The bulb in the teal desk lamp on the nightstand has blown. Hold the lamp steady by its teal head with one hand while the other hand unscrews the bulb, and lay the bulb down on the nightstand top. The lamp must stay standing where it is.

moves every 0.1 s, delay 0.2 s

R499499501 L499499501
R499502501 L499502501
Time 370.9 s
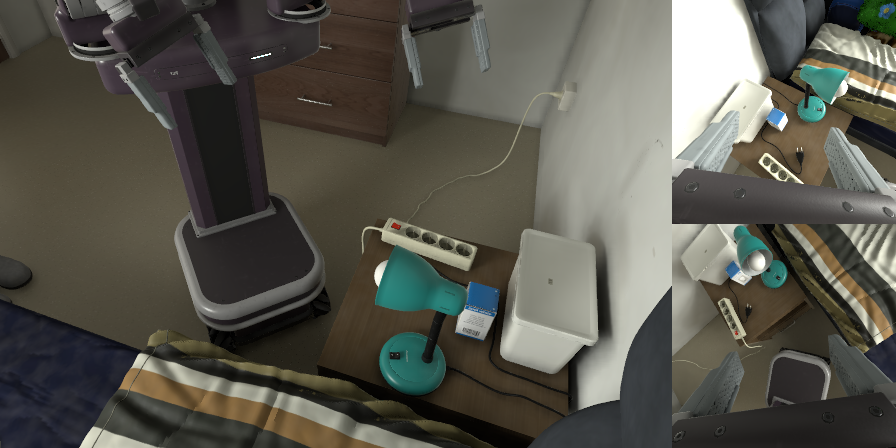C545 R457586392542590488431524432094e407491446 L549590418522573435403525496094e505493483

R499509500e500509499 L500509500e501509500
R500517500e500518500 L500517500e500518500
R500523500e500522499 L499523500e501522500
R500524501e501522498 L499523501e502522499
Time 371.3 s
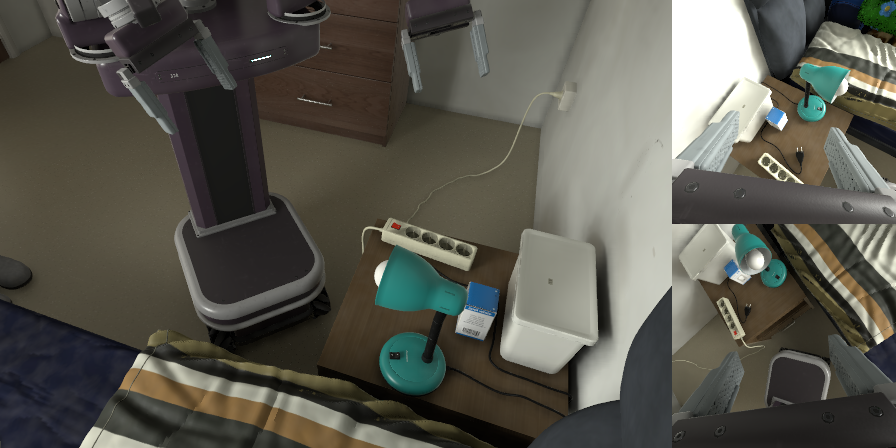C545 R457589392542590488431524432094e407492446 L549593418521573435403525496094e506495482

R499522501e500521499 L499521501e501521499
R499518501e499520501 L500519500e500520500
R499513500e498519503 L499514500e496518503
R499506500e498511503 L499505501e496510503
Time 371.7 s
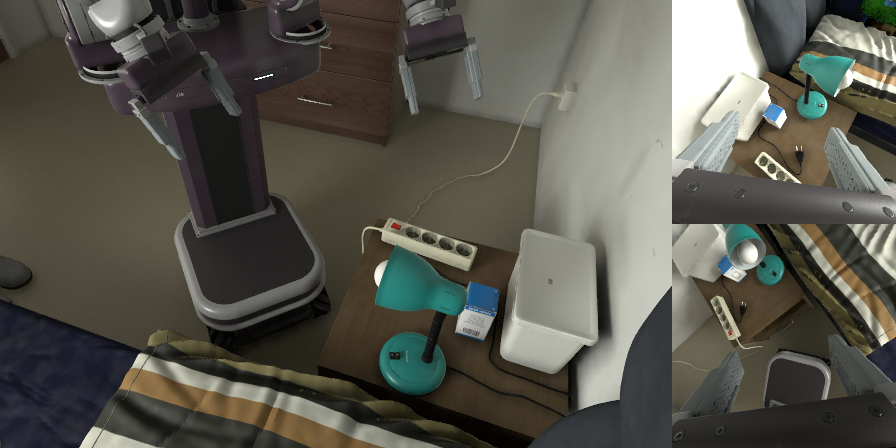C545 R457599392542590488431524432094e408502445 L549604418521573435403525496094e506505482

hold
hold
hold
hold
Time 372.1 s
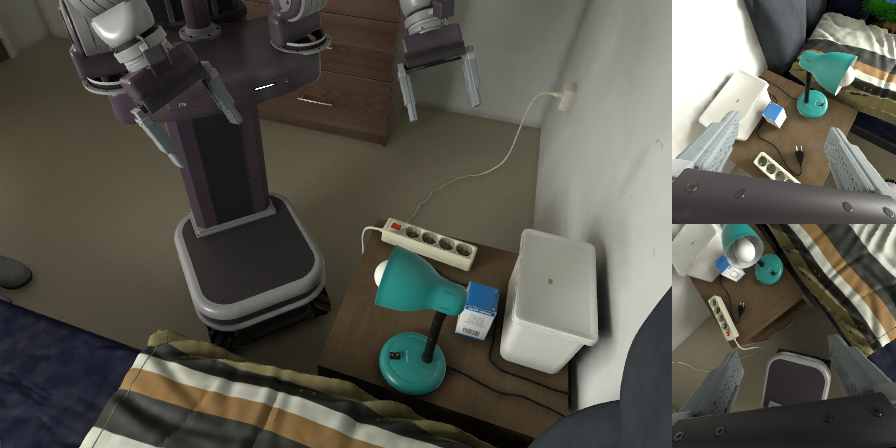C545 R457602392542590488431523432094e407507446 L549606418522573435403525496094e505510483

R502504500498498503500 L499502497499498502500
R505509499496496506500 L499505493498496504500
R508514497494494508500 L499507489498495506500
R509517495492493509500 L499508487498494507500
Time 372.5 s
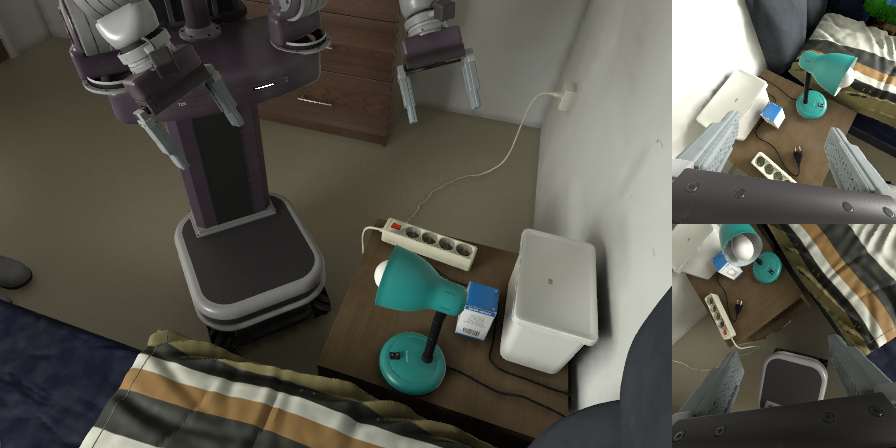C545 R457603391539591487431520430094e408507446 L549607417521573435403523494094e506510482

R510517494489493508500 L498509486497493508500
R512517494486493506500 L498509485497492509500
R513517494485492502500 L498509485497492510500
R514516494485491498500 L498510485497492510500
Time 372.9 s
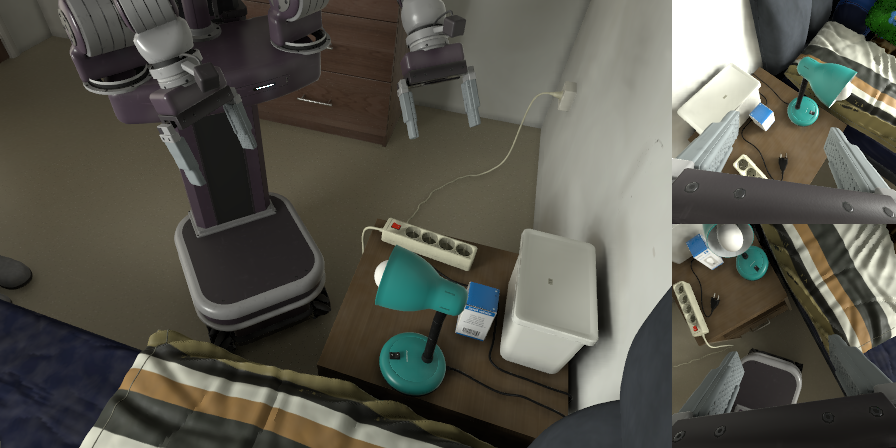C545 R462611389528593478438501422094e414509441 L548611411519573434402511483094e509512477

R515516495486490496500 L498510485497492509500
R517516496486489495471 L498510484497492509486
R517517496486488495500 L498510484497492509500
R516516496487488495500 L498510485497492509500
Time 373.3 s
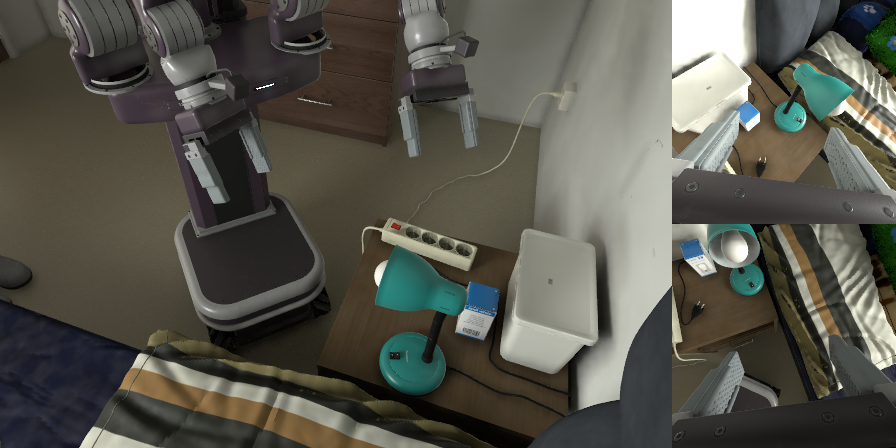C545 R469619386534586463449484415094e421512437 L548616404516573434404495471089e513516471

R516516495486489495500 L498509485497492509500
R516516495485489495500 L499509485498492509500
R516516495485490495500 L498510485498492509500
R516516495485490495500 L498510485497492510500
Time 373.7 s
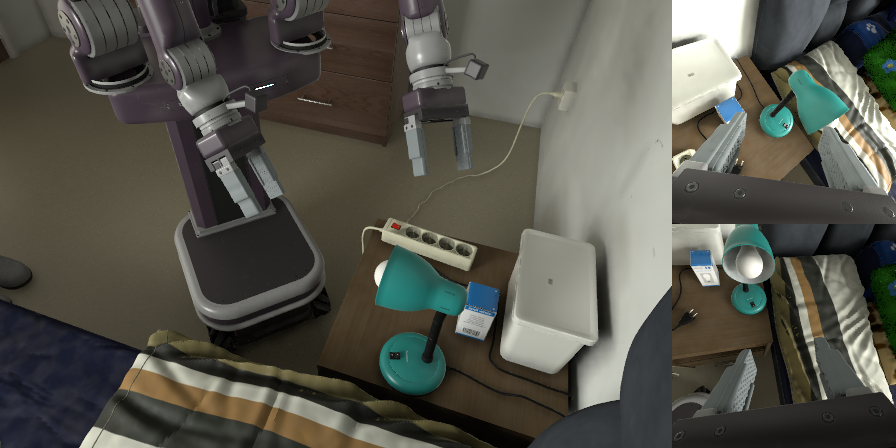C545 R477627383546575453463468413065e429519431 L547621396514573433411480460080e516520464

R516516494485490496500 L498510485498492510500
R516516494484491497500 L499510485498492509500
R516515494484492496500 L499510485498492509500
R516515495484491496500 L498510485498492509500
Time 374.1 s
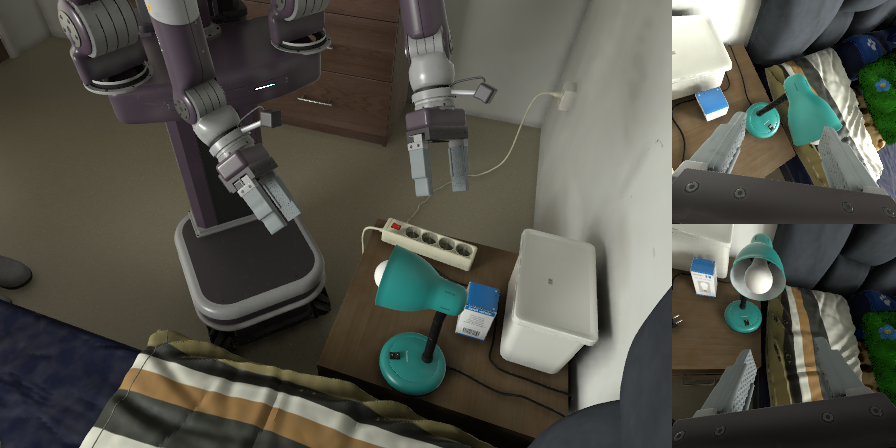C545 R485634380558561446475451417065e438530424 L546626389511573433421466450080e518525458

R515514495485490496500 L498510485498492509500
R515513496486489495500 L498510485498492510500
R515513496486489495500 L498510485498492510500
R515512495486490495500 L499510485498492509500
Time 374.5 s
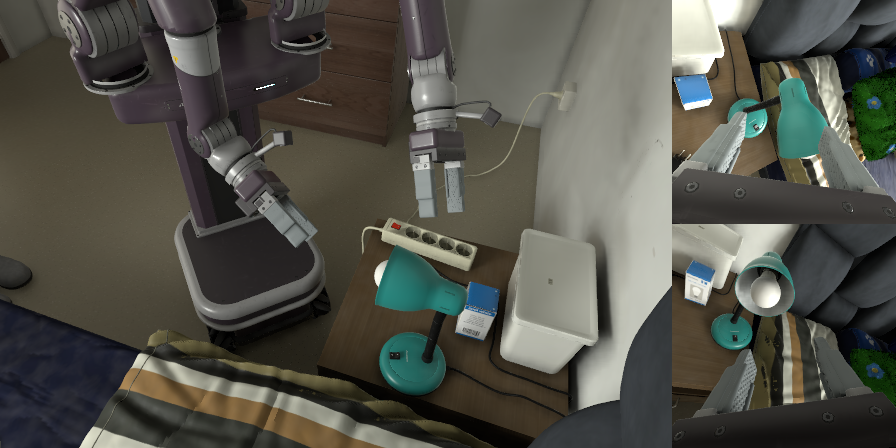C545 R492640378567547443482435426065e446545418 L546631383508573432432455443080e520530452

R515512495485490495500 L499511485499492509500
R516511496485490494500 L498511486499492509500
R516511496485490494500 L498510486498492510500
R516510495485490495500 L499510486498492510500
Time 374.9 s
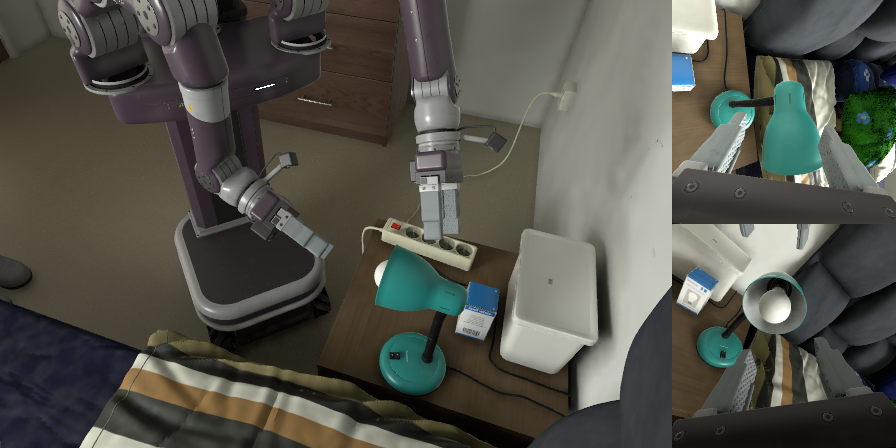C545 R500647376580528447489420441065e450560412 L545637375505573432449444435080e522536447

R515507495487492495500 L499510487499493508500
R513505495489493495500 L499509489499494507500
R510503496490494497500 L499507492499495506500
R507500497493496498500 L499504495500497504500
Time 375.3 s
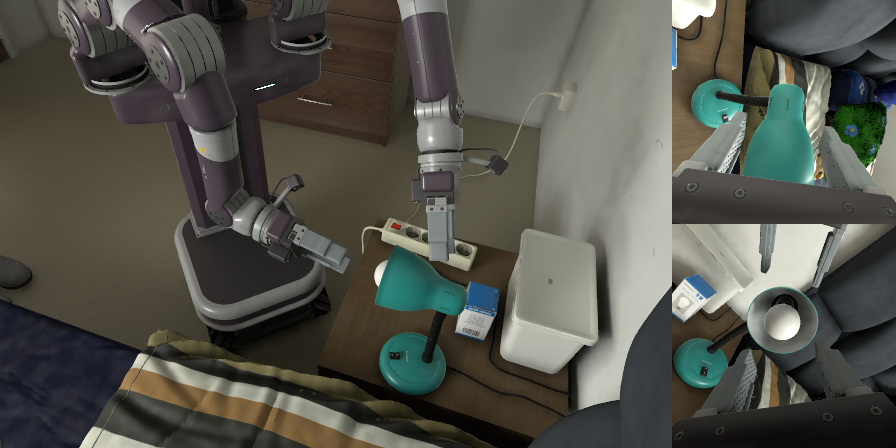C545 R508651374588512455490411457065e451575407 L545642369503573432465436431080e523542442

R503499498 L499501498500498502500
R500499499499500499500
hold
hold
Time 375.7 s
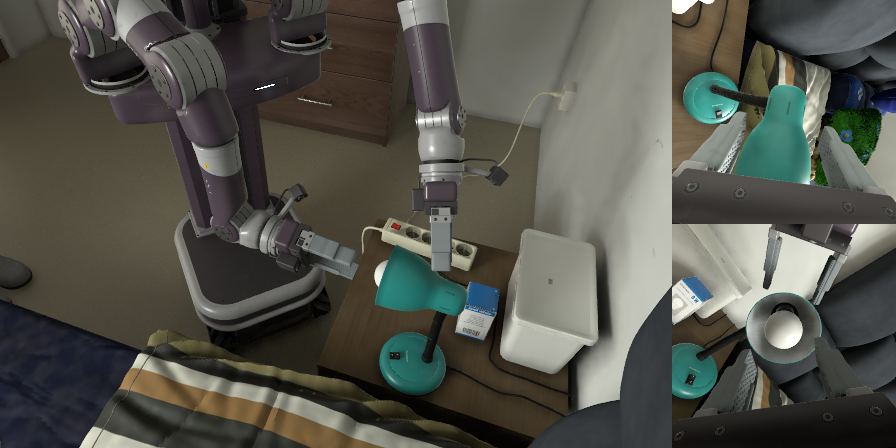C545 R511652373591506459490407464065e450581406 L545644366502573432472435430080e524545440

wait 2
R499498500
L499498501
R499498500
hold
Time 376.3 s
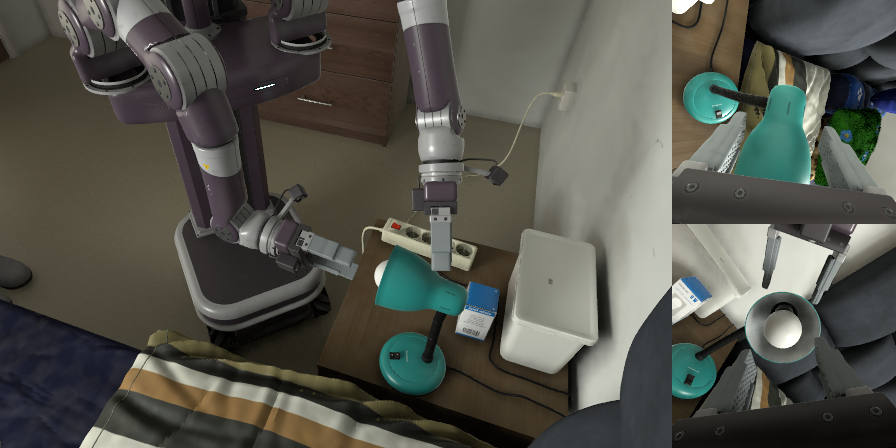C545 R511652373591506458489407464065e450581406 L545644367502573432472435430080e524545440

hold
hold
R499499501512501495500 L500503496
R499499501524502490500 L502507492499501499500
R499499500527502488500 L503511488499501498500
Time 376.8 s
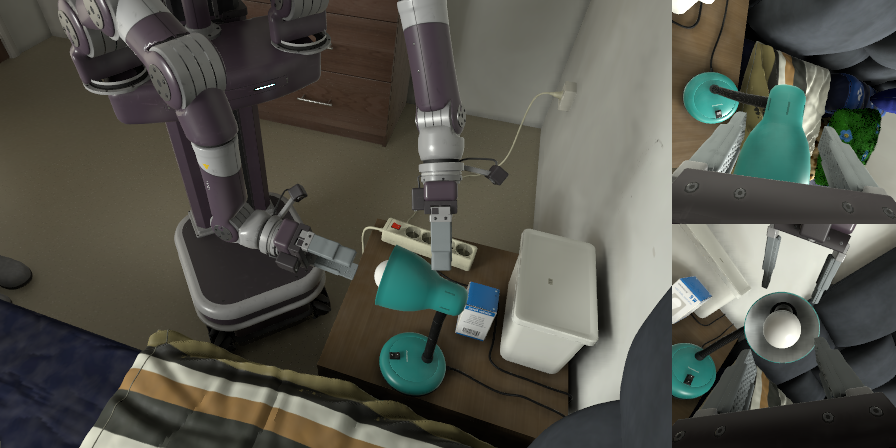C545 R511652373591506458489407464065e450581406 L545644367502573432472435430080e524545440

R499499500528502488500 L503514486
R499499500528502488500 L502514485
R500499501527502488500 L501513486
R500499501528502488500 L501510489
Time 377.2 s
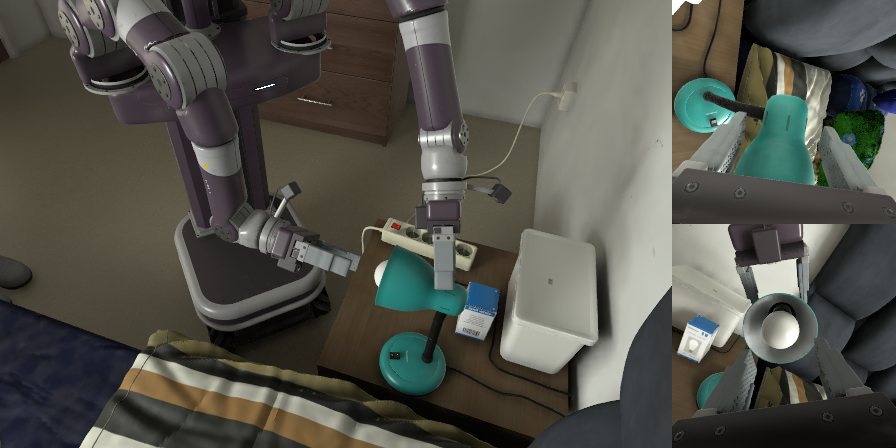C545 R511652373591506458471436429065e450580405 L546650360502572431471435430080e524551437

R499499500526501489500 L500507493499500499500
R499499500516501493500 L499503497
hold
hold
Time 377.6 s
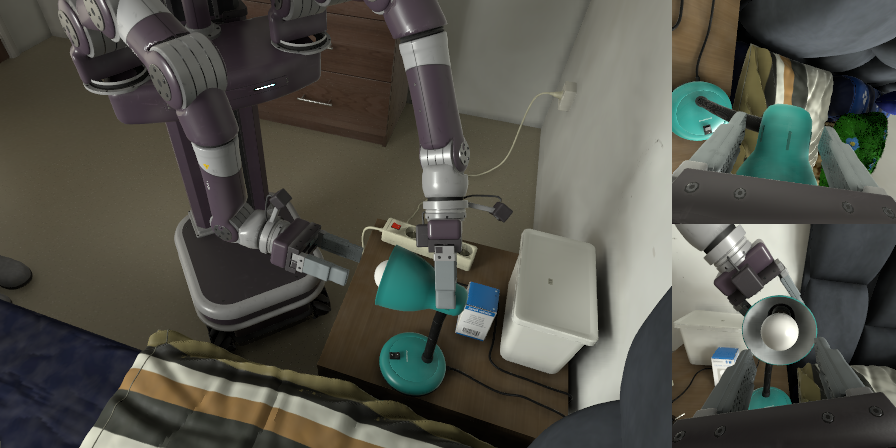C545 R511652373591506459461474412065e450580405 L547654356502572431470434431080e525558434

L500498500500500500466
hold
L499499501
hold
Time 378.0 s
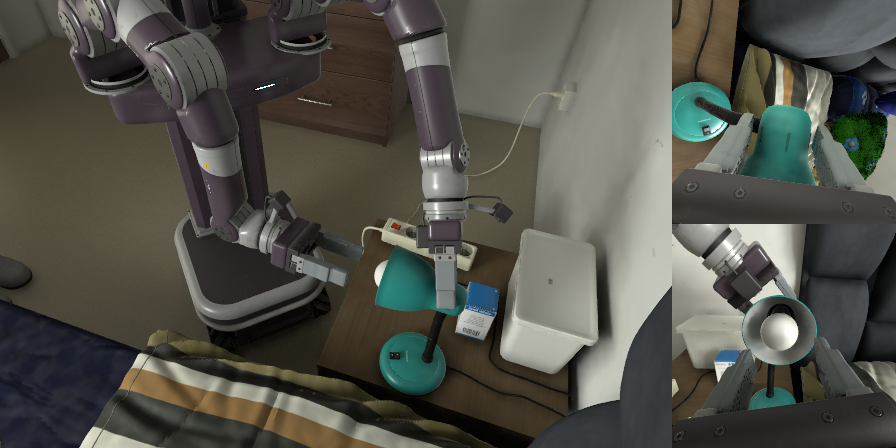C545 R511652373591506458461475411065e451580405 L547654356502572431470434431053e525558433

hold
L499499501500500500492
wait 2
R504499500499500500500
R510500499497500500500
R515500497496500500500
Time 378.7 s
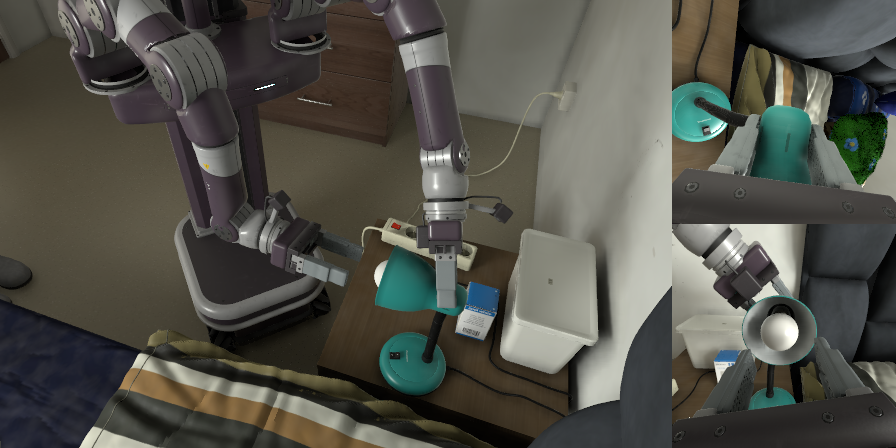C545 R511652373591506458461475411065e451580405 L547654356502572431470434431053e525558433

R518500495496500501500
R520500494
R521500493
R520500493
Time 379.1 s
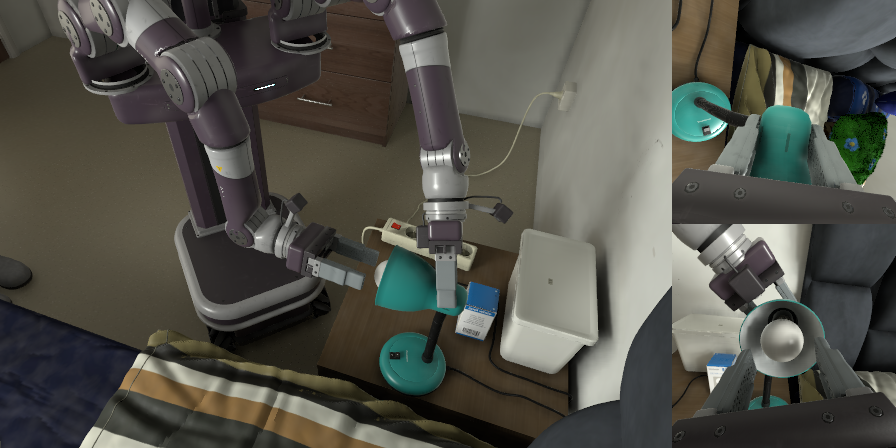C545 R518652370591504458461470413065e453583407 L547654356502572431470434431053e525558433

R516501494
R512500495
R509499497
hold
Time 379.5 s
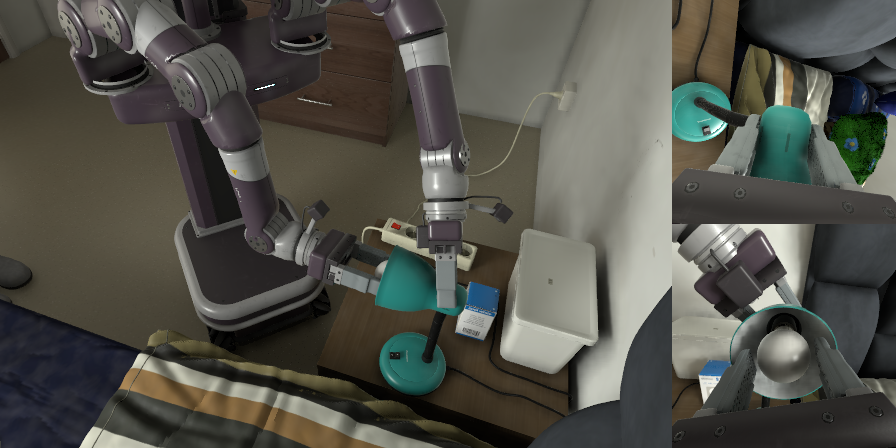C545 R527653367591504458461470413065e456586408 L547654356502572431470434431053e525558433

R500499500
hold
R499499500500500500485
hold
hold
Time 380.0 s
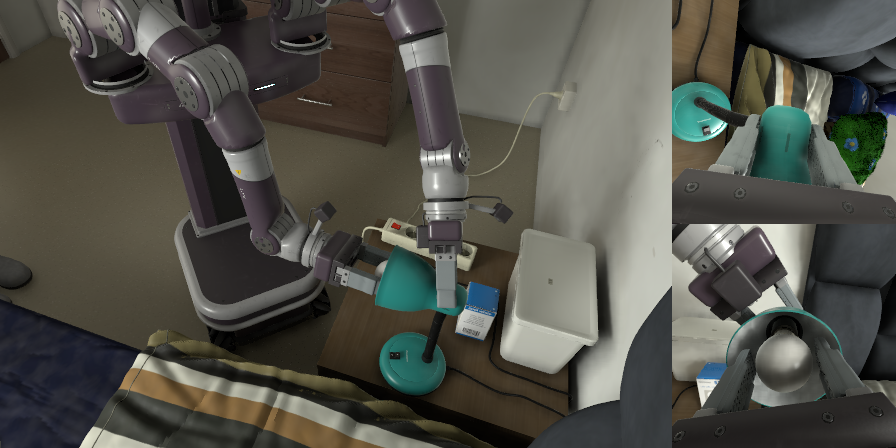C545 R529653366591505458461470413065e457586409 L547654356502572431470434431053e525558433

hold
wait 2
R499500500478499509500
R499500500457498518500
R499499500450497522500
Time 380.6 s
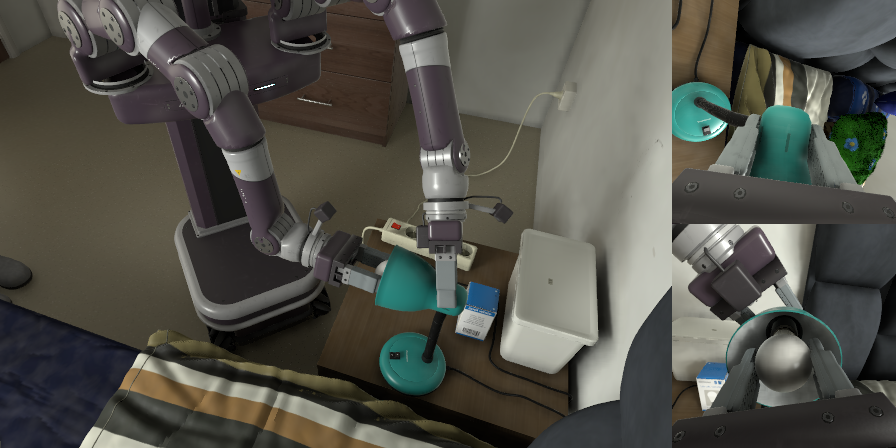C545 R529653366591505458462466414053e457586409 L547654356502572431470434431053e525558433

R499499501450497522500e502499498
R499500501451497522500
R499500501450497522500
R499500501451497522500
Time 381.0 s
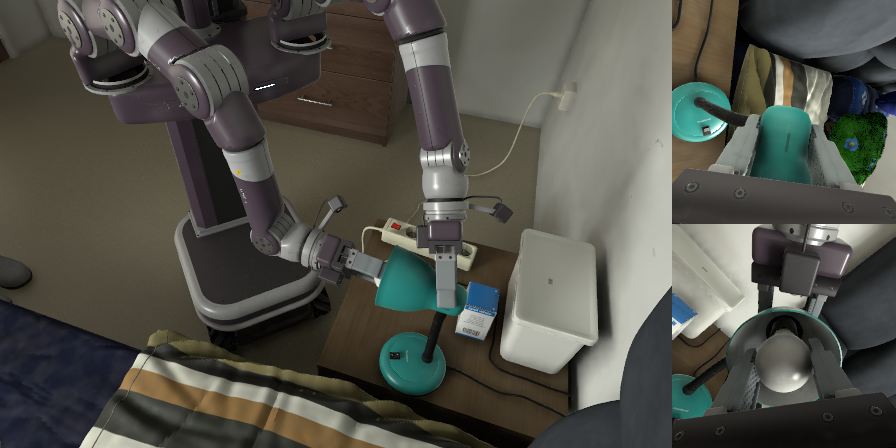C545 R529653366590504458487408463053e457586408 L547654356502572431470434431053e525558433

R499500501451497523500
R499500501451497523500
R499500501451497522500
R499500501451497522500
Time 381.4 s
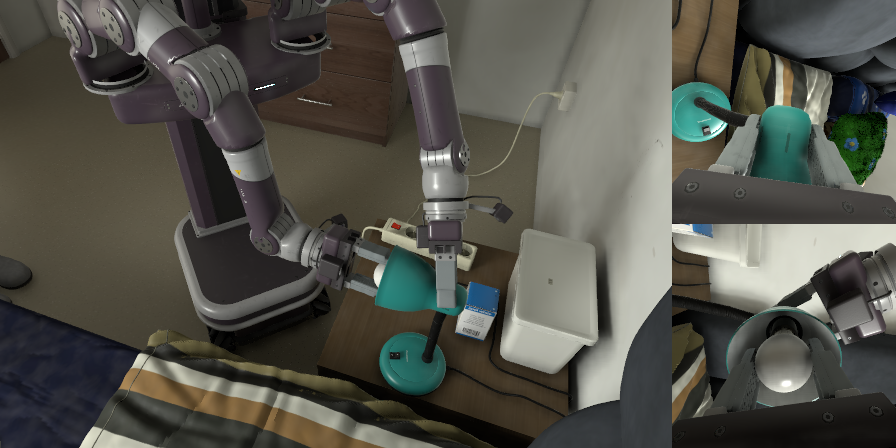C545 R529653366591504458521409537053e457586409 L547654356502572431470434431053e525558433

R499500501451497522500
R499500500451497522500
R499500500451497522500
R499499501450497522500 L499499501
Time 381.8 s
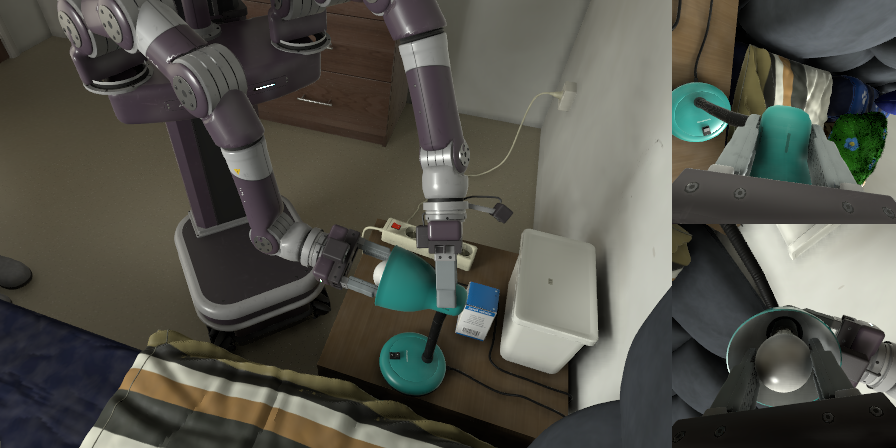C545 R528653366590505458542470586053e456586409 L547654356502572430470434431053e525558433

R499499501450497521500
R499499501451497521500
R499499501451496522500
R499499501451496522500
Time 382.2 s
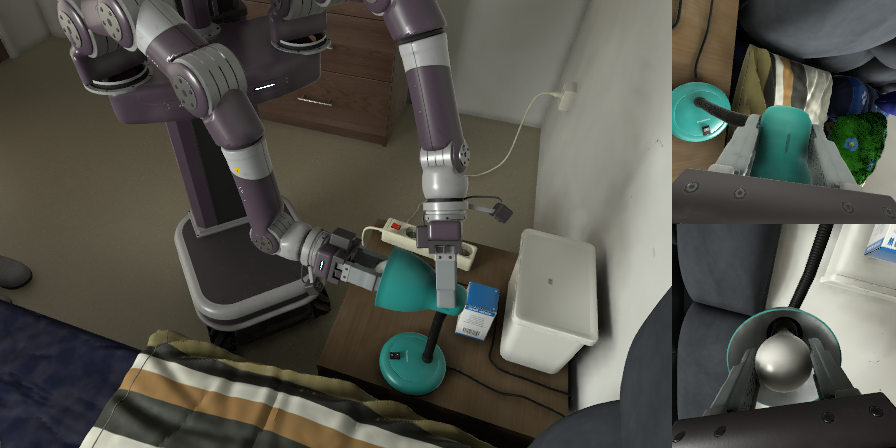C545 R528653366590505457535550579053e456586410 L547654356502572431470434431053e525558433

R499499501451496522500
R499499501451497522500
R499499501451497522500
R498499501450497523500
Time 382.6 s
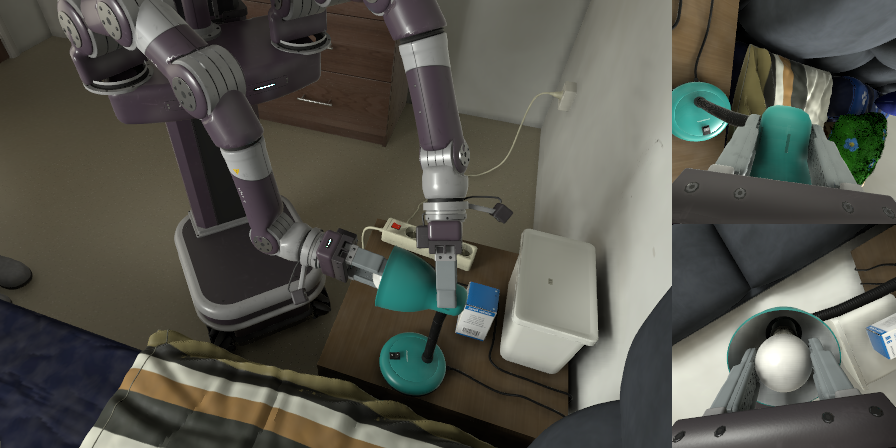C545 R528653366590504457506598521053e456587410 L547654356502572431470434431053e525558433

R498499501451497522500
R497499501451498522500
R497499501451498522500
R497499501451498522500e501498498
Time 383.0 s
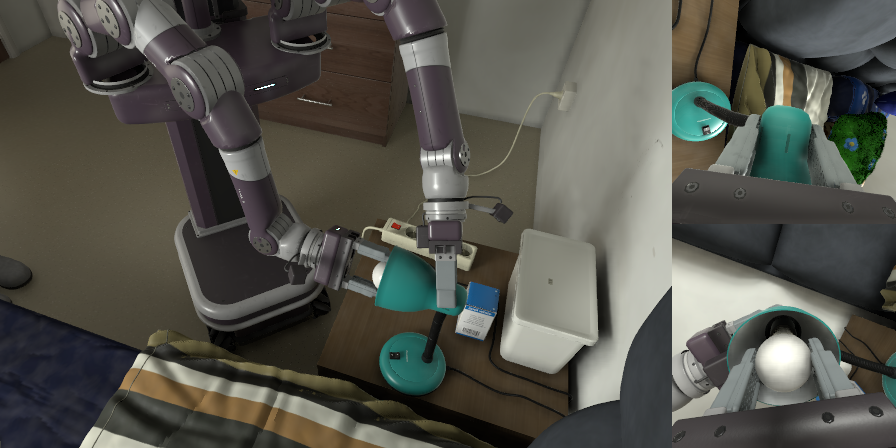C545 R528653367591504458472581449053e455587410 L547654356502572431470434431053e525558433

R497499502455498520500
R497499502472498512500
R497498502490499504500
hold
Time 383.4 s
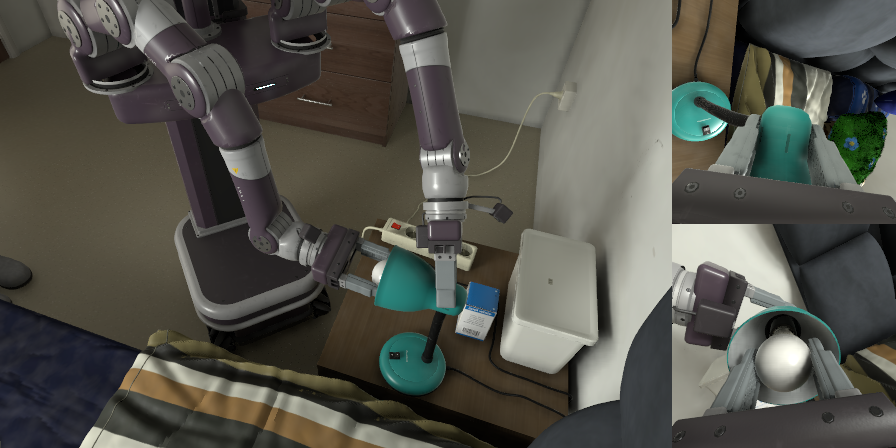C545 R528653367590505457457519412053e455587410 L547654356502572430470434431053e525558433

hold
hold
R499499501500500499510
R500499500504500498500
R500498500522501490500
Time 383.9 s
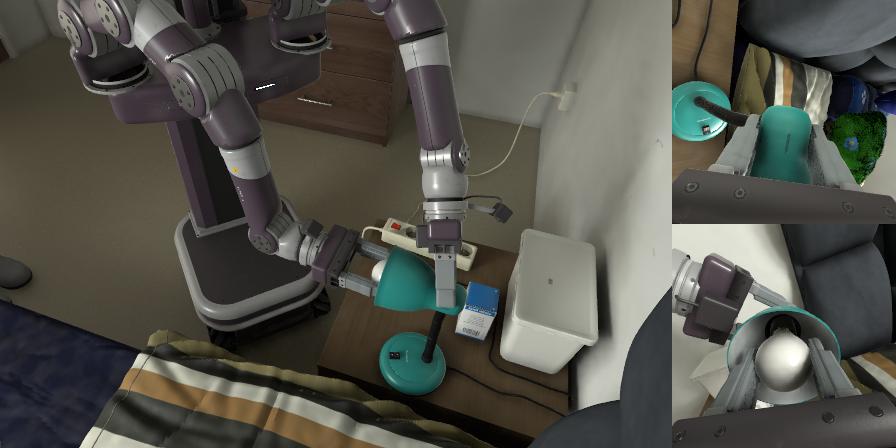C545 R528653367590505457457515411056e455587410 L547654356502572430470434431053e525558433

R500498500540502482500
R500499500548502479500
R499499500549503479500
R499499500549503479500
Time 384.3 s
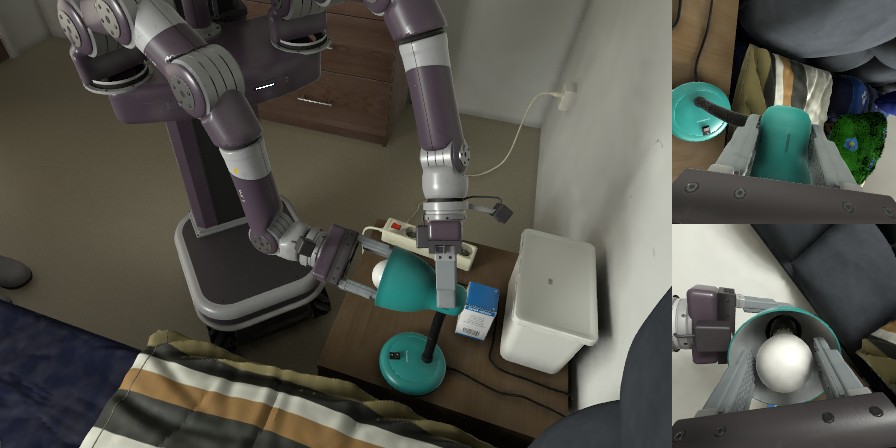C545 R528653367590504458463557427063e455587410 L547654356502572431470434431053e525558433

R500499501550503478500
R499499501550503478500
R499499500549503479500
R499499500549503479500
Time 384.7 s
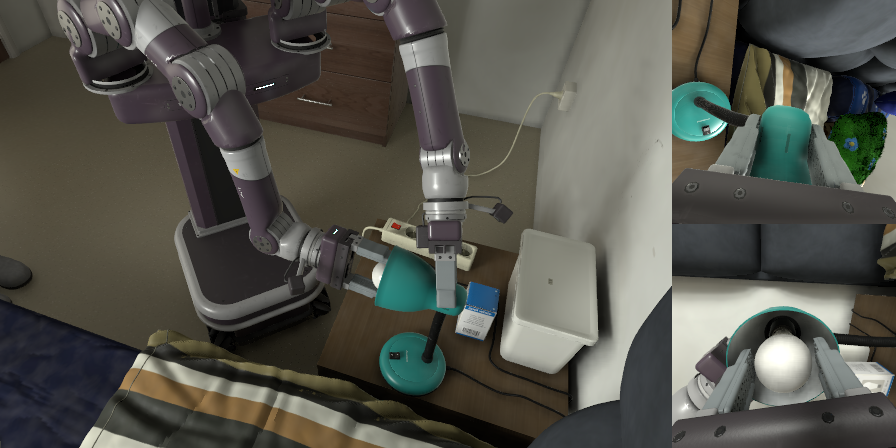C545 R528653367590505457490599491063e455587410 L547654356502572431470434431053e525558433

R499499501549503479500
R500498501550503478500
R500499500549503478500
R499499500549502479500
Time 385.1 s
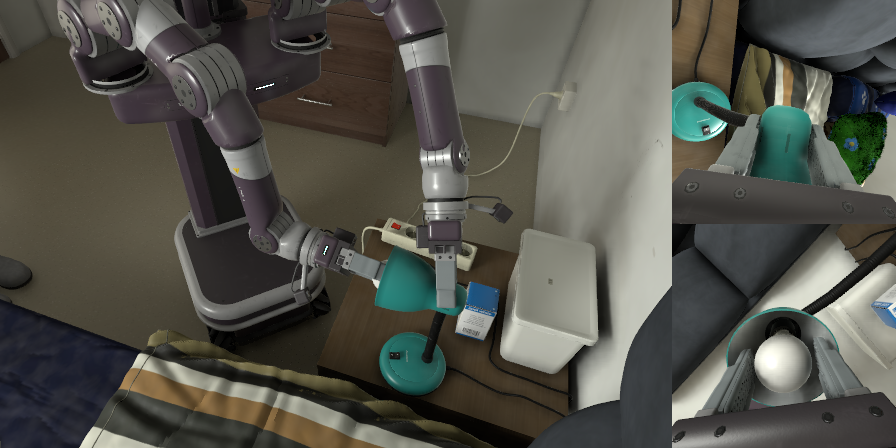C545 R528653367590505457524576560063e456586410 L547654356502572430470434431053e525558433

R499499501549502479500
R499499501549503479500
R499499501549503478500
R499499500549503478500
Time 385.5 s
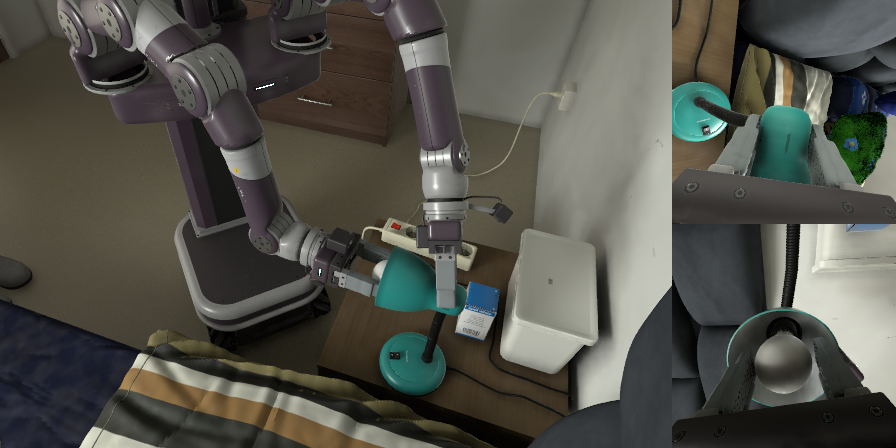C545 R528653367590506458542504591063e456586409 L547654356502572430470434431053e525558433

R499499500550503479500
R499499501550502479500
R500498501549502478500
R499499500549503478500
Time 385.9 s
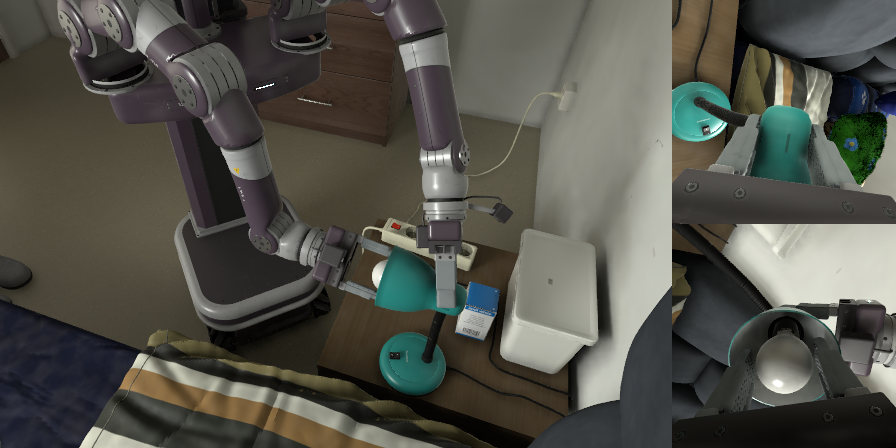C545 R528653367590506458534429562063e456586409 L547654356502572430470434431053e525558433

R499499500550503478500
R499499501549503479500
R499499501548503479500
R500498500548503479500
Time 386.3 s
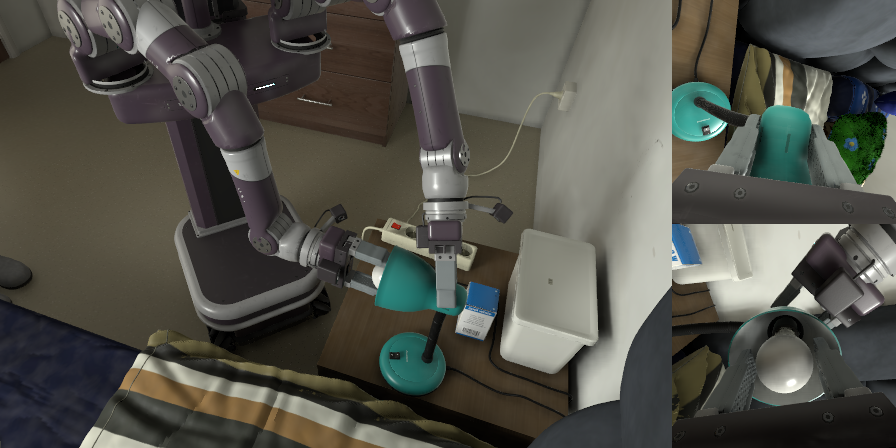C545 R528653366591505458502400492063e456586409 L547654356502572430470434431053e525558433

R500499500549503478500
R499499501550503478500
R499499501546502480500
R499499500528502488500
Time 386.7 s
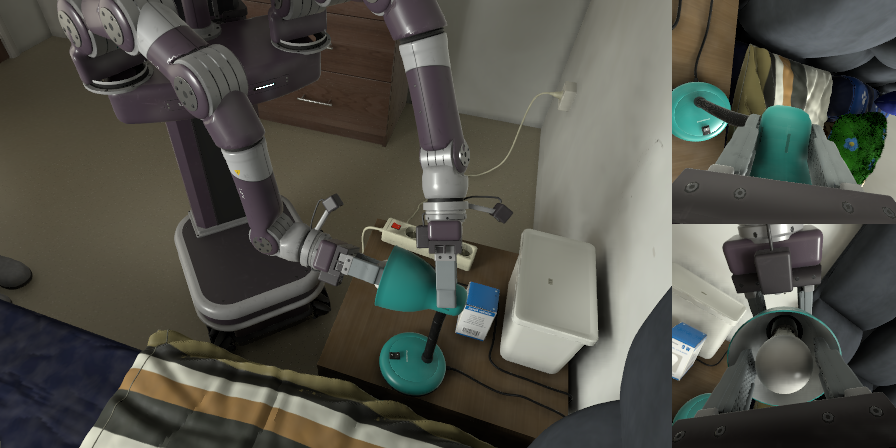C545 R528653367591505458470437429063e457586408 L547654356502572430470434431053e525558433

R499499500509501496500
hold
R499498500499500500487
hold
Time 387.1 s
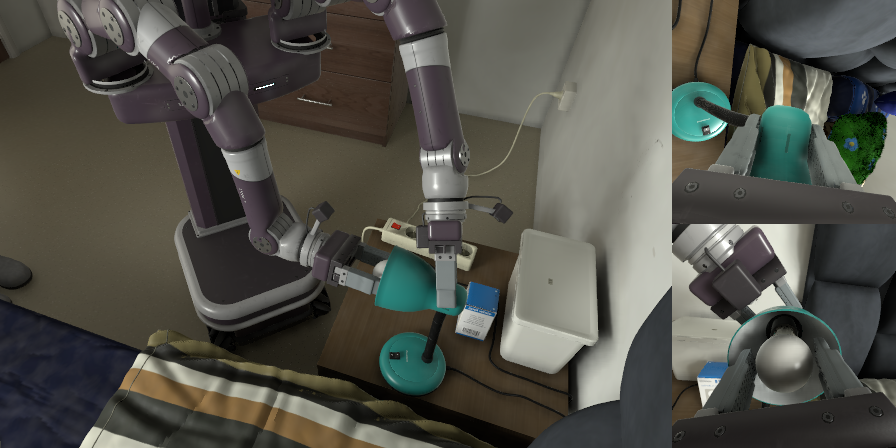C545 R528653367591505458461470413063e457586408 L547654356502572430470434431053e525558433

R499499501
hold
R499499501500500500496
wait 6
R499499502479499509500
R498499502458497518500
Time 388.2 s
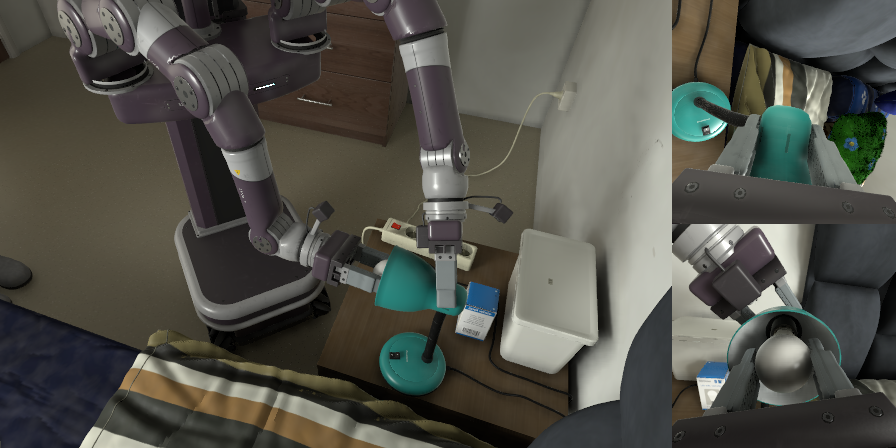C545 R528653366590505458461470413053e457586408 L547654356502572430470434431053e525558433

R498499502451497521500
R499499502451496522500
R499499502450496522500
R498500502451496522500
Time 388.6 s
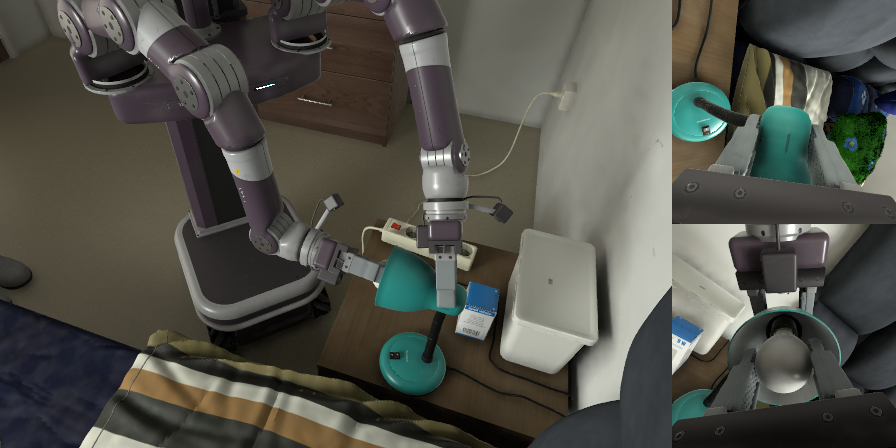C545 R528653367590504457479418447053e457586409 L547654356502572430470434431053e525558433

R498500501450497523500
R498500501451497523500e502497498
R498500502451497523500
R498500501452497522500
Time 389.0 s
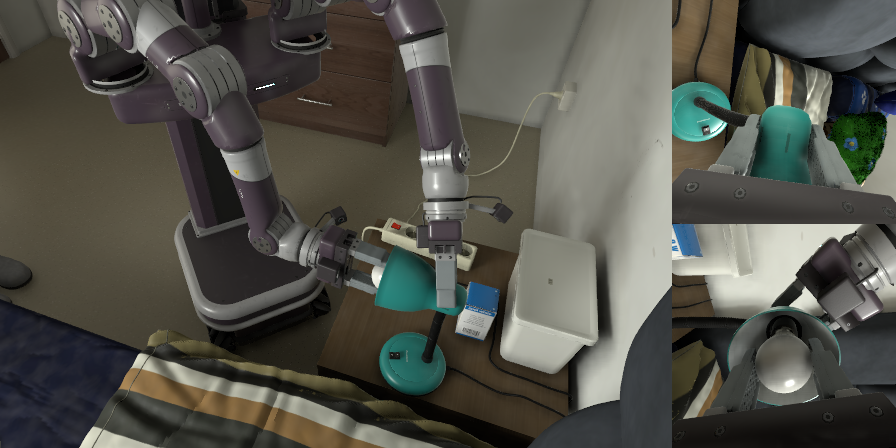C545 R528653367591504458513403519053e456587409 L547654356502572430470434431053e525558433

R498500501451498522500
R498500501451498522500
R499500501451498522500
R498500501451497522500
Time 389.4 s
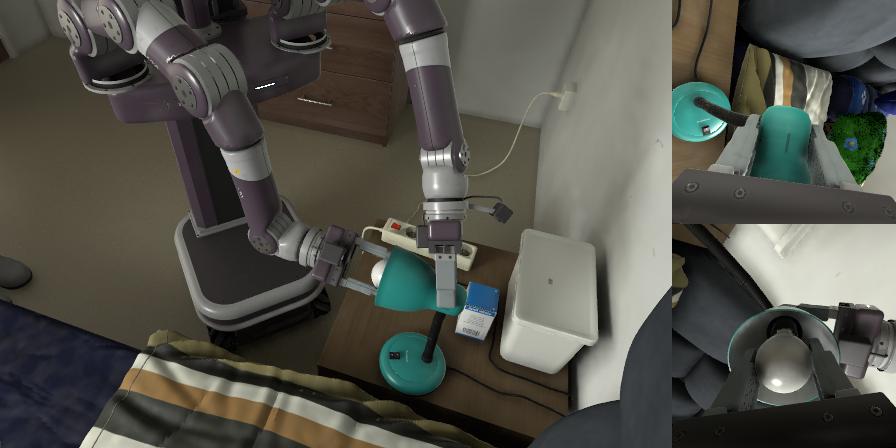C545 R528653367591505458539451578053e456586409 L547654356502572430470434431053e525558433

R498499501450497522500
R499499501451497521500
R499499502451497521500
R499499502451497522500
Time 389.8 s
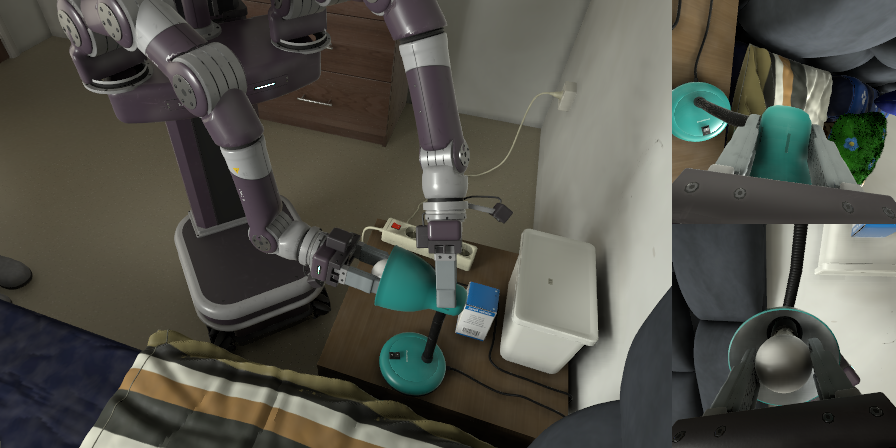C545 R528653367590505457540531586053e456586409 L547654356502572430470434431053e525558433

R499499501451496522500
R499499502450496523500
R498500502451496523500
R498500502452497522500
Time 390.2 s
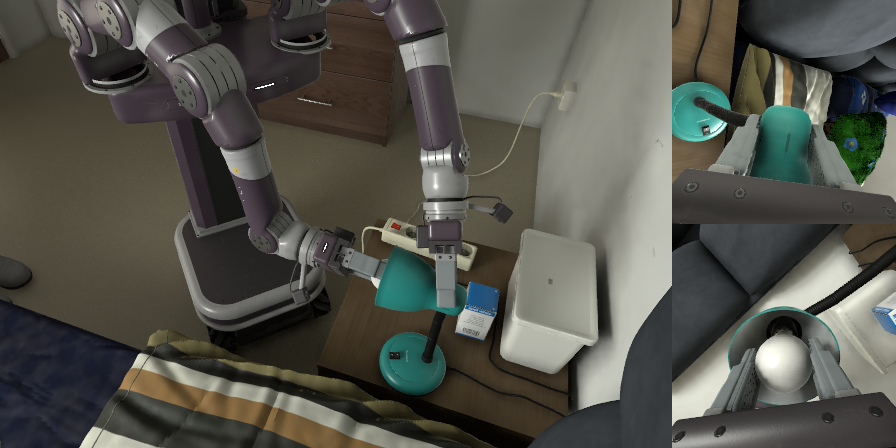C545 R527653367590504457514591538053e456586410 L547654356502572430470434431053e525558433

R497500502452497522500
R497499502451497522500
R497499502451497522500
R496499502450497522500
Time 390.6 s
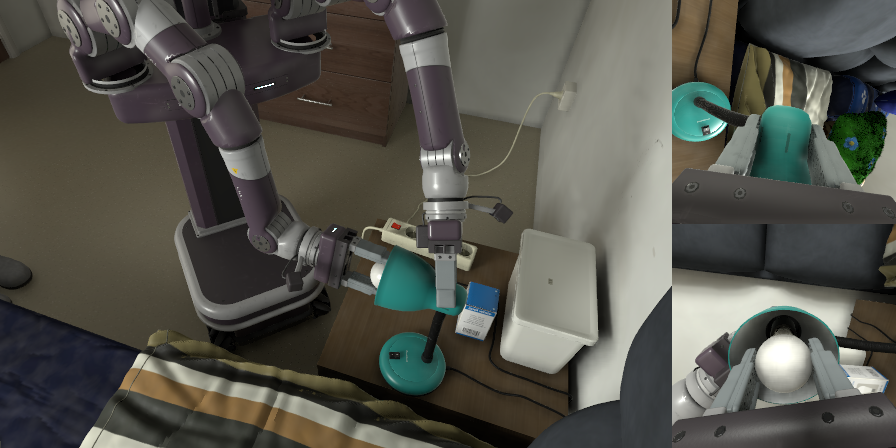C545 R527653367590504457480592466053e455587410 L547654356502572430470434431053e525558433

R496499502450497522500
R496499502454497520500
R496499502472498512500
R497499502491499503500
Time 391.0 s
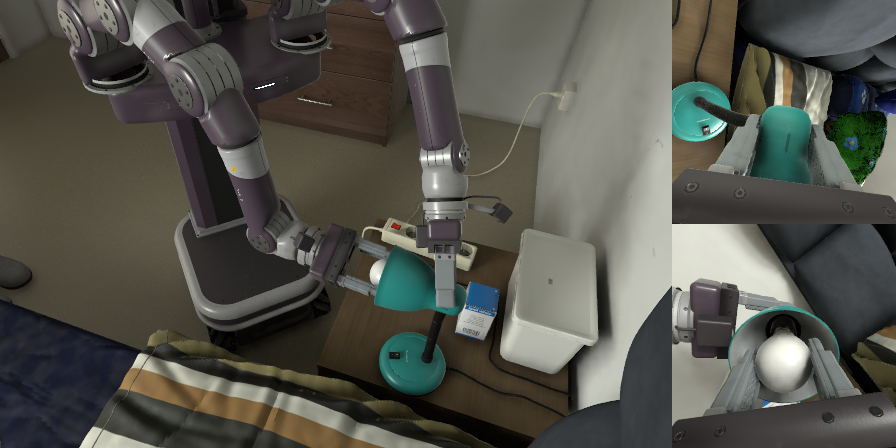C545 R527653367590505457458533415053e454586410 L547654356502572430470434431053e525558433

hold
hold
R498499501500500500510
R500499501504500498500
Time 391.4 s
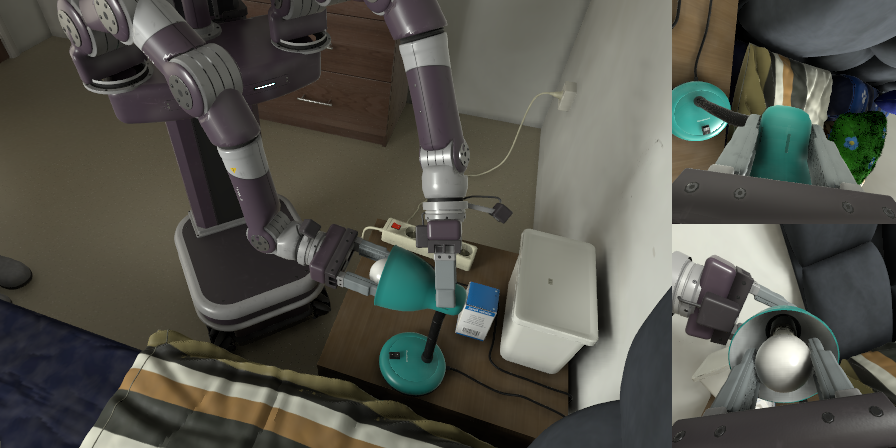C545 R527653367590505457457516411053e454587410 L546654356502572430470434431053e525558433

R500499500522501490500
R500498500540502482500
R499498500547503479500
R499499500549503479500
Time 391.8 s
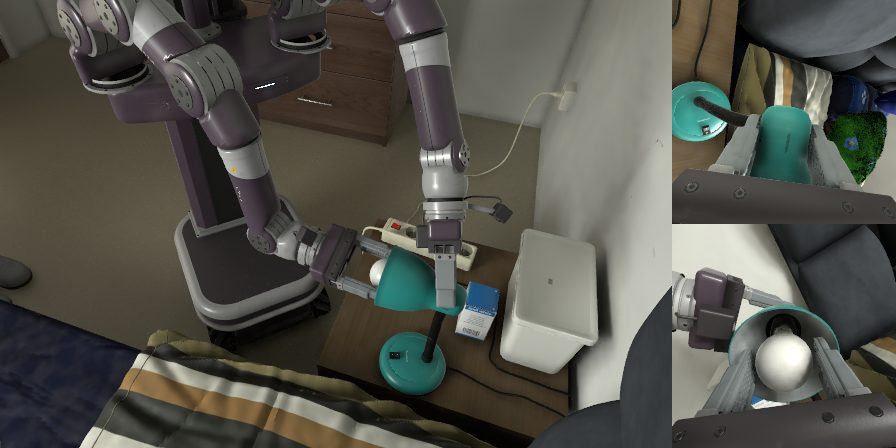C545 R527653367590505457459540418063e454587410 L547654356502572430470434431053e525558433

R500499500550503479500
R500499500549503479500
R499499501548503479500
R499499501549503478500
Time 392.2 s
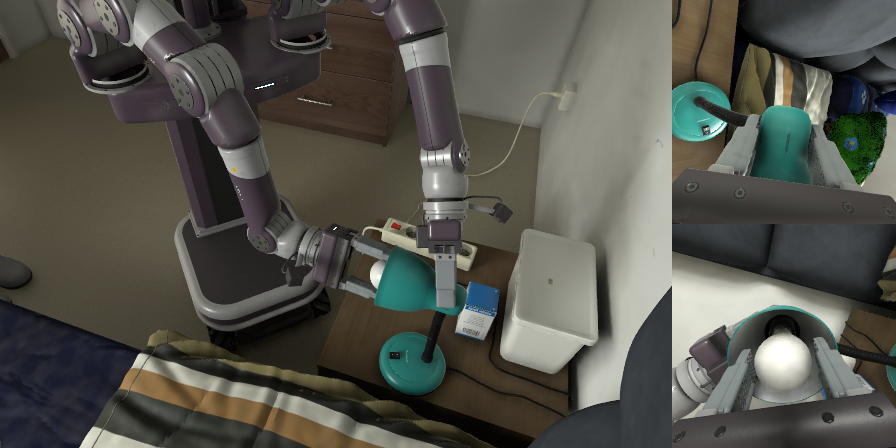C545 R527653367590505457482594473063e455586410 L547654356502572430470434431053e525558433

R499499500549503478500
R499499500549502479500
R499499501549502479500
R500499501549503479500
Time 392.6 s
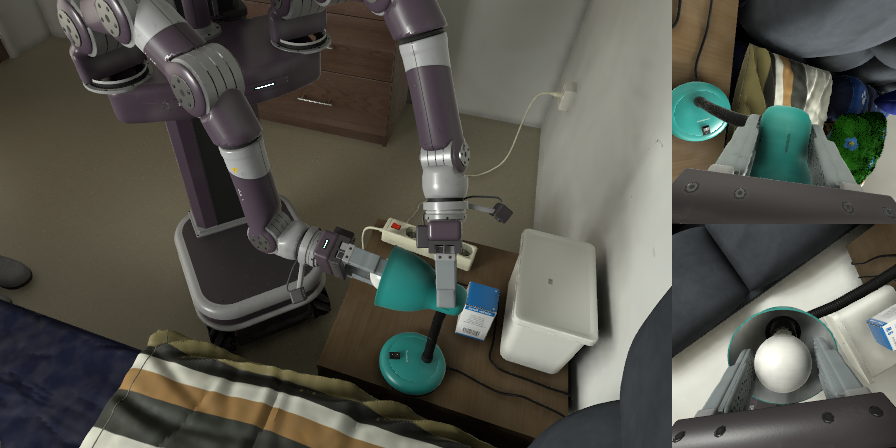C545 R527653367590505457517588545063e455586410 L547654356502572430470434431053e525558433

R500499501549503479500e504499497
R499499500549503479500
R499499500548503479500
R499499501548503479500
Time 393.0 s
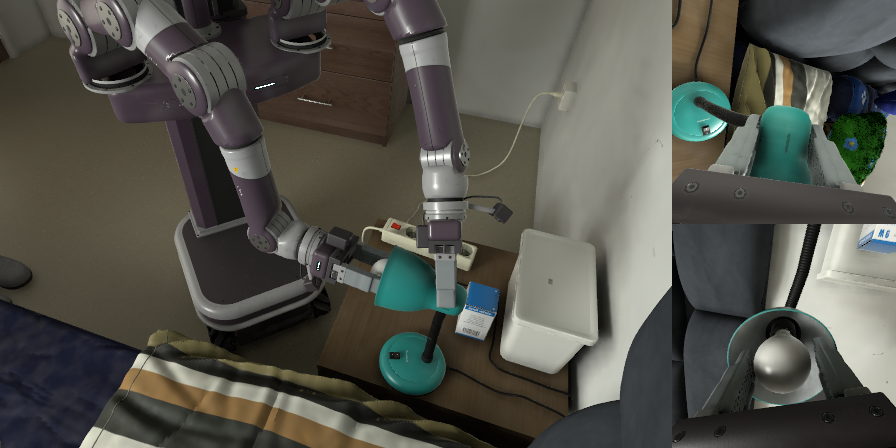C545 R527653367590505457540524588063e456586409 L547654356502572430470434431053e525558433

R499499501549502479500
R500498500550502478500
R499499500549503478500
R499499501549503479500
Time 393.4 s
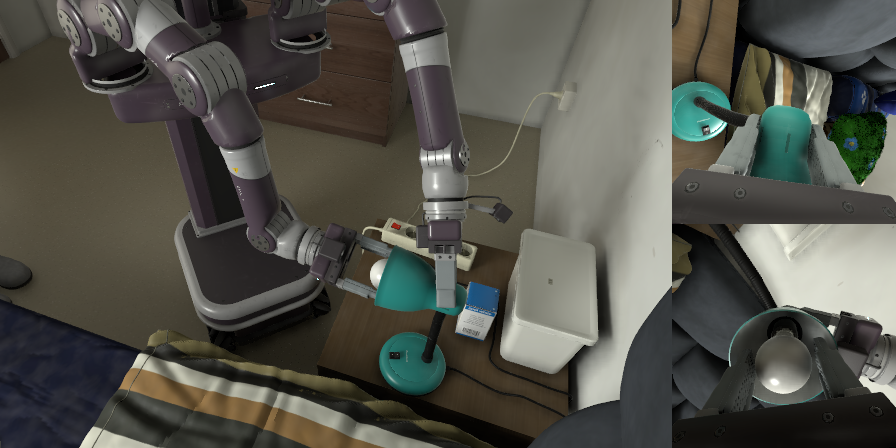C545 R527653367591506458538445574063e456585409 L547654356502572430470434431053e525558433

R500499501549503479500
R500498500549503478500
R499499500548503478500
R499499500549503479500
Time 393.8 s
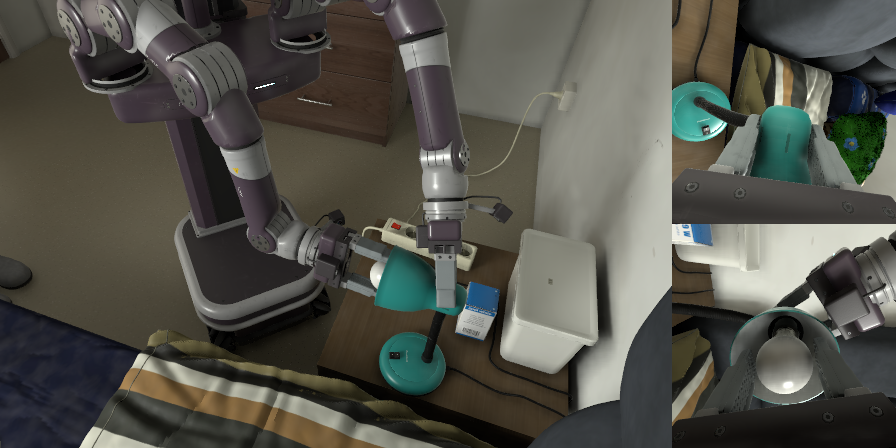C545 R527653367591505458511401512063e456585408 L547654356502572430470434431053e525558433

R499499501550503479500
R499499501549503478500
R499499501548503478500
R499499500546502480500
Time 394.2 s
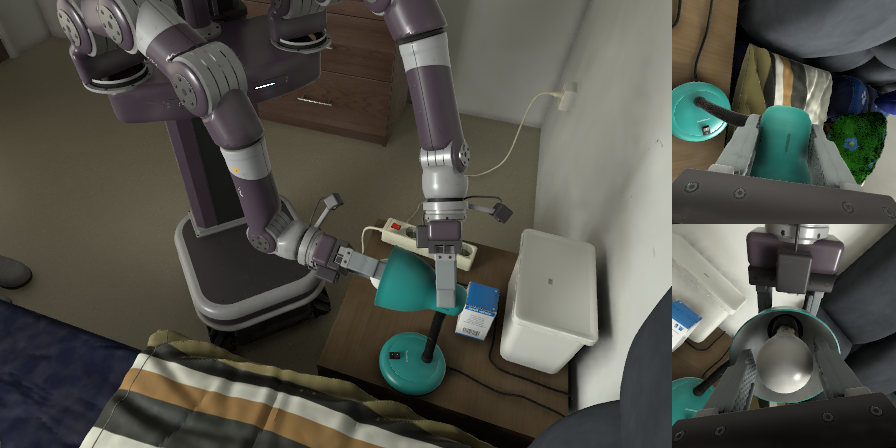C545 R527653367590505458477422442063e457585408 L547654356502572430470434431053e525558433

R499499500528501488500
hold
R500498501
R500498501499500500487
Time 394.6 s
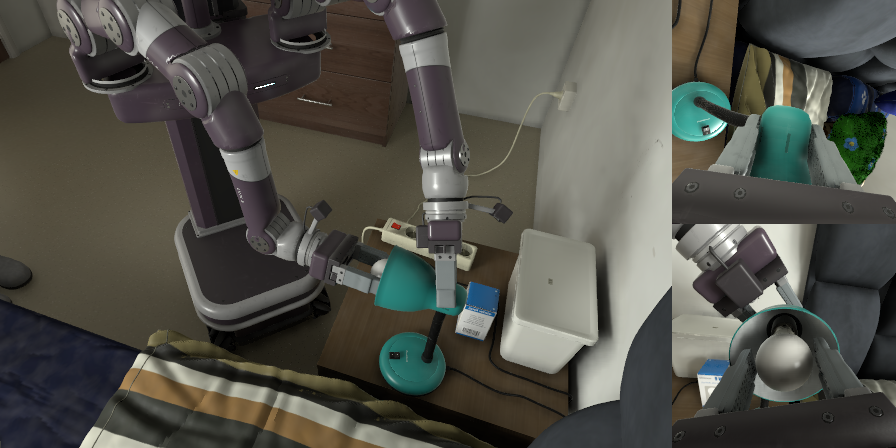C545 R527653367591505458461470413063e457586408 L547654356502572430470434431053e525558433

hold
R499500501500500500500
hold
R499499500500500500496
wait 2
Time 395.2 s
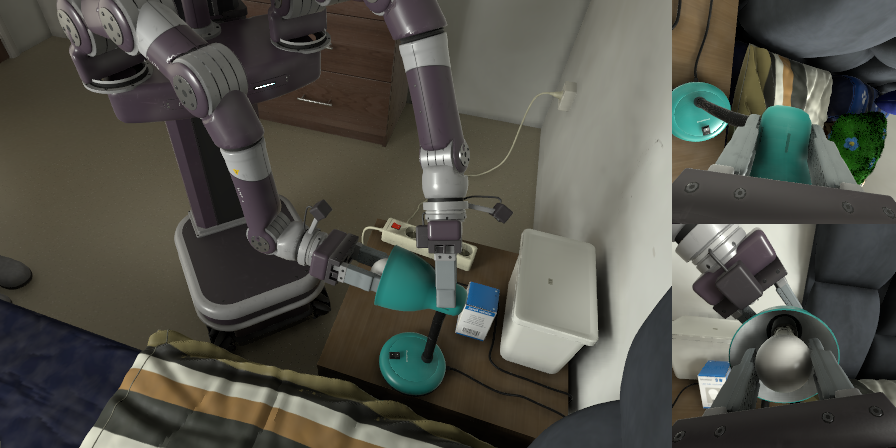C545 R527653367591505458461469413053e457586408 L547654356502572430470434431053e525558433

R499499501479499509500
R499499501459498518500
R499499501453497520500
R499500501452497520500
R499500501453497521500
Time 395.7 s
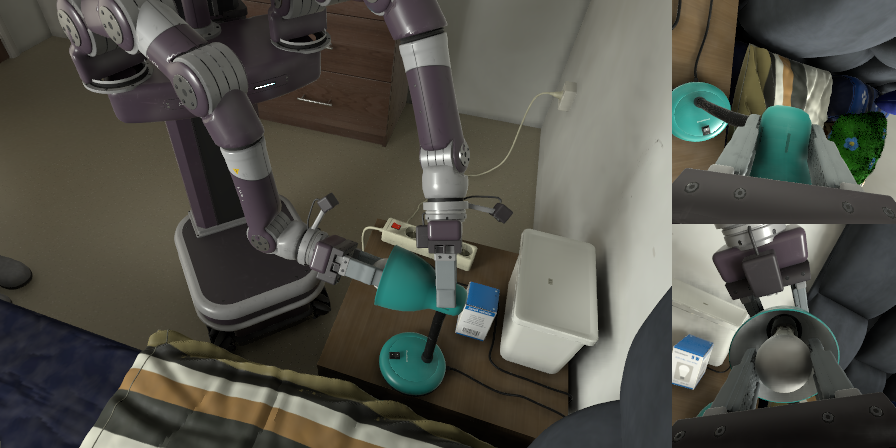C545 R527653367590505457472432433053e457585408 L547654356502572430470434431053e525558433

R499500501453497521500
R499500501453497521500
R499500501453497522500
R499500501453497522500
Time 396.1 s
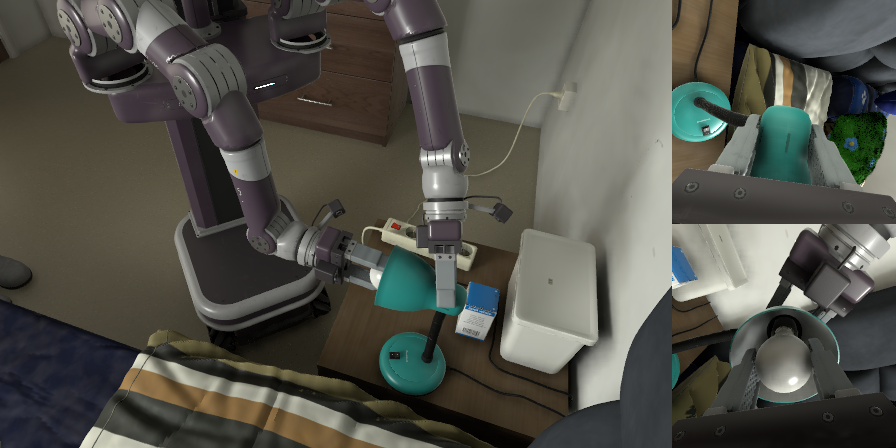C545 R527653367591504458503400497053e456586409 L547654356502572430470434431053e525558433

R499500501452497522500
R499499501452498522500
R499499501453498521500
R499499501452497521500
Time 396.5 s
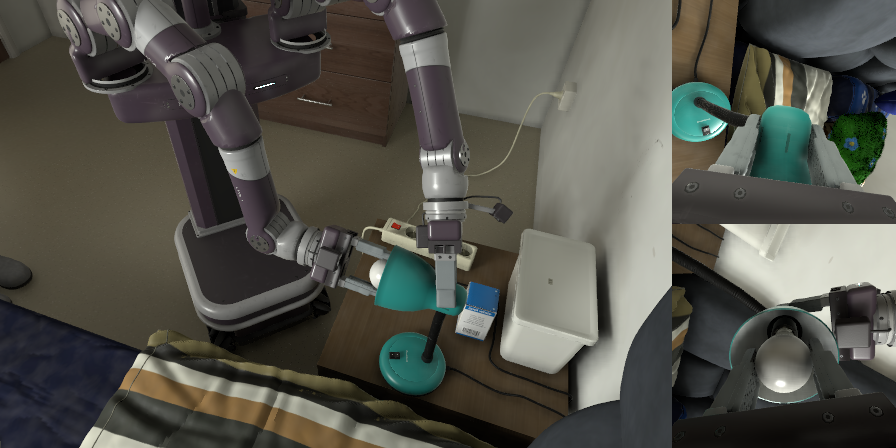C545 R527653367591505458533429563053e456586409 L547654356502572430470434431053e525558433

R499499501452497521500
R498499501452497521500
R498499501452497521500e501500497
R497499502452496521500
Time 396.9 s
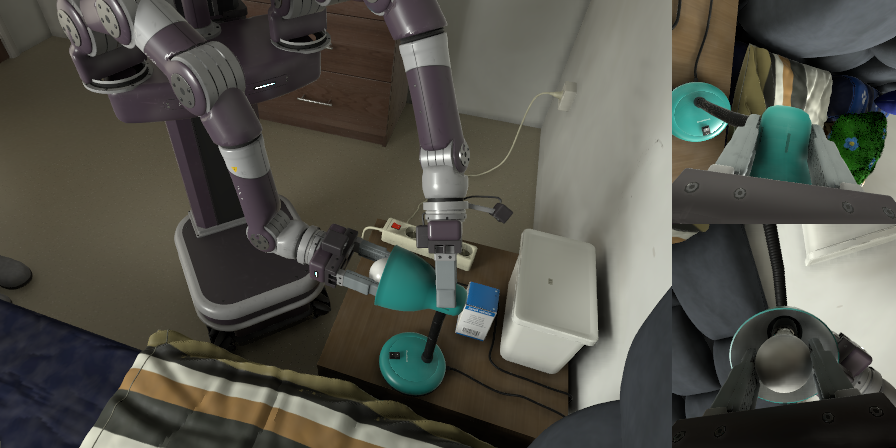C545 R527653367590505457543502590053e456586409 L547654356502572430470434431053e525558433

R497499502452496521500
R496499502453496521500
R496499502452496521500
R495499503452497521500
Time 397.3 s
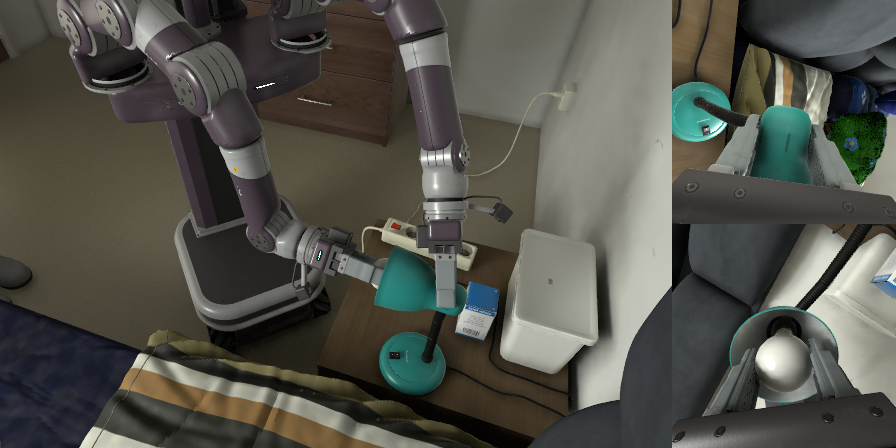C545 R526653367590505457526574562053e456586409 L547654356502572430470434431053e525558433

R495499503456497520500
R497499502473498512500
R499499500491499504500
R499498500498500500500
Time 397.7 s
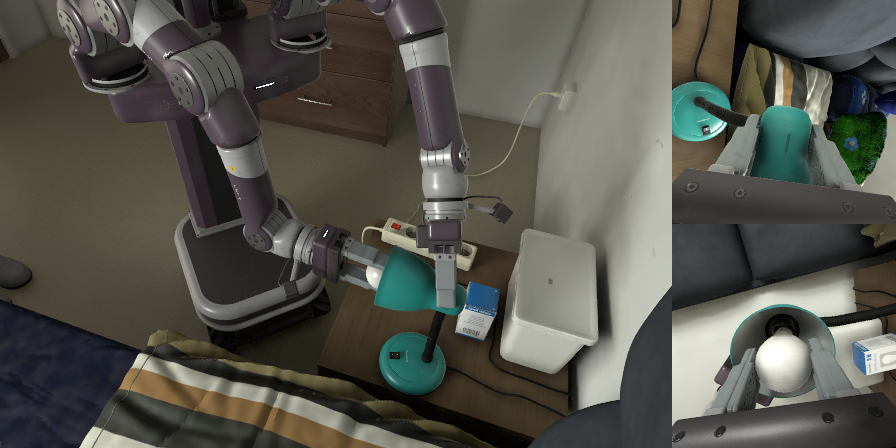C545 R525653368590505457496600503053e455585409 L547654356502572430470434431053e525558433

R499498500
hold
hold
hold
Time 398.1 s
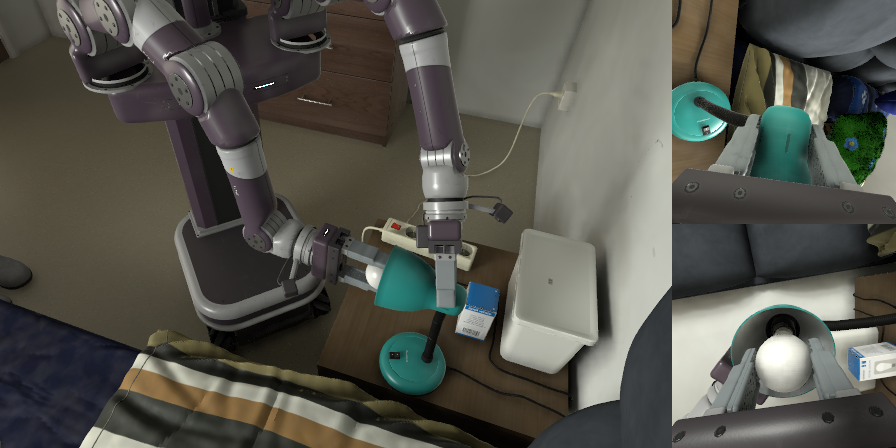C545 R525653368590505457495600499053e455585409 L547654356502572430470434431053e525558433

R492498504504500498500
R483498508508501497500
R476498510512501495500
R472500512516501493500 L499499501500500500528
R472503513517501495500
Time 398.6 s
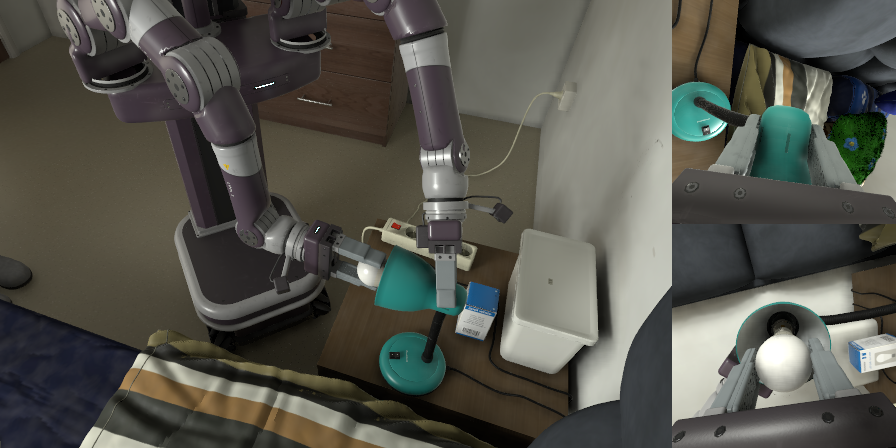C545 R520652370590506457498600508053e454584409 L547654356502572430470434431053e525558433

R475506514517501498500
R477511515518501499500
R481516516518502500500 L499498502
R489520516518502501500 L499493506
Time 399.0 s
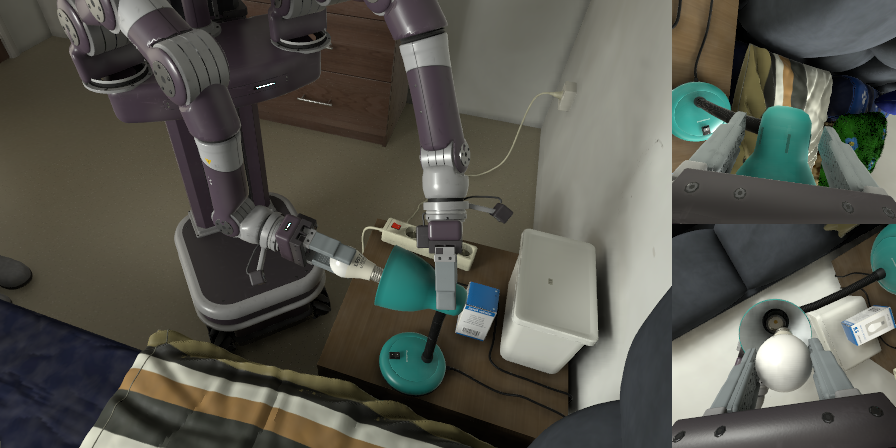C545 R509655377590511457504594533053e451580408 L547654356502572430470434431081e525558433

R497523517518503501500 L499487512
R504524516518504501500 L498480517
R510523515518504501500 L498475520
R513523514518504501500 L497471522
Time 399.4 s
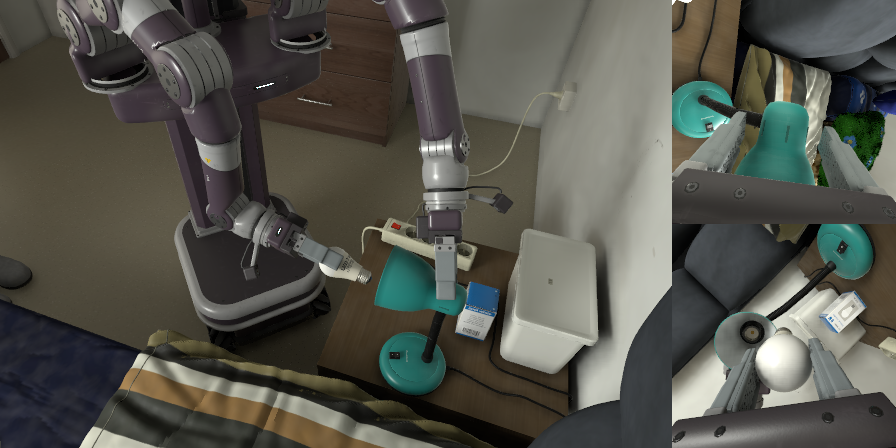C545 R506665384588523458506581558053e452582410 L547650359502572430470434431081e525555435

R514522513517505502500 L497470523
R516521512517506502500 L498472521
R516521512517506502500 L498475517
R516521511517506501500 L498479513
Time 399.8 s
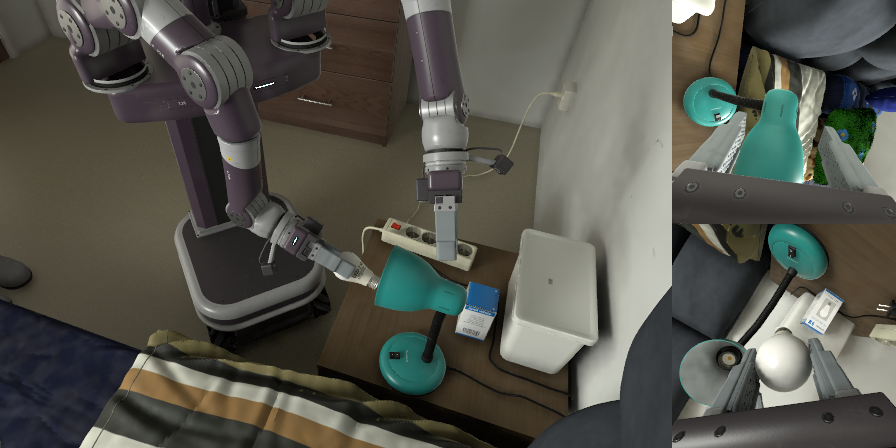C545 R512674388585533460510566575053e458586415 L547640368502572430470434431081e524542442

R516520510517507501500 L498484509
R516520510517507502500 L498491504
R516521510516507502500
R515522509516508502500 L498499500
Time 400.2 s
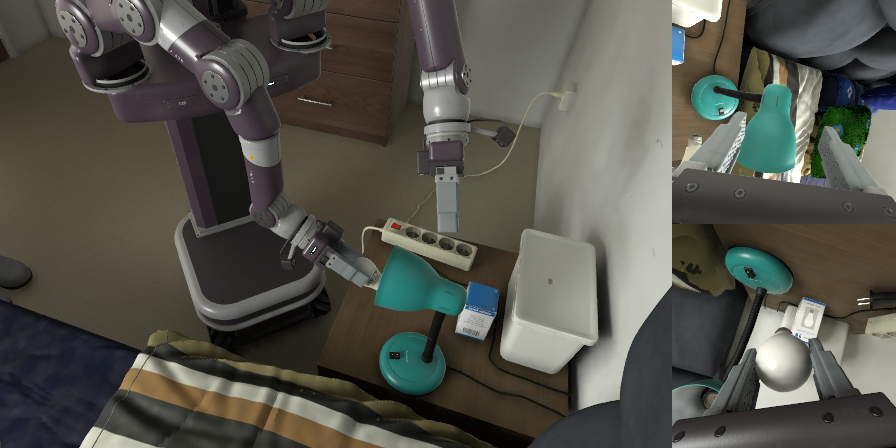C545 R521685393581545462519541589053e463590421 L547630374502572430470434431081e522534448

R514522508516508502500
R513523508516509502500
R512524506515509502500
R508524504514509502500
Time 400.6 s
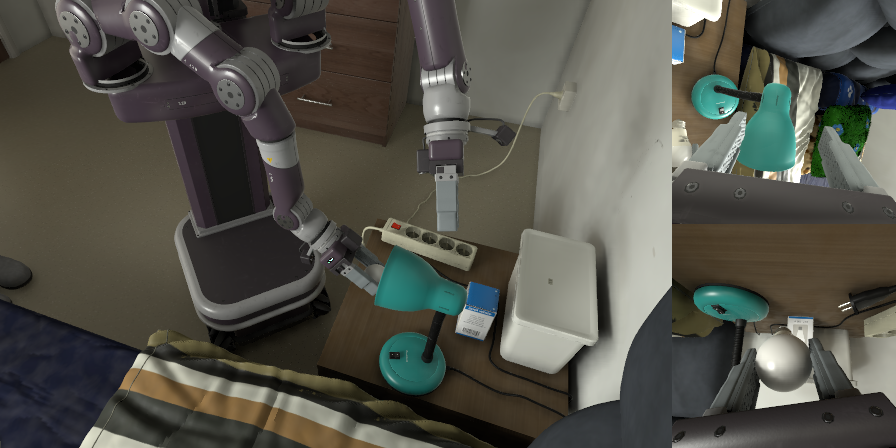C545 R528695397575556465530518594053e466596426 L546630374502572431470434431081e522533448

R504524502512508502500
R500520502507504501500
R496517502
R495513502500500500500
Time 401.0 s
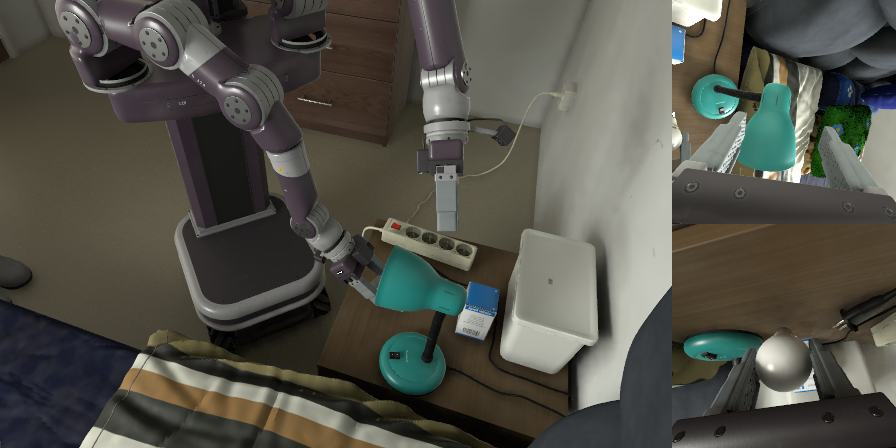C545 R532707398569564468542501591053e467605429 L546630374502572431470434431081e522533448

R495509501
R497504501
hold
hold
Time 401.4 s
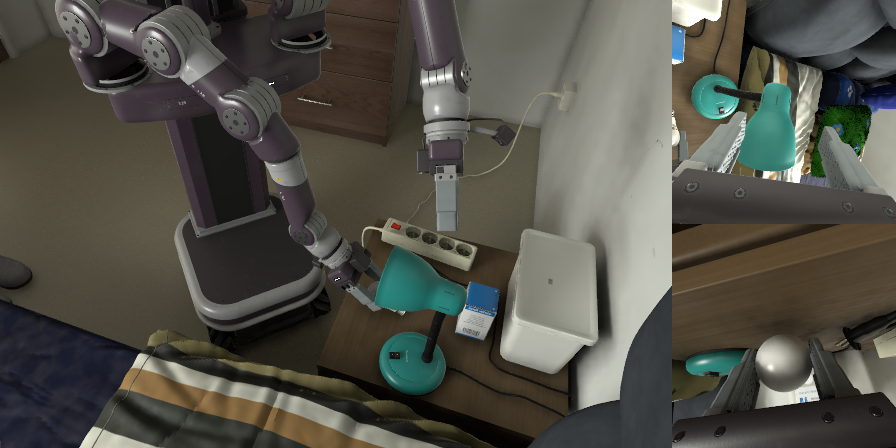C545 R530712399569564468542500591053e466611429 L546630374502572431470434431081e522533448

hold
R500501500
R500503500
R499504500
R499504500
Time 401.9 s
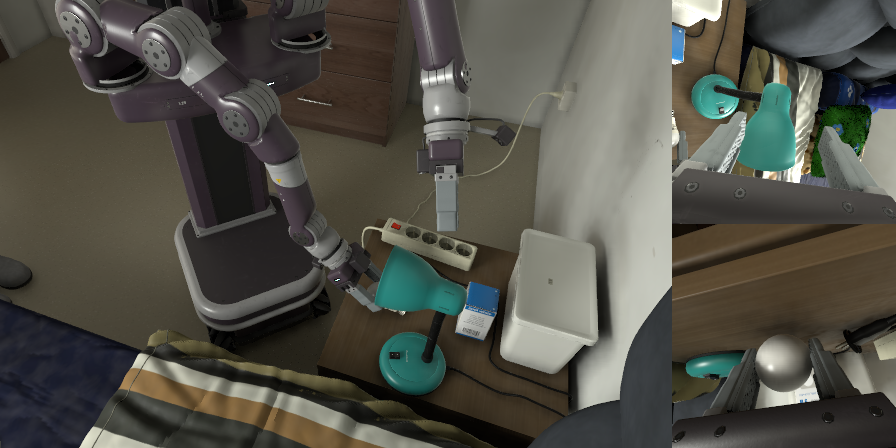C545 R530713399569564468542500591053e465612429 L546630374502572431470434431081e522533448

R499505500
R499505500
R499505501
R499499501
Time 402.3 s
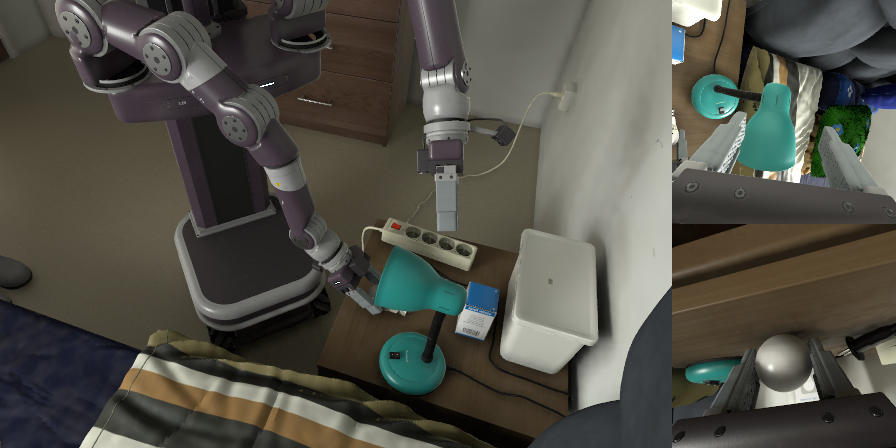C545 R530715399570564468542500591053e465614430 L546630374502572431470434431081e522533448

hold
hold
R499499500
hold
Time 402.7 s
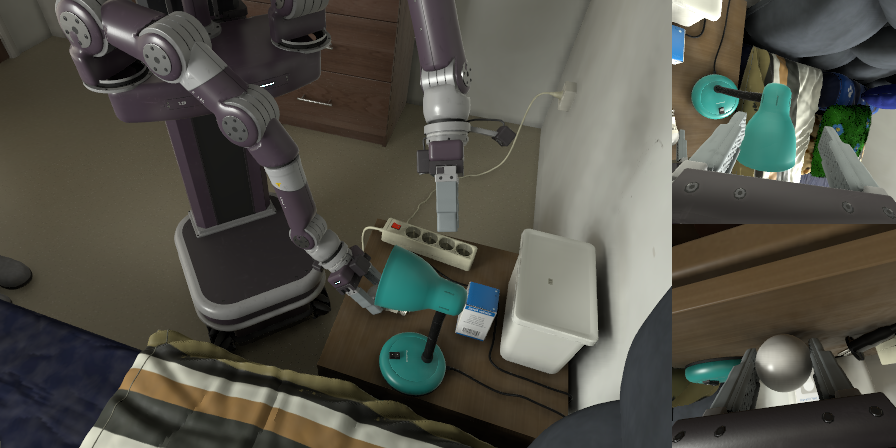C545 R530715399569565468542500591053e465614430 L546630374502572431470434431081e522533448

hold
R499499501500500500518
hold
hold
hold
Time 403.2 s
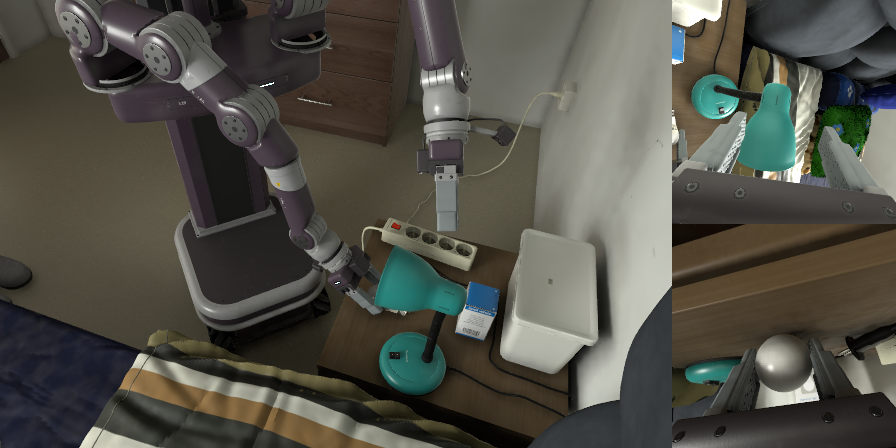C545 R530715399569565468542500591062e465614430 L546630374502572431470434431081e522533448

R496495501
R491490503
R486484506
R482478508
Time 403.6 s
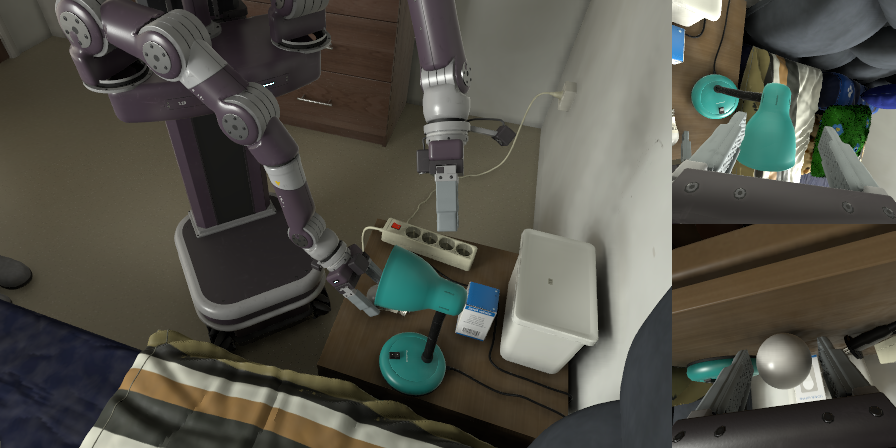C545 R529714399569565468542500591071e465613430 L546630374502572431470434431081e522533448

R479473509
R477471509
R478472509
R481475508
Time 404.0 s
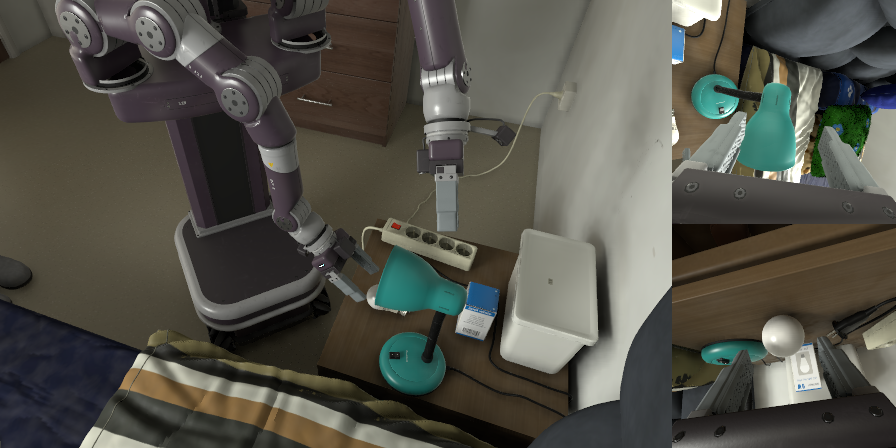C545 R521704403569565468542500591071e467601429 L546630374502572431470434431081e522533448

R485479507
R488483505
R492489503
R496495501
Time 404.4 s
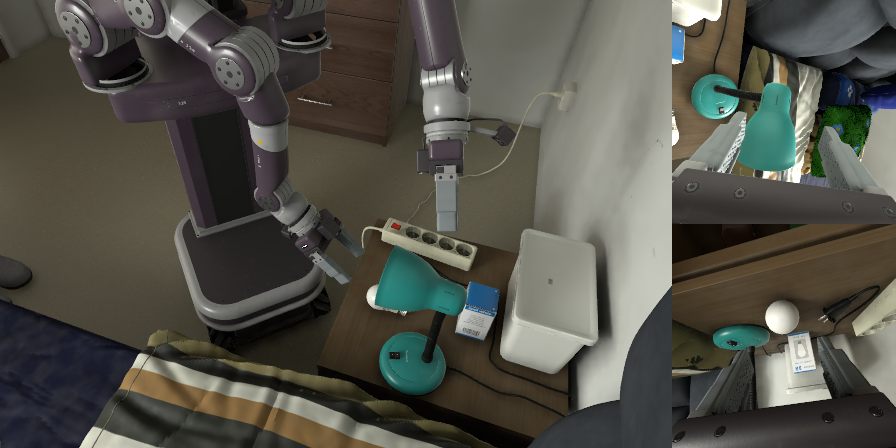C545 R513694407569565468542500591071e467589429 L546630374502572431470434431081e522533448

R498499501
hold
hold
hold
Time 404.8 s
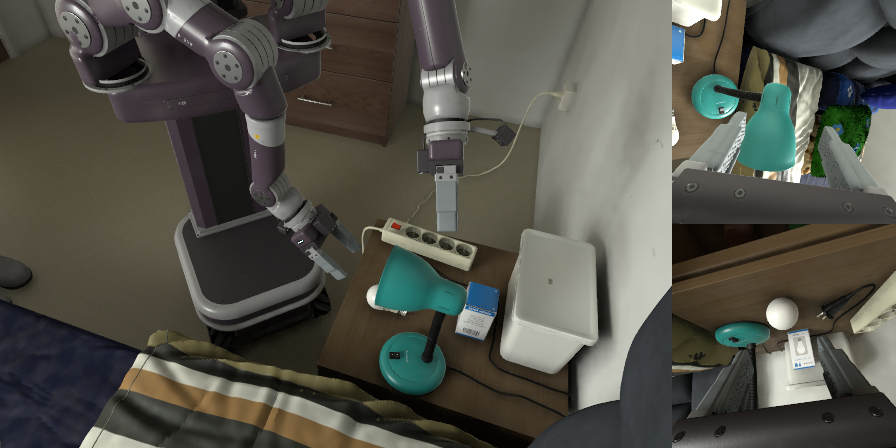C545 R512692407569565468542500591071e466586429 L546630374502572431470434431081e522533448

hold
hold
hold
hold
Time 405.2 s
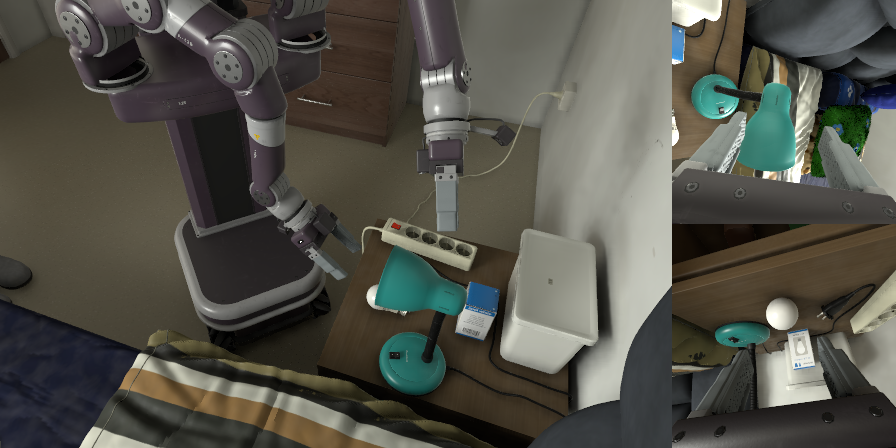C545 R512692407569565468542500591071e466586429 L546630374502572431470434431081e522533448

hold
hold
hold
hold
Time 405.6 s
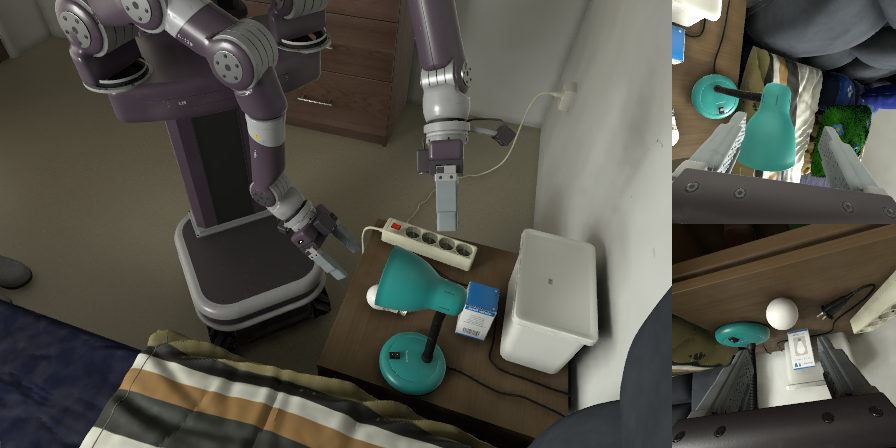C545 R512692407569565468542500591071e466586429 L546630374502572431470434431081e522533448

done
